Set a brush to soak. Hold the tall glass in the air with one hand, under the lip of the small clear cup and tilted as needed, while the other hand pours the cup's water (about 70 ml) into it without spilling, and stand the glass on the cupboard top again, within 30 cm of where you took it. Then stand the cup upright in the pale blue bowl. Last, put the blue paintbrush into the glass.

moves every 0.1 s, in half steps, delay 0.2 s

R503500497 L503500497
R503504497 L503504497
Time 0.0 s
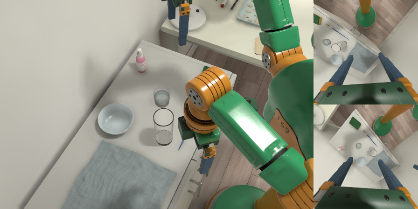C558 R508643392500600499525499403080e553604404 L517660318500600499526499403080e551610282

R503516497e497518500 L504518499e500518503
R504532499e499534498 L504534499e500536503
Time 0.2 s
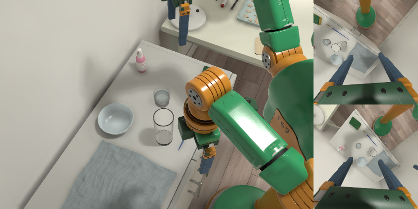C558 R508643392500600499525499403080e553604404 L517660318500600499526499403080e551610282

R504546499e500546500 L503546497e498548501
R502554499e499550506 L503554497e496550498
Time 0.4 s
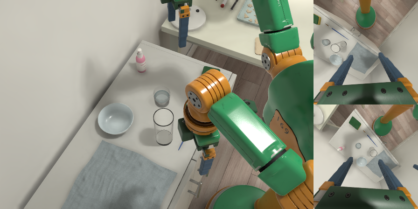C558 R508645392500600499525499403080e553605405 L517662318500600499526499403080e551611282

R503550497e498548504 L503552497e497546500
R503544497e498544501 L502544499e498544501
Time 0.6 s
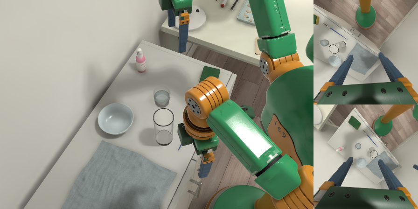C558 R508650392500600499525499403080e553610405 L517668318500600499526499403080e551615281

R504540499e499540498 L504538499e500542503
R504540499e499542498 L504540499e498542501
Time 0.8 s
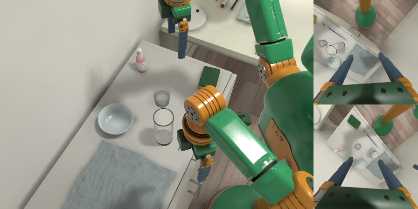C558 R508656392500600499525499403080e553615405 L517673318500600499526499403080e550620281

R503540497e499542498 L504540499e500542503
R503538497e497540497 L503538497e500542503
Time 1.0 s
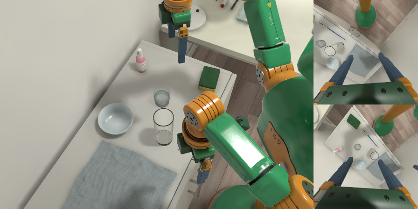C558 R508660392500600499525499403080e553619405 L517677318500600499526499403080e550625281

R502528499e496538493 L503528497e502540506
L503514497
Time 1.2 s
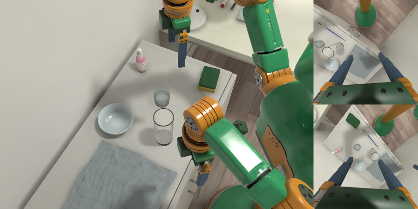C558 R508664392500600499525499403080e553624405 L517682318500600499526499403080e550629281

hold
hold
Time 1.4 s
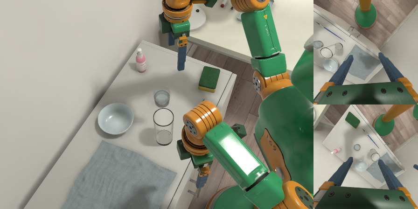C558 R508667392500600499525499403080e553628405 L517684318500600499526499403080e551633281

R504502499
hold
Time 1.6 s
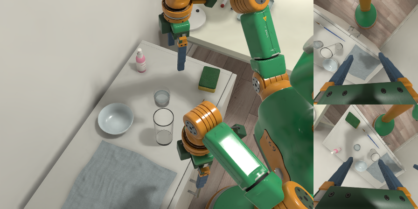C558 R508667392500600499525499403080e553628404 L517684318500600499526499403080e551634282

L502502499
R498508501504494502500 L501502502503498497500
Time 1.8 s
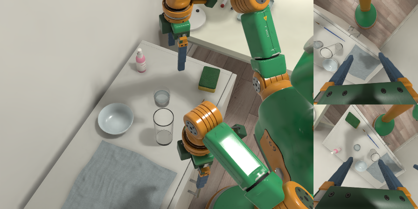C558 R508667392500600499525499403080e553628404 L517684318500600499526499403080e551634282

R492518506508486504500 L500506503507494496500
R482534515514474507500 L498512507512486493500
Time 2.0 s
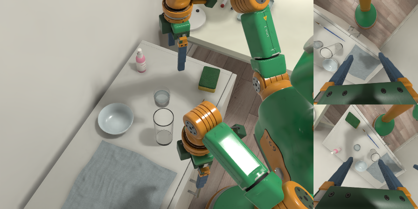C558 R508667392500600499525499403080e553628404 L517684318501600499526499403080e551634282

R472550523520462512500 L496516511517480489500
R465564529526452515500 L493520516521476488500
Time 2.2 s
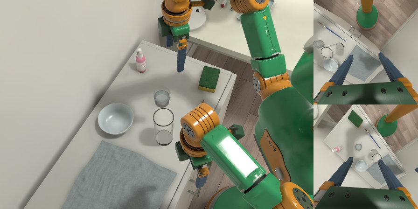C558 R507670393499600503531503405080e553629405 L516685319502600503529502404080e550635281

R460572533530446517500 L490522519524474485500
R457574536531442516500 L490522519526472484500
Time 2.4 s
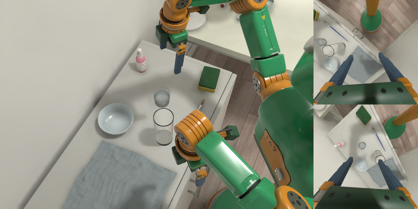C558 R503676396493599510545512411080e553631407 L516687320507599509537506407080e549636281

R456572534531442516500 L490522519526472484500
R456572532530442517500 L490522519526472484500
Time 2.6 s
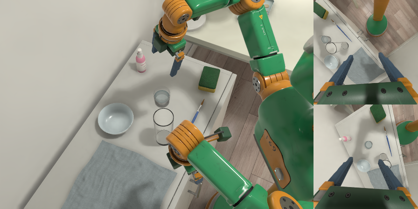C558 R499684400485597519561524424080e553634411 L514689322511598519546512412080e547639279

R456572532531442518500 L489520517526472484500
R456572532531442518500 L490520519526472484500
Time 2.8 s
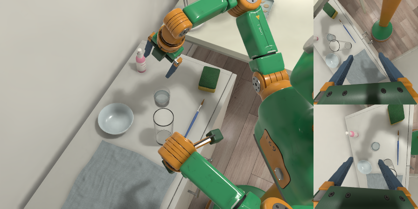C558 R494692403475594525573535442080e552639414 L513692325514595529556517419080e545642277

R456572532533442517500e513574534 L490520519526472484500
R456570529533442517500e521544522 L489520517526472484500
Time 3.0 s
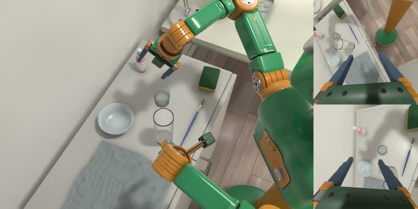C558 R489700407463589528581545463080e553645418 L511694327516590539565520427080e544646275

R461566525533442517500 L487518516526472484500
R477556519533442514500 L486518517526472484500
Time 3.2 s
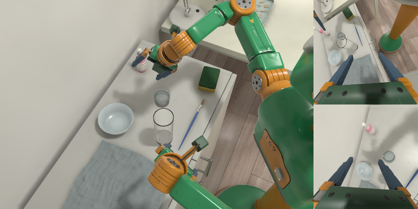C558 R484707409452583529584553486080e554653422 L510696329517585549573522436080e543649273

R493546516532442513500 L487518519526472484500
R512534511533442511500 L486518517526472484500
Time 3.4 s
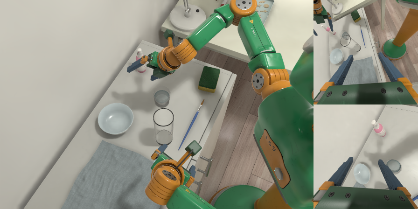C558 R480714412441577526581558510080e556655423 L508698331517579559581523446080e542653270

R526524507532442510500 L486518517526472484500
R533520501532440510500 L486520517524472485500
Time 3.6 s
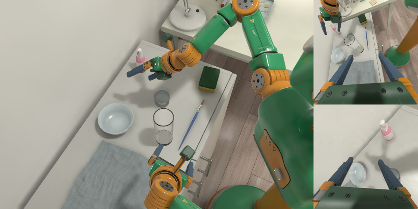C558 R479719413433571521573560533080e559652423 L506700333515572567587522456080e542657268

R536520499530442508500 L486518517524470485500
R537520498532442507500 L487520519525470487500
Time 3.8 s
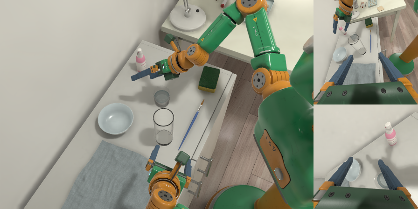C558 R482721413426566513561557554080e562650422 L505703335512565575592520467080e542661265

R537520498533442509500 L491524526525470487500e506536479
R539522496533442509500 L495530535525468489500
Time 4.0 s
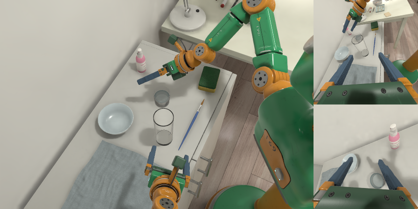C558 R486723413422562504546552572080e567650423 L503705337507557582596517479080e542665263

R540524498532442507500 L501534541522466492500
R540526498532442507500 L503538547523466494500
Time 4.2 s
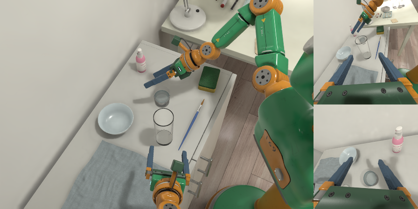C558 R489725412420559494527544586080e573653424 L502708340501549587599514491080e543669260

R540526495532442507500 L506540547523466494500
R540526492532440507500e542580485 L506540547522466495500
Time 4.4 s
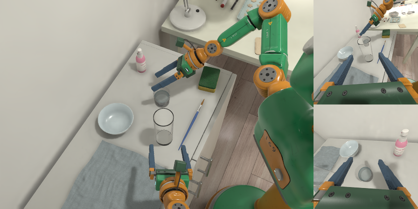C558 R493727412420558484506534594080e581660425 L502711345491542590599512505080e544673258

R539524491531440506500 L504538546522466495500
R536522490529446507500 L505536543520468496500
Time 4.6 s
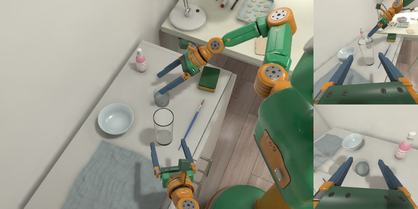C558 R497730412423558474485523596080e588670423 L502716350481535592598508518080e545679258

R532518494524454506500 L504532536519472497500
R525512495517466504500 L504522523513480497500
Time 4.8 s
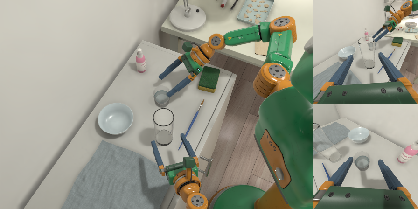C558 R501733412428559465465512593080e591676422 L503720355470528591595504530080e546686259

R516506497513478503500 L504514515509488498500
hold
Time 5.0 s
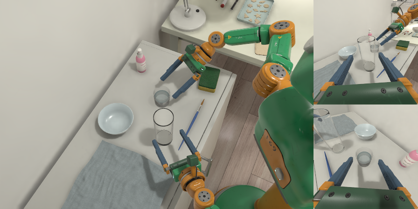C558 R504734411432561459450504587080e591680421 L503723359462523590592501539080e548693262

R503500497
R502500499500500500500
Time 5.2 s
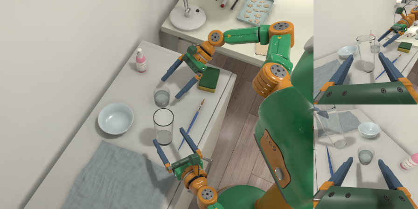C558 R505735411434562457445500584080e591681421 L503724361459521589591500542080e550697264

hold
hold
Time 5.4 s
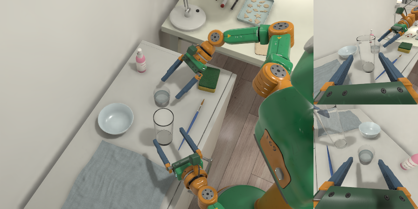C558 R505735411434562457445500583080e590680421 L503724360459521589591500542080e550698264

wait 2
R503498497
L504498499
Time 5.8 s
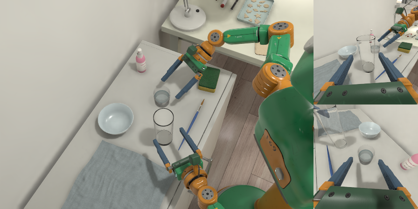C558 R505735411434562456445500583080e590681421 L503724360459521589591500542080e550698264

R503498497
hold
hold
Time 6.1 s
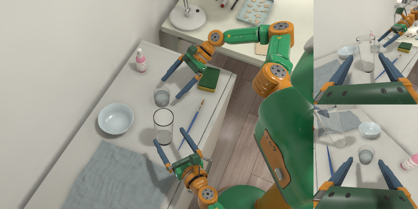C558 R505735411434562457445500583080e591680421 L503724361459521589591500542080e550698264

R500500497500496500500 L503500500500496500500
R497502497500492500500 L504500505500490500500
R491504495500488500500 L502500512500482500500
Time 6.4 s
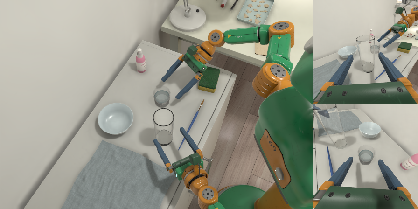C558 R505735411434562457445500583080e591680421 L503724361459521589591500542080e550698264

R485506492498484501500 L503502519500474500500
R481510487500484503500 L501502523500470500500
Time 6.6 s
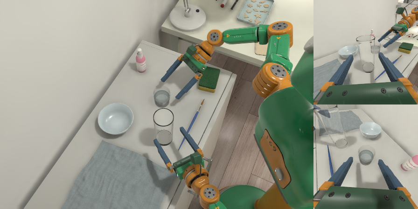C558 R505735411436562455443500582080e589681422 L503724361456521587589500545080e550698264

R479512484501486502500 L498502525500470500500
R479514481 L489504527500476500500
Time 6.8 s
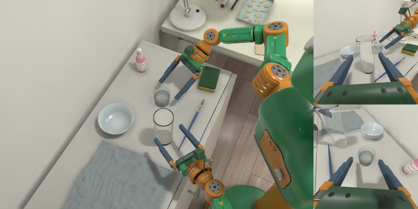C558 R503736410438561451438500579080e586682423 L503724363449521583585500553080e549698267

R478514480500498500500 L482504531501484502500
R479512478 L478504529
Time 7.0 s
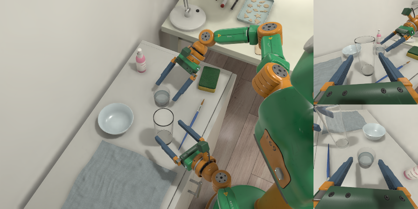C558 R501737409440561448434500575080e582683423 L503724366440521577579500562080e549700271

R483510480 L478504526500498500500
R490508485 L484504518
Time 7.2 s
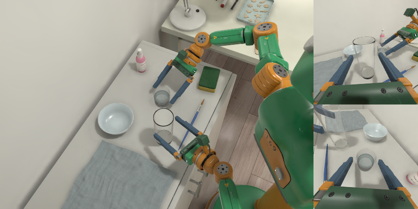C558 R498739407441561447433500574080e579684424 L501725369435521573575500567080e549701277

R494504492 L491502511
R499502496 L498500504
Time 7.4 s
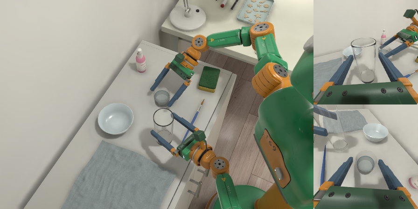C558 R496740405441561447433500574080e577684424 L498725372434521572574500567080e549702281

hold
hold
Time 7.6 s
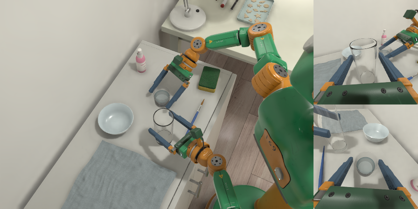C558 R495741404441561447433500575080e577684424 L497726374434521572574500567080e548701283

hold
R502498499500500500460 L502500499500500500460
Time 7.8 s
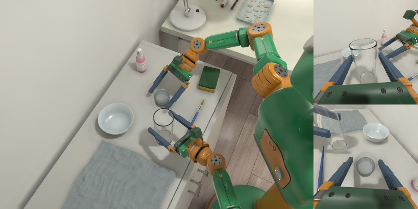C558 R495741404441561447433500575080e576684424 L497726374434521572574500567080e548701283

R502498499500500500460 L502500499500500500460
R502498499500500500460 L502498499500500500460
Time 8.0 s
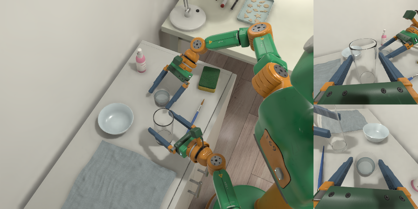C558 R495741404441561447433500575080e576684424 L497726374434521572574500567080e548701283

R503498497500500500490 L503498497500500500490
R503498497500500500490 L503498497500500500490
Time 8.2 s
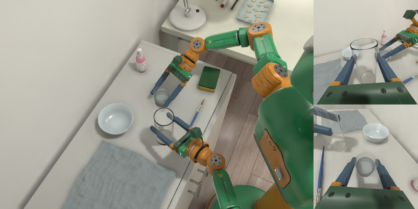C558 R495741404441561447433500575060e576684424 L496726374434521572574500567062e548701283

R503498497500500500490 L503498497501500502490
hold
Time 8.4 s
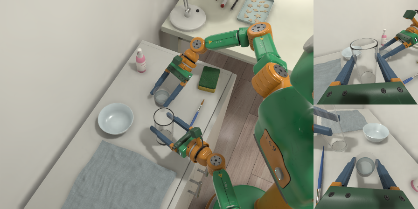C558 R495741404441561447433500575060e576684424 L496726374434521572574500567062e548701283

hold
hold
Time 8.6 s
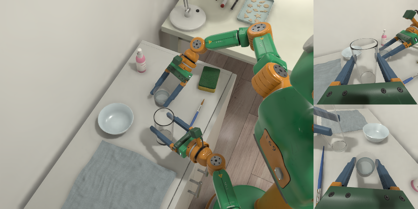C558 R495741404441561447433500575060e576684424 L496726374434521572574500567062e548701283

hold
R503490500 L502494499
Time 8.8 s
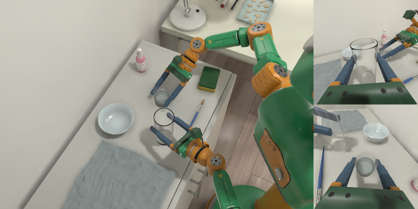C558 R495741404441561447433500575060e576684424 L496726374434521572574500567062e548702283

R502482499 L502488499500500500500
R499468493501496502500 L503476497
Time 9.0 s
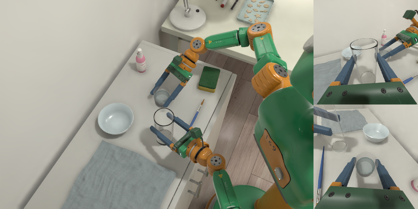C558 R495741404441561447433500575060e576684424 L496726374434521572574500567062e548702283

R496452485501490502500 L501470494497498503500
R488438476498482501500 L495466491493496504500
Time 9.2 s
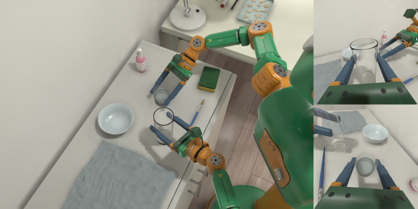C558 R495739404441561447433500574060e577683424 L496725374434521572574500567062e548701283

R479432465498476501500 L487468487490494503500
R473430455498468501500 L480472483487494506500
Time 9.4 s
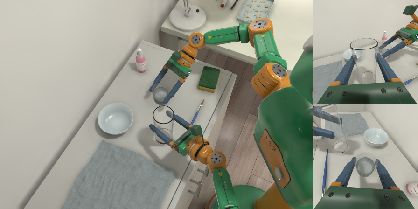C558 R494734402444562445430500571060e576681425 L496721374433522571573502568062e546699282

R469428448500464503500 L475478479482492510500
R469426445500462503500 L474484478479490510500
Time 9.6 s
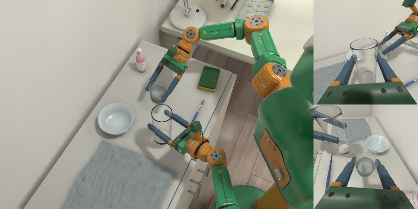C558 R491727399449561439423500564060e572679426 L494718372431524569572506570062e544695282

R471428446500462503500 L472486476481488508500
R475430448501464502500 L474486475481490508500
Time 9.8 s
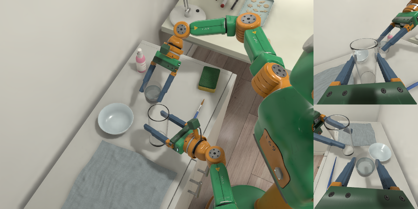C558 R487720393458561433415500553060e565676426 L491717370429527565569513571062e542691282

R479436450506468501500 L474484478479490510500
R484448456513476500500 L472486476479490510500
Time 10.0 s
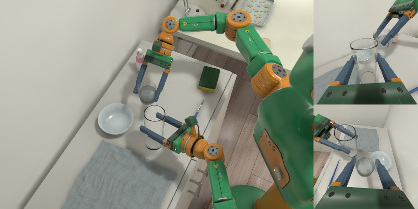C558 R484712388468561428409500541060e557673425 L487715368425529560566520573062e541687283

R492462465520484499500 L472486476481488508500
R498474473527490498500 L474488475481490508500
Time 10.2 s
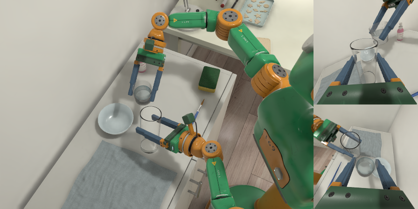C558 R482706383476564427405499530060e549669423 L484714365422531554562528573062e540684284

R505482478533496499500e484470487 L474488475480490507500
R505488481531500500500 L475490476482490507500
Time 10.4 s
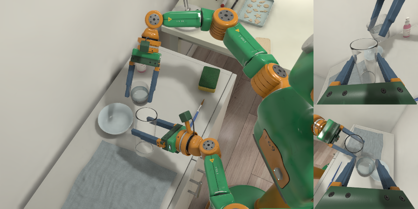C558 R480703380480570431403498525060e545666420 L481713363419533549558535573062e539681285

R504490486527500501500 L479492481485492507500
R502492490518500500500 L486494486488494505500
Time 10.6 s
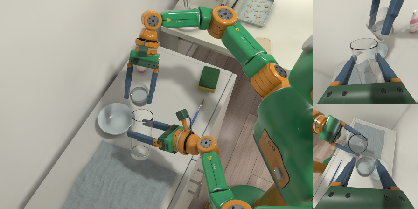C558 R480701378481578441403495524060e543663419 L477712361417534543555542572062e539679286

R502494493513500500500 L492494491493496504500
hold
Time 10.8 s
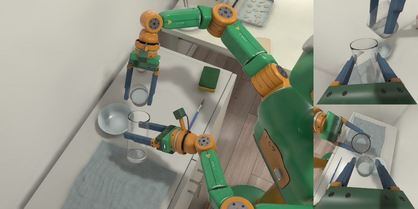C558 R480701377481583448403492523060e542660418 L475712359415534540552547572062e539677287

R506498498 L503498497
hold
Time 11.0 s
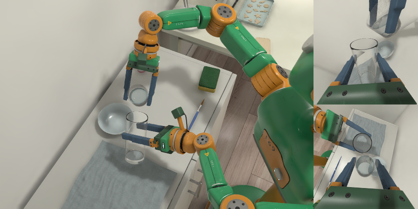C558 R480700377481585451403492523060e541659417 L474711358414534538551549571062e539676288

hold
hold
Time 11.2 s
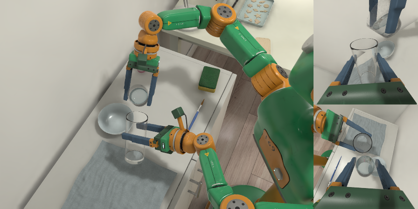C558 R480700377481585451403492523060e541659417 L474711358414534538551549571062e539676288

hold
R505498496
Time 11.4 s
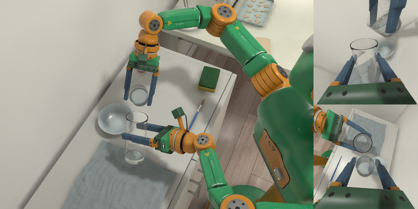C558 R480700377481585451403492523060e542659418 L474711358414534538551549571062e539676288

R506498495 L505498496
hold
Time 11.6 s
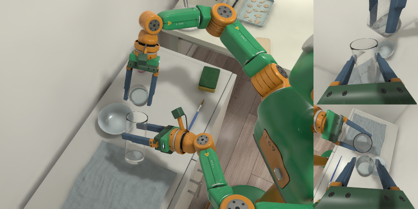C558 R480700377481585451403492523060e541659417 L474711358414534538551549571062e539676288

hold
hold
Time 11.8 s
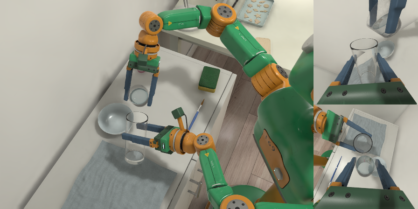C558 R480700376481585451403492523060e542659418 L474711358414534538551548571062e539676288

hold
hold
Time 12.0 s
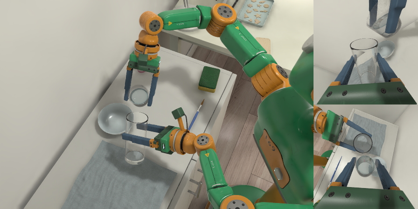C558 R481700376481585451403492523060e542659418 L474711358414534538551549571062e539676288

hold
hold
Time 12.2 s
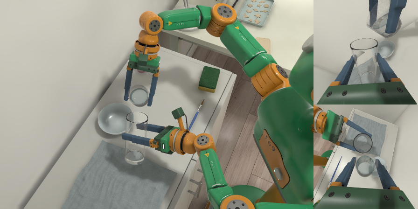C558 R481700376481585451403492523060e542659418 L474711358414534538551549571062e539676288

hold
R505498496506500501500
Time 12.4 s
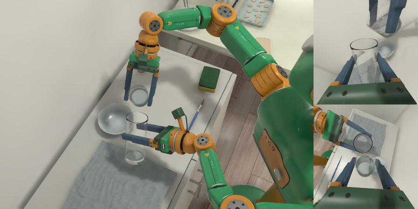C558 R481700376481585451403492523060e542659418 L474711358414534538551549571062e539676288

R505496491510500499500
R504492483517500499500
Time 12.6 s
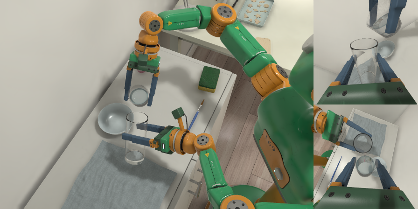C558 R481700376481585451403492523060e542659418 L474711358414534538551549571062e539676288

R505488478524500501500
R505488475531500500500
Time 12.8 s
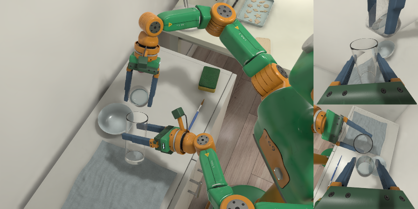C558 R481700375481588456403491523060e541658417 L474711358414534538551549571062e539676288

R505490475534500500500
R503494479536500499500
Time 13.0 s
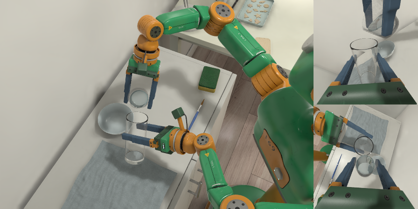C558 R481699373481592465403488522060e539656415 L474711358414534538551549571062e539676288

R503496485537500500500
R502498490538500499500
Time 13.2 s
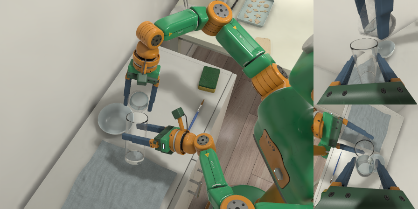C558 R481698371481596477403486520060e536652411 L474711358414534538551549571062e539676288

R503500495536500499500
R503500497536500499500
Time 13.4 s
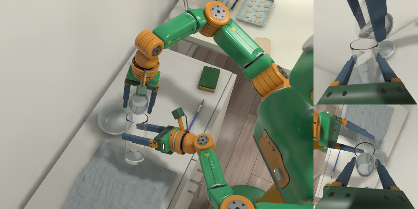C558 R481698370481598491403483518060e534648407 L474711358414534538551549571062e539676288

R503498497536500499500
R503496497536500499500
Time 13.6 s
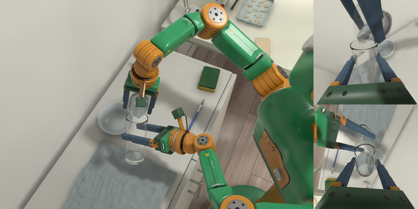C558 R480698369482598504403482516060e531645402 L474711358414534538551549571062e539676288

R503496497536500499500
R503494500533500499500
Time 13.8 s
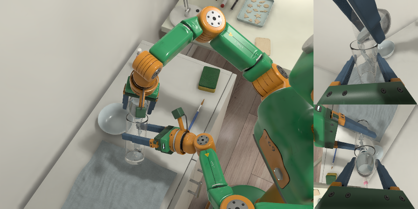C558 R480698369483597517403480513060e529643396 L474711358414534538551549571062e539676288

R504492502533500499500e488488442
R504492502533500499500
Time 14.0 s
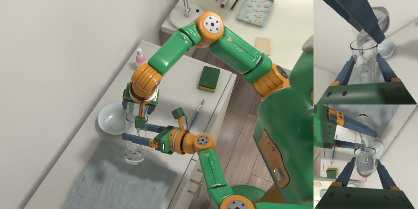C558 R480697369483594529403479511060e527641391 L474711358414534538551549571062e539676288

R504490502534500500500 L504496499
R504490502534500500500
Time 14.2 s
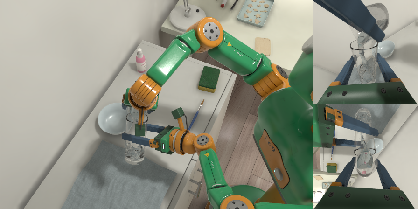C558 R480697370484590540403479508060e526640385 L474712358414534538551548571062e539676288

R503492500533500499500
R503492500530500498500
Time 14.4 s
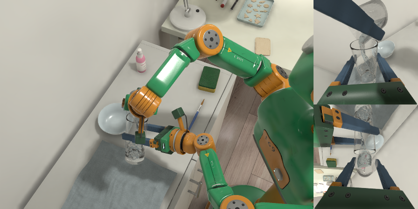C558 R480696370483584551403478505060e525639379 L474711358414534538551548571062e539676288

R504494499526500499500
R504494499518500500500
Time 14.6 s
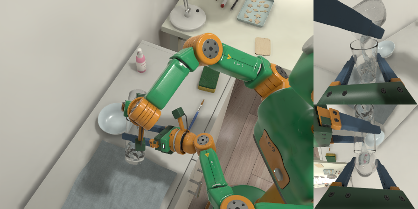C558 R480695370484578561403478503060e524640373 L474711358414534538551548571062e539676288

R506496501511500501500
hold
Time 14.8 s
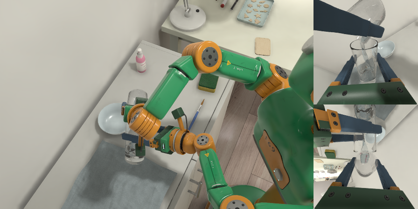C558 R480694370484572567402478501060e523641369 L474711358414534538551548571062e539676288

hold
hold
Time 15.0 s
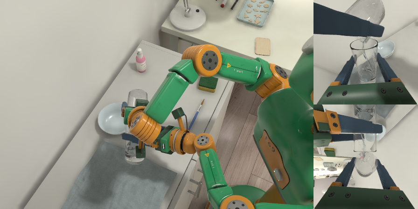C558 R480694370484570569403478500060e523641367 L474711358414534538551548571062e539676288

hold
hold
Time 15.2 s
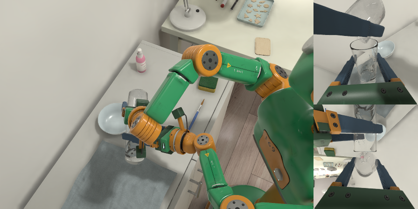C558 R480694370484570569403477500060e523641367 L474711358414534538551548571062e539676288

hold
hold
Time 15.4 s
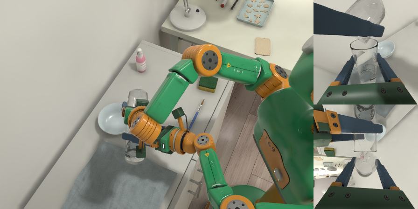C558 R480694370484570569403478500060e523641367 L474711358414534538551548571062e539676288

hold
hold
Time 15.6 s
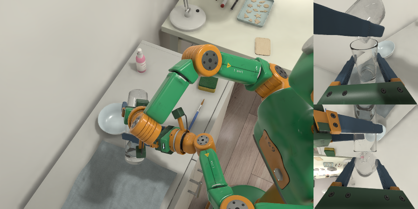C558 R480694370484570569403478500060e523641367 L474711358414534538551548571062e539676288

hold
hold
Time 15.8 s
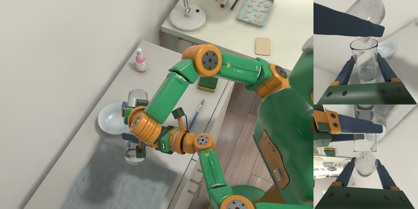C558 R480694370484570569403478500060e523641367 L474711358414534538551548571062e539676288

hold
hold
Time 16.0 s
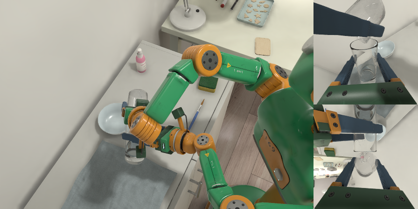C558 R480694370484570569403478500060e523641367 L474711358414534538551548571062e539676288

hold
hold
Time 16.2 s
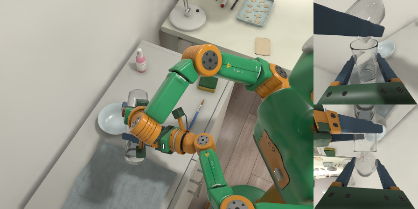C558 R480694370484570569403478500060e523641367 L474711358414534538551548571062e539676288

hold
hold
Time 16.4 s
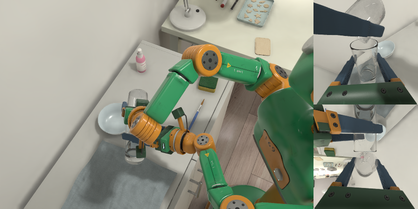C558 R480694370484570569403478500060e523641367 L474711358414534538551548571062e539676288

hold
R503496500494500499500
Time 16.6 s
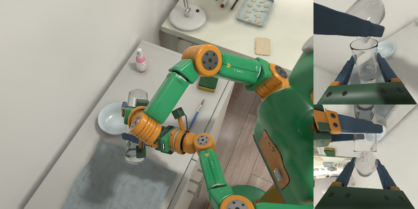C558 R480694370484570569403478500060e523641367 L474711358414534538551548571062e539676288

R504494505487500500500
R506488510477500501500
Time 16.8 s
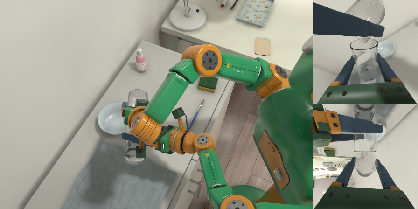C558 R480694370484570569403478500060e523641367 L474711358414534538551548571062e539676288

R507486515467500501500
R501488520457502505500 L506498501500500500500
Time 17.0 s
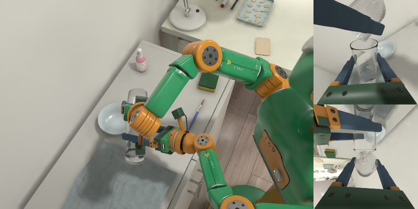C558 R480693371484575565403478502060e523641370 L474711358414534538551548571062e539676288

R495496525451504507500 L510498502504502499500
R483510533451510510500 L516500507510502497500
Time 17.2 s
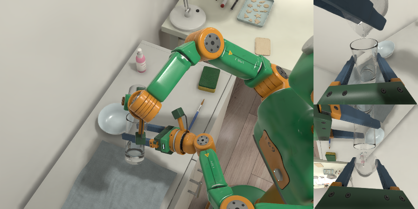C558 R480692373484583554403478505060e525638376 L474711358414534538551548571062e539676288

R474524537453514513500 L522504510515504496500
R465536539454518517500 L528506515520506493500
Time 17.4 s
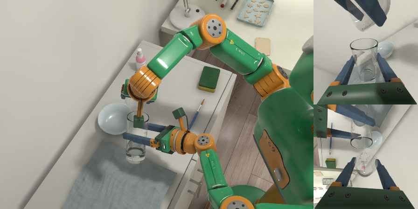C558 R479692376482591538403477511060e527638386 L475711359415534540552546572062e539677288

R460542539454520520500 L533506517523506494500
R457544539456522519500 L535508517525506492500
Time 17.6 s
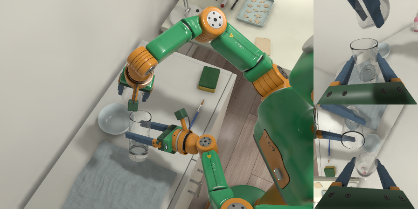C558 R476695380480595523405475521060e529641395 L477712360416533543554541574062e539678287

R458544537456522519500 L535508517525508492500
R462544526456522519500 L533510517526508494500
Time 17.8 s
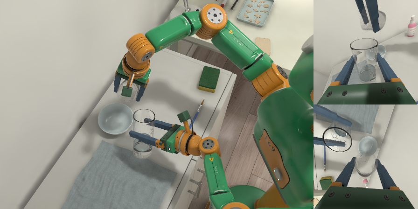C558 R471700384475597508409474532060e531646403 L481713362418532548557532576062e539681286

R466544515454522520500 L531512516526506494500
R473542502456522519500 L531512516525506492500
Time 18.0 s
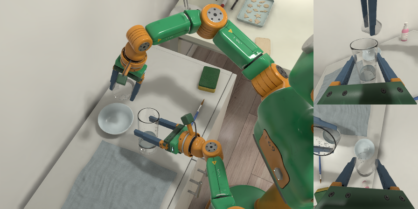C558 R466705388469595494414475544060e533651408 L484714364421529553560523577062e540684284

R477540491453522519500 L531514516522506492500
R482538481454522517500 L526518512519506495500
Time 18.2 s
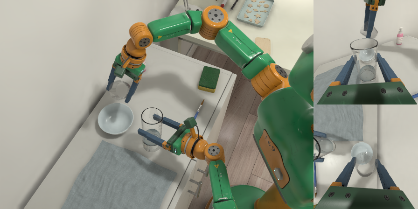C558 R463710389462591481419478554060e535656412 L487716366422526557562514577062e541688283

R482538479454522517500 L520522509515506496500
R482536479457520517500 L513526503509504498500
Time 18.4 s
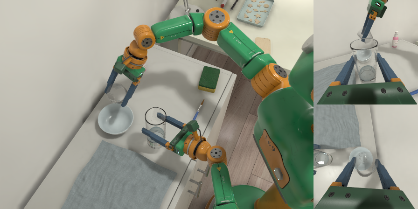C558 R460714388455584469425483563060e538661415 L490717368424523561564507577062e543692283

R483532480462518516500 L507528499504500499500
R487524485471514512500 L504526499
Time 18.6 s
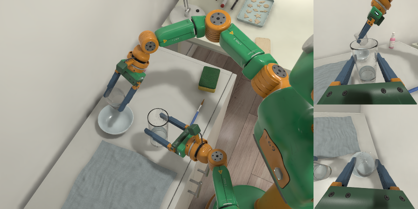C558 R458718385447575460431490571060e540665417 L492720369426521564566502575062e545696282

R494516490481510508500 L504522499
R499508493488506505500 L503514497
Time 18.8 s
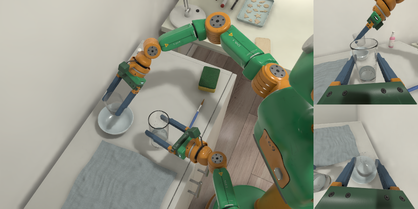C558 R456721384441566454436496576060e541668418 L492723369426521564565501576062e546698282

L503508497
hold
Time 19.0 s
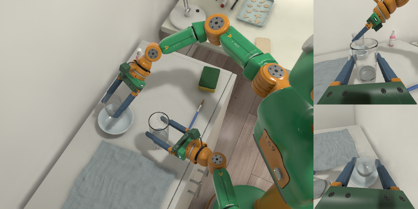C558 R455723383438562452438499578060e541669419 L492726370426521564565501576062e547700283

hold
hold
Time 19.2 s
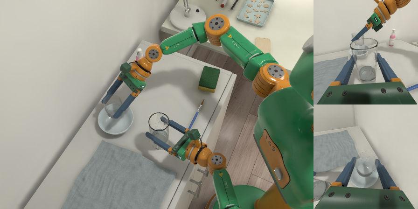C558 R455723383437561451439500579060e542670419 L492726370426521564565501576062e548700283

hold
hold
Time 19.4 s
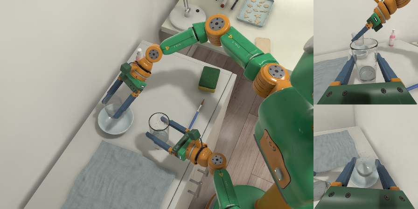C558 R455723383438561451438500579060e541670419 L492726370426521564565500576062e548700283

R502498499
hold
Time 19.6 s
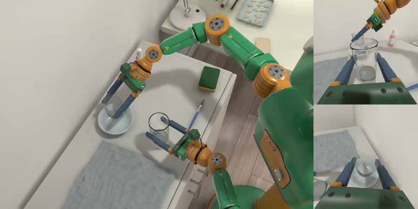C558 R455723383438561451438500579060e541670418 L492726370426521564565500576062e547700283

hold
R502498499 L502498499
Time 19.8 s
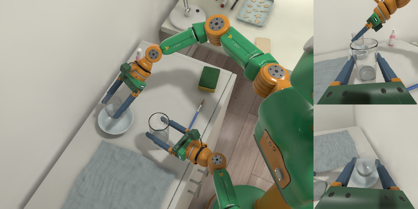C558 R455723383438561451438500579060e541670418 L492726370426521564565500576062e547700283

hold
hold
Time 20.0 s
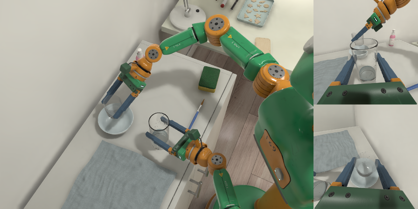C558 R455723383438561451438500579060e541670418 L492726370426521564565500576062e547700283

hold
hold
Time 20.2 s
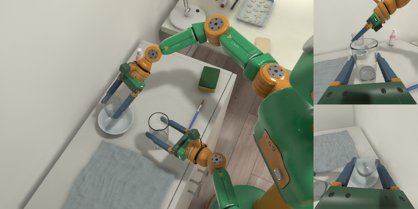C558 R455723383438561451438500579060e541670418 L492726370426521564565501576062e547700283

L503500497500500500518
hold
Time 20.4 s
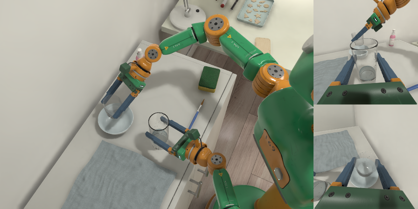C558 R455723383438561451438500579060e541670418 L492726370426521564565501576062e547700283

hold
hold
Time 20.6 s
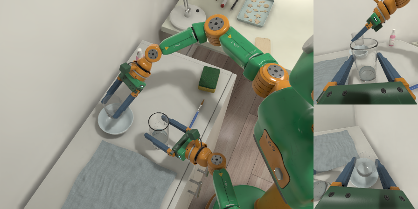C558 R455723383438561451438500579060e541670418 L492726370426521564565500576079e547700283

hold
hold
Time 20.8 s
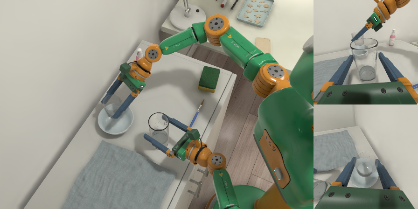C558 R455723383438561451438500579060e541670418 L492726370426521564565500576080e548700283

R503504497 L508498494
R503512497 L514498488
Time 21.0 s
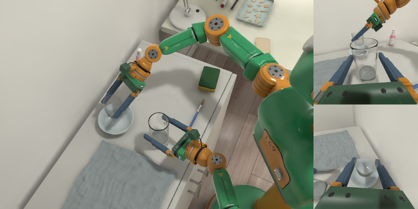C558 R455723383438561451438500579060e541670418 L492726370426521564565501576080e548700283

R503522497501500502500 L521494482
R503530497 L531488474
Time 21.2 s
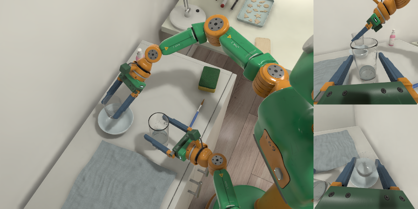C558 R455724383438561451438500579060e541670418 L493726369426521564565501576080e548700283

R503536497 L540484467
R504538499 L546482462
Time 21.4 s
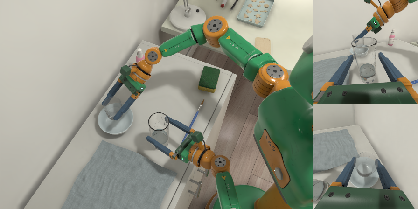C558 R455727383437561451438500579060e540671418 L495725367426521564565500576080e548701281

R503538500503502500500 L548484457500502500500
R503536500 L547486456500504500500
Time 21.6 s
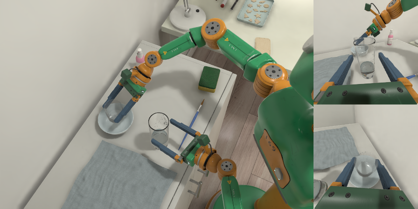C558 R455731382437561451438500579060e540672417 L499724363426521564565500576080e548700277

R502532499 L541492458500506503500
R503528500 L535496463500508503500
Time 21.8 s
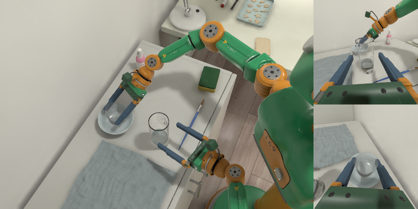C558 R455735382437561452439499579060e539674417 L504722359427522565566500575080e549700272

R503520500 L525500474500508500500
R504510499 L516502484500506500500
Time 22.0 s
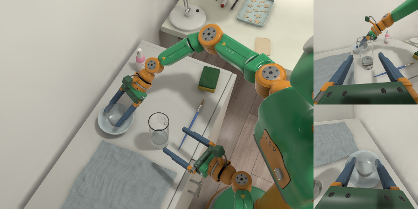C558 R455739382437561452439499579060e538676416 L508721355428521566568501573080e551700266

R503504497
L505502496
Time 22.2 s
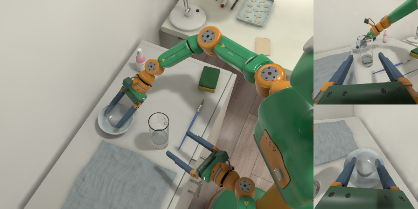C558 R455741382437561452439499579060e537677415 L510721352430521568570500572080e552699262

hold
hold
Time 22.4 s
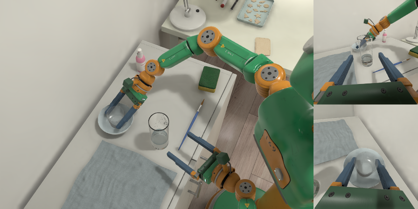C558 R455741382437561452439499579060e537678415 L511722352430521569570501571080e553699261

hold
hold
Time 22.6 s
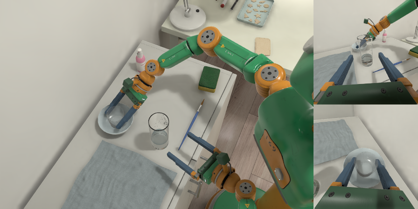C558 R455741382437561452439499579060e537678415 L511722352430521569570501571080e553699261

hold
L500500500
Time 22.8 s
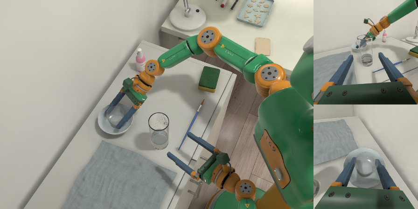C558 R455741382437561452439499579060e537678415 L511722352430521569570501571080e553699261

hold
hold
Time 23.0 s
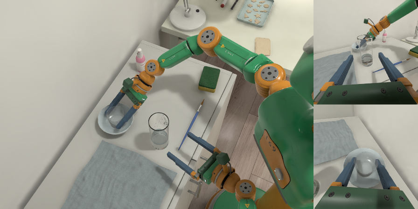C558 R455741382437561452439499579060e537678415 L511722352430521569570501571080e553699261

hold
hold
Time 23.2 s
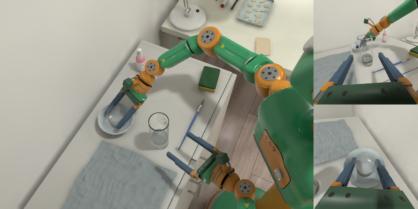C558 R455741382437561452439499579060e537678415 L510722352430521569570501571080e553699261

R502502499
R502504499
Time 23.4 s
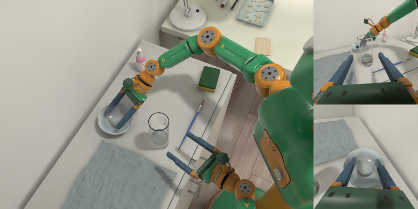C558 R455741382437561452439499579060e537678415 L510722352430521569570501571080e553699261

R502498499
hold
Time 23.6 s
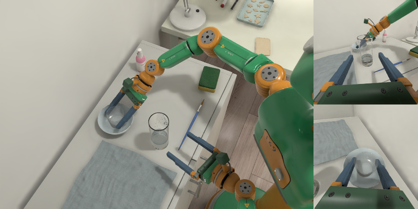C558 R455741382437561452439500579060e537678415 L511722352430521569570501571080e553699261

R502498499
hold
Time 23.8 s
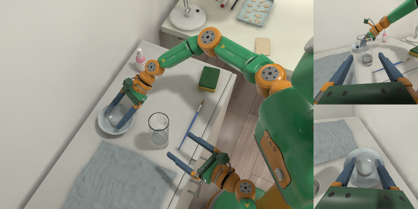C558 R455741382437561452439499579060e537678415 L511722352430521569570501571080e553699261

hold
hold
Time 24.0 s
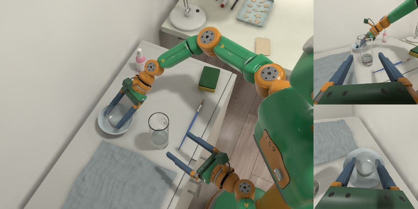C558 R455741382437561452439499579060e537678415 L510722352430521569570501571080e553699261

R502498499500500500513
hold
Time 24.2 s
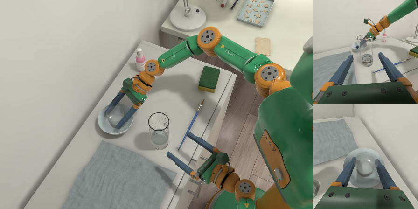C558 R455741382437561452439499579060e537678415 L510722352430521569570501571080e553699261

hold
hold
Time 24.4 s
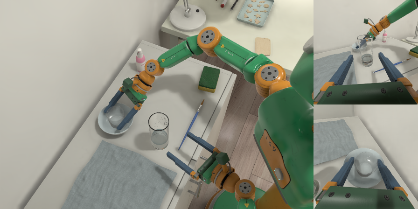C558 R455741382437561452439499579073e537678415 L510722352430521569570501571080e553699261

hold
hold
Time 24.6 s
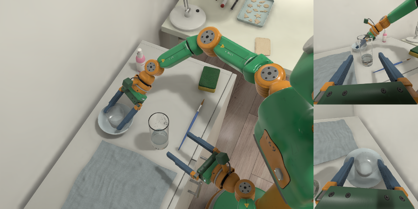C558 R455741382437561452439499579073e537678415 L510722352430521569570501571080e553699261

R507492502
R512484505
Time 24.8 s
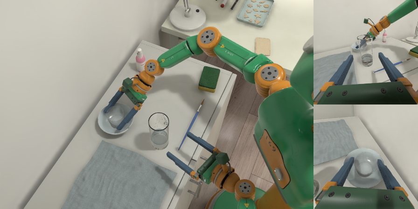C558 R455741382437561452439499579073e537678415 L510722352430521569570501571080e553699261

R519470510
R526456515
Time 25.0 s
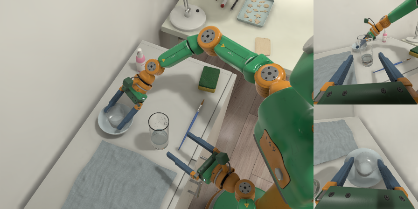C558 R455740383437561452439499579073e537678415 L510722352430521569570501571080e553699261

R534446519500498500500
R542442519502496499500
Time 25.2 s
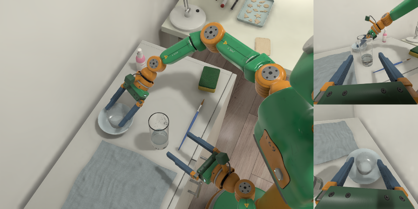C558 R457737384437561452439499579073e540676417 L510722352430521569570501571080e553699261

R553452516505492493500
R566470510511488488500
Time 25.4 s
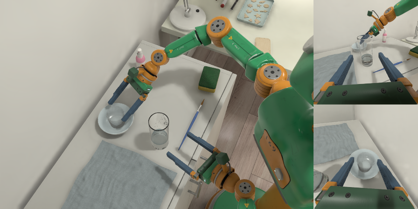C558 R461731387437561452438499579073e544673420 L510722352430521569570501571080e553699261

R583496503519480482500
R597518497526474475500
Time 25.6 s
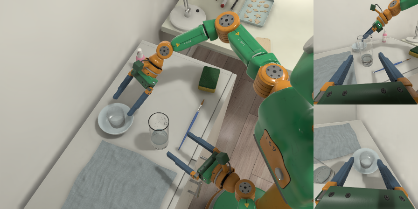C558 R466726389441564452436499577073e549671423 L511722352430521569570501571080e553699261

R605532485531472469500
R607538476534472466500
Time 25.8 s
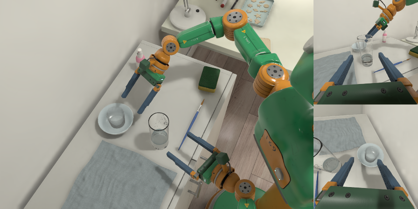C558 R475727389449572453431497572073e555671424 L510722352430521569570501571080e553699261

R605540464537476466500
R601540455538480468500
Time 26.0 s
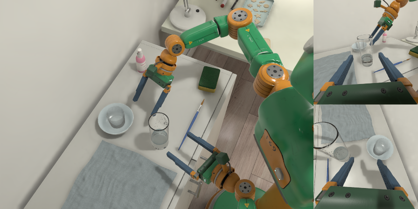C558 R486730388461582458424497565073e558671425 L510722352430521569570501571080e553699261

R598538449541482468500
R595536449540484469500
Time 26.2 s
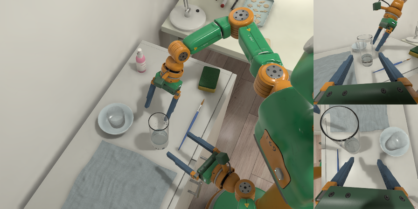C558 R496734384473591467419497558073e559670425 L510722352430521569570501571080e553699261

R584530454535486473500
R573526460529488476500
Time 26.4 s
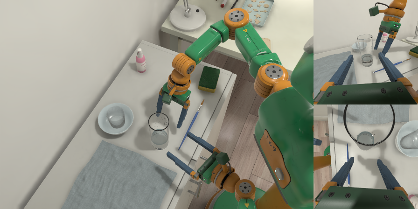C558 R506738379484597480415498553073e555670425 L510722352430521569570501571080e553699261

R555518469521490482500e439502470
R536512480514494488500
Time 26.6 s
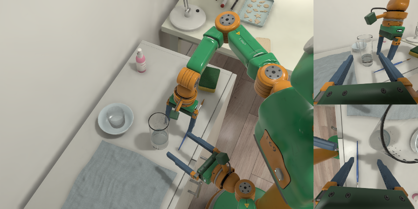C558 R514741375493599492413498549073e549671422 L510722352430521569570501571080e553699261

R519506492
R510502497502498496500
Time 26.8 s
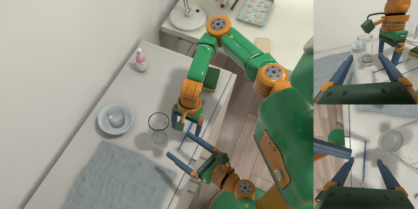C558 R518742373498600499412499547073e542671419 L510722352430521569570501571080e553699261

hold
hold
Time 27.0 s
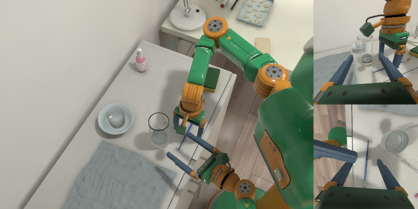C558 R520743372500600500411500546073e540671418 L510722352430521569570501571080e553699261

R502500499500500500460
R500504497498500501460
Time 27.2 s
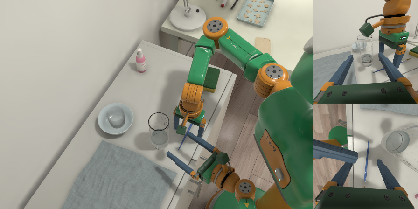C558 R520743372501600501411500546073e540671417 L510722352430521569570501571080e553699261

R500510497498500501461
R500512497
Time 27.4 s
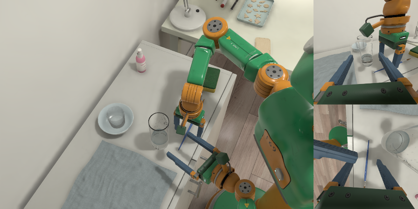C558 R520743372501600500411500546058e540671417 L510722352430521569570501571080e553699261

R500510497
R499510498498498501500
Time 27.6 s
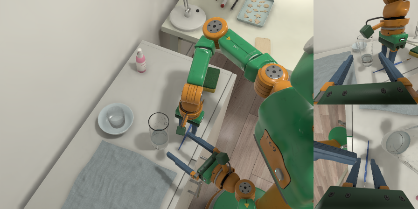C558 R520744372500600500411500546030e540672417 L510722352430521569570501571080e553699261

R499510498
R500512497
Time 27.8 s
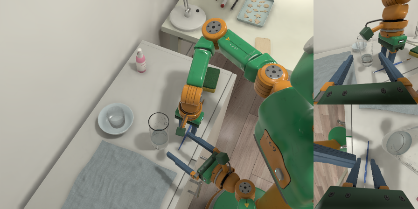C558 R519745372500600500411500546030e539672417 L510722352430521569570501571080e553699261

R500512497
R500510497498498501500
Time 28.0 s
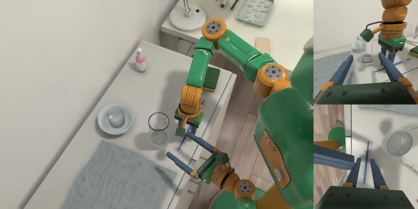C558 R519747372500600499411500545030e539672417 L510722352430521569570501571080e553699261

R500510497
R500510497
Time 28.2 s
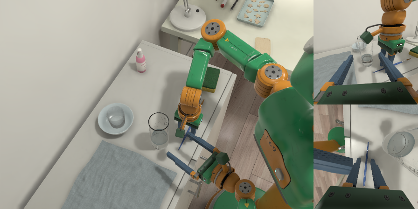C558 R519748371500600499411500545030e539673417 L510722352430521569570501571080e553699261

R499512498498500501500
R502500499500500500500
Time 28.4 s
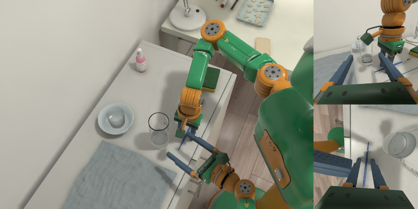C558 R519749371500600498410500544030e539673417 L510722352430521569570501571080e553699261

hold
R502500499500500500500
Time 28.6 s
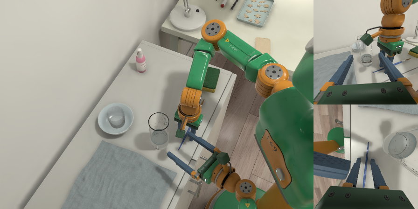C558 R519749371499600498410500544030e539673417 L511722352430521569570501571080e553699261

hold
hold
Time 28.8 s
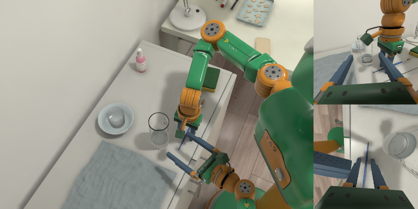C558 R519749371500600499410501544030e539673417 L510722352430521569570501571080e553699261

hold
R502498499
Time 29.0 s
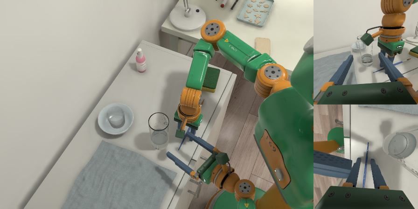C558 R519749371500600498410500544030e539673417 L510722352430521569570501571080e553699261

hold
hold
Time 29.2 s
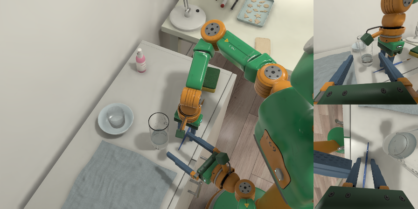C558 R519749371500600498410500544030e539673417 L510722352430521569570501571080e553699261

hold
R502500499500500500470
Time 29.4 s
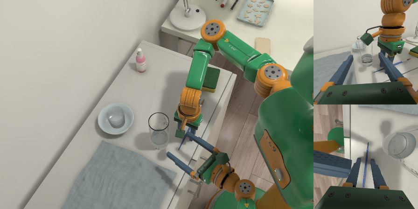C558 R518749371500600498410500544030e539673417 L510722352430521569570501571080e553699261

hold
hold
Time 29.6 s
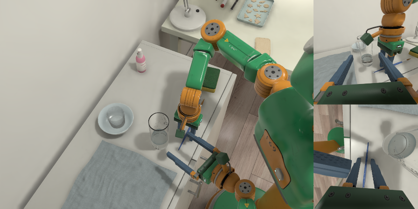C558 R518749371500600498410500544030e539673417 L510722352430521569570501571080e553699261

hold
hold
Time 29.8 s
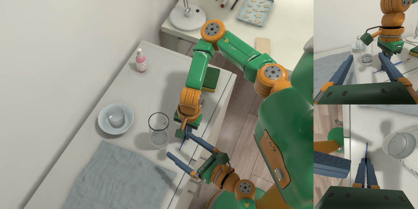C558 R518749371500600498410501544005e539673417 L510722352430521569570501571080e553699261

hold
hold
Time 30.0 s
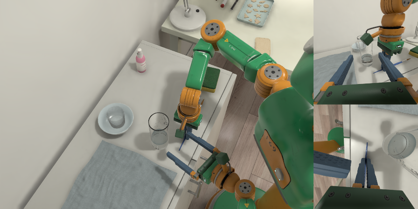C558 R518749371500600498410501544005e539673417 L510722352430521569570501571080e553699261

hold
R502492499
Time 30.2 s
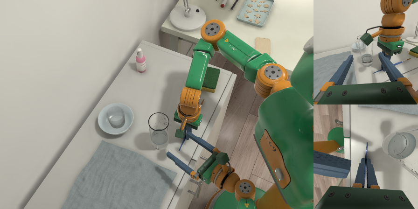C558 R518749371500600498410501544005e539673417 L510722352430521569570501571080e553699261

R502480499498500501500
R500462497495500504500
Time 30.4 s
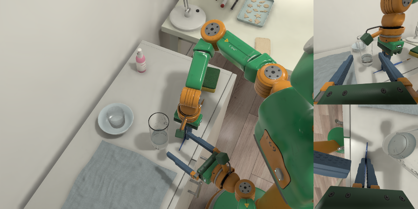C558 R518749371500600498410501544005e539673417 L510722352430521569570501571080e553699261

R498442494490498506500
R492420491478498511500
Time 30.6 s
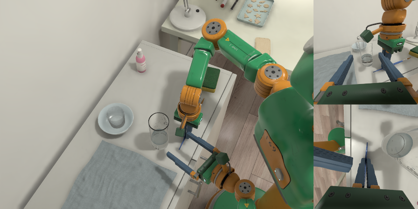C558 R518746371499600497410500544005e539673417 L510722352430521569570501571080e553699261

R487406487466496515500
R482392484459496519500
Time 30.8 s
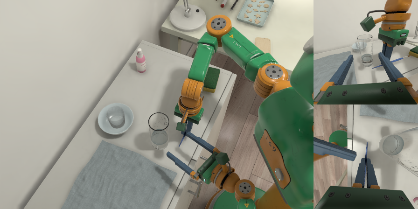C558 R518740371496600492410500544005e542671419 L510722352430521569570501571080e553699261

R480386483453496521500
R479384481448496522500
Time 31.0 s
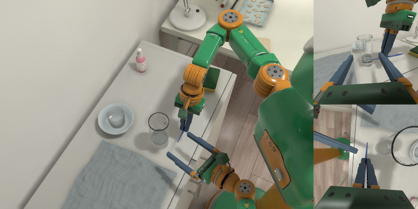C558 R516729369491597479410501543005e550670423 L510722352430521569570501571080e553699261

R478382480450494524500
R476378481450494524500e537518503
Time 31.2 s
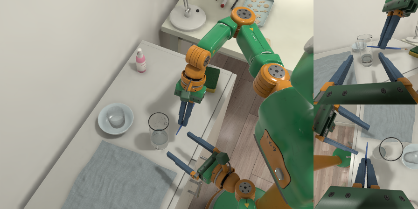C558 R514717368484591463409501541005e558669425 L511722352430521569570501571080e553699261

R477380482450496524500e521520500
R479378484447496524500
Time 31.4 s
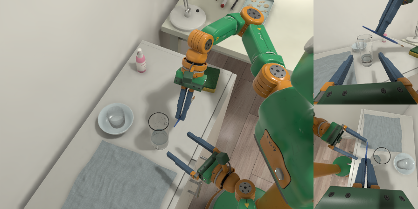C558 R511705366478582447408501539005e564670426 L510722352430521569570501571080e553699261

R480378485447494524500
R473384483447494524500
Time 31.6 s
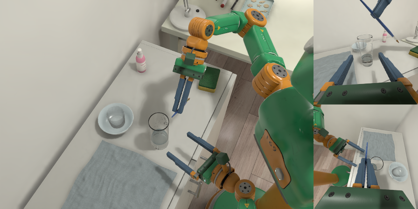C558 R509693364473569433408500538005e566672426 L510722352430521569570501571080e553699261

R463396481448496522500
R453422482454498520500
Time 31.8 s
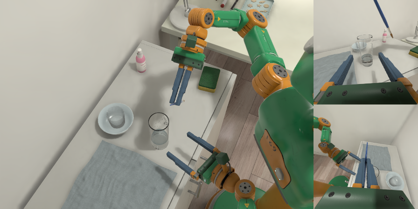C558 R506680363470553421407500536005e567673426 L510722352430521569570501571080e553699261

R449444483460498518500
R457470486469498513500
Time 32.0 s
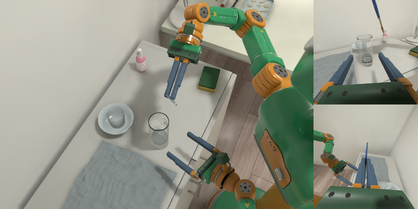C558 R502671361468536412406500534005e566673426 L510722352430521569570501571080e553699261

R470486492481500508500
R485494494
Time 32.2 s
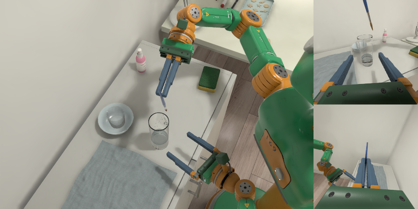C558 R497666359468523408406499533005e563673426 L510722352430521569570501571080e553699261

R497498497498502501500
hold
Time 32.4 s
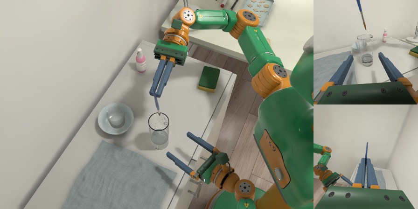C558 R494665358468517407406499533005e561672426 L510722352430521569570501571080e553699261

hold
R503506497
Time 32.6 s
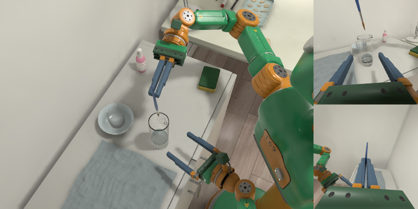C558 R494665358467516407406498533005e561672426 L510722352430521569570501571080e553699261

R500514497
R499528496499500498500
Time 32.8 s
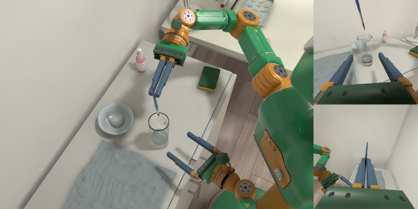C558 R494665358467516407406499533005e561672426 L511722352430521569570501571080e553699261

R499542496
R500556497
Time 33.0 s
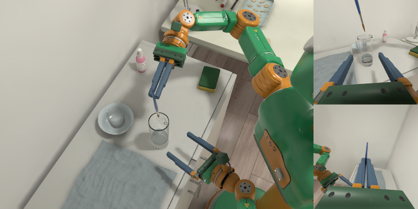C558 R493667358467516407406499533005e561673426 L510722352430521569570501571080e553699261

R503568500
R503574503
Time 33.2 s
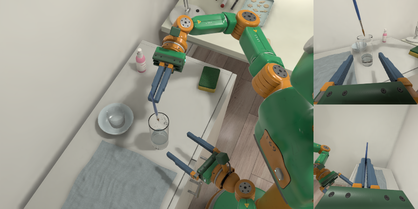C558 R493672358467515407406500533005e562673426 L510722352430521569570501571080e553699261

R504578505e504512499
R504578505e499512498
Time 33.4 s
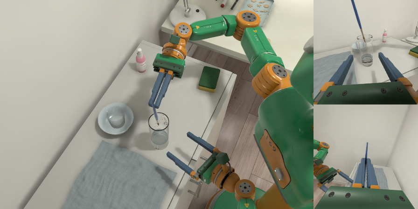C558 R493680358467515407406500533005e563674426 L510722352430521569570501571080e553699261

R504574505504500499500
R504566505
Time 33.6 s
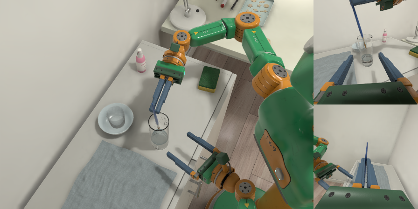C558 R493688359467515407406500533005e564675426 L510722352430521569570501571080e553699261

R504558505
R503544503e486492499
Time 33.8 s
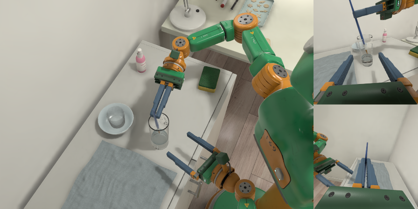C558 R494695359467515407406500533005e563676426 L510722352430521569570501571080e553699261

R503530503e486490499
R503518500e492492499
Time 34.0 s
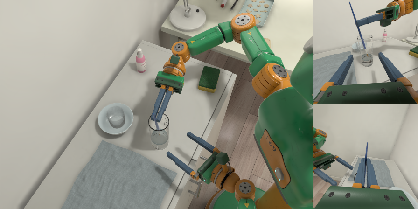C558 R494701360467516407406499533005e562676426 L510722352430521569570501571080e553699261

R502508499e496492501
R502502499
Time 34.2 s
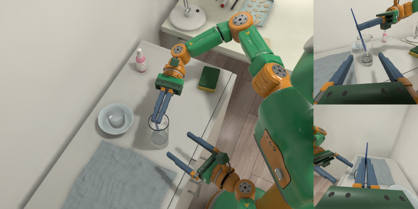C558 R494704360467516407406500533005e561675425 L510722352430521569570501571080e553699261

hold
hold
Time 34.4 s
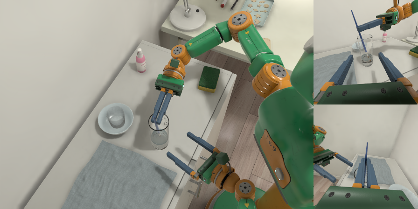C558 R494704360467516407406500533005e560674425 L510722352430521569570501571080e553699261

hold
R503498497500500500540
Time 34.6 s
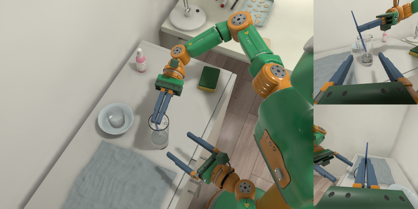C558 R494704360467516407406500533005e560674425 L510722352430521569570501571080e553699261

R503500497500500500540
R503500497500500500535
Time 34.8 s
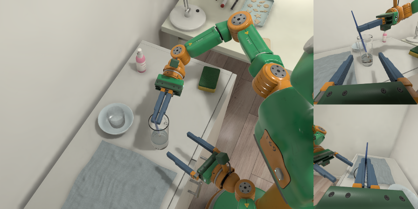C558 R494704360467516407406500533005e560674425 L510722352430521569570501571080e553699261

hold
hold
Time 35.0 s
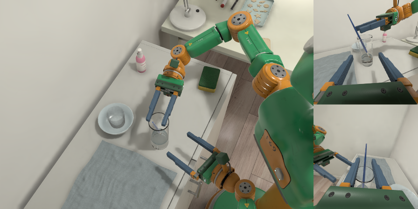C558 R494705360467516407406500533044e560674425 L510722352430521569570501571080e553699261

R503498500
hold
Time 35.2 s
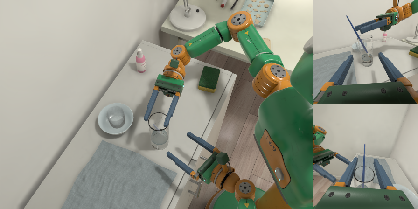C558 R494705360467516407406500533050e560674425 L510722352430521569570501571080e553699261

hold
hold
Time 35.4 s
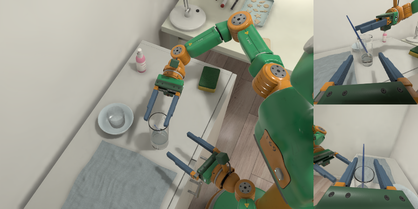C558 R494704360467516407406500533050e560674425 L510722352430521569570501571080e553699261

R505496503500500500530
R507492512
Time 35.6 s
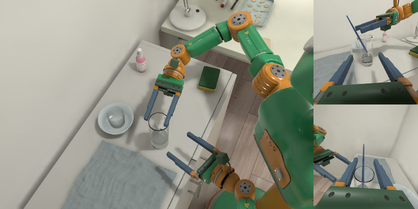C558 R494704360467516407406500533050e560674425 L510722352430521569570501571080e553699261

R513484525
R517476536
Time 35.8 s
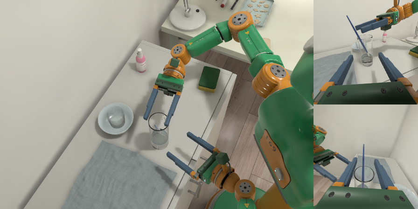C558 R494704361467516407406500533064e560674425 L510722352430521569570501571080e553699261

R521470547
R524466553
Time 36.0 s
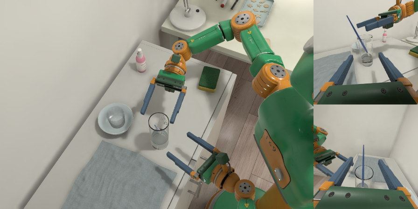C558 R495702364467516407406500533080e562674426 L510722352430521569570501571080e553699261

R522468552
R520472543
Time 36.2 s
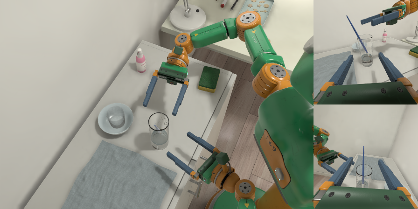C558 R497699370467517407406500533080e566675426 L510722352430521569570501571080e553699261

R514480530
R508488516
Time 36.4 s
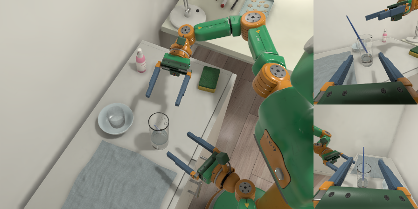C558 R499696376467517407406500533080e569675426 L511722352430521569570501571080e553699261

R505494506
hold
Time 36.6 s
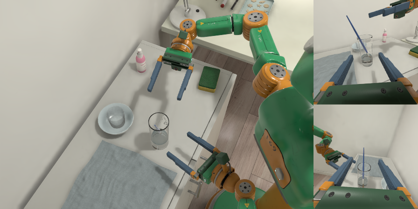C558 R500694378467517407406500533080e570674426 L510722352430521569570501571080e553699261

hold
hold
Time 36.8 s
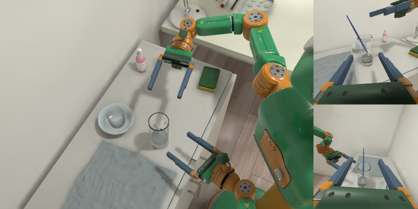C558 R500694379467516407406500533080e570674426 L510722352430521569570501571080e553699261

hold
hold
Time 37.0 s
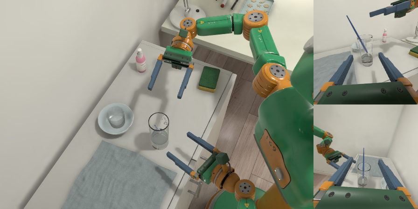C558 R500694379467516407406500533080e570674426 L510722352430521569570501571080e553699261

R503498497501500502500
hold
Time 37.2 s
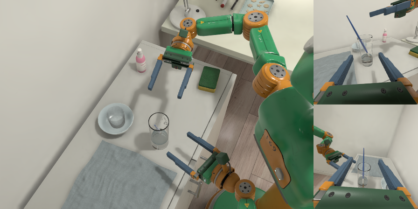C558 R500694379467516407406500533080e570674426 L510722352430521569570501571080e553699261

hold
hold
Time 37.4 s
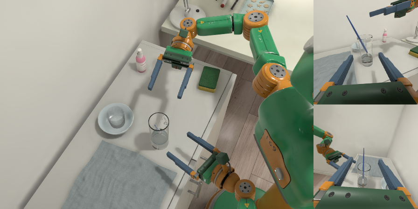C558 R500694379467517407406500533080e570674426 L510722352430521569570501571080e553699261

hold
hold
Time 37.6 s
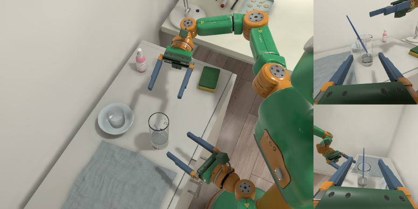C558 R500694379467517407406499533080e570674426 L510722352430521569570501571080e553699261

hold
hold
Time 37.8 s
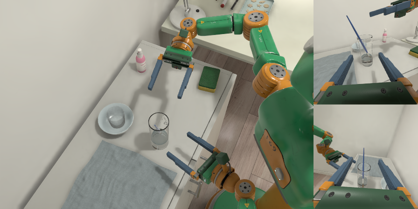C558 R500694379467517407406499533080e570674426 L510722352430521569570501571080e553699261

hold
hold
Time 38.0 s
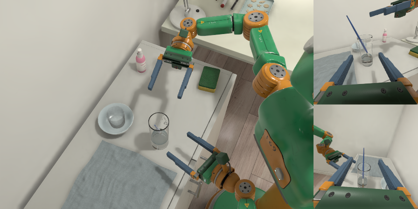C558 R500694379467517407406499533080e570674426 L510722352430521569570501571080e553699261

hold
hold
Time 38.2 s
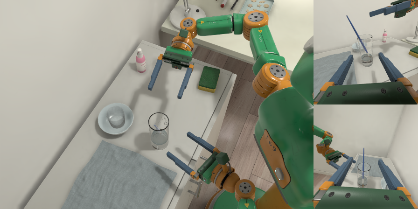C558 R500694379467517407406499533080e570674426 L510722352430521569570501571080e553699261

done
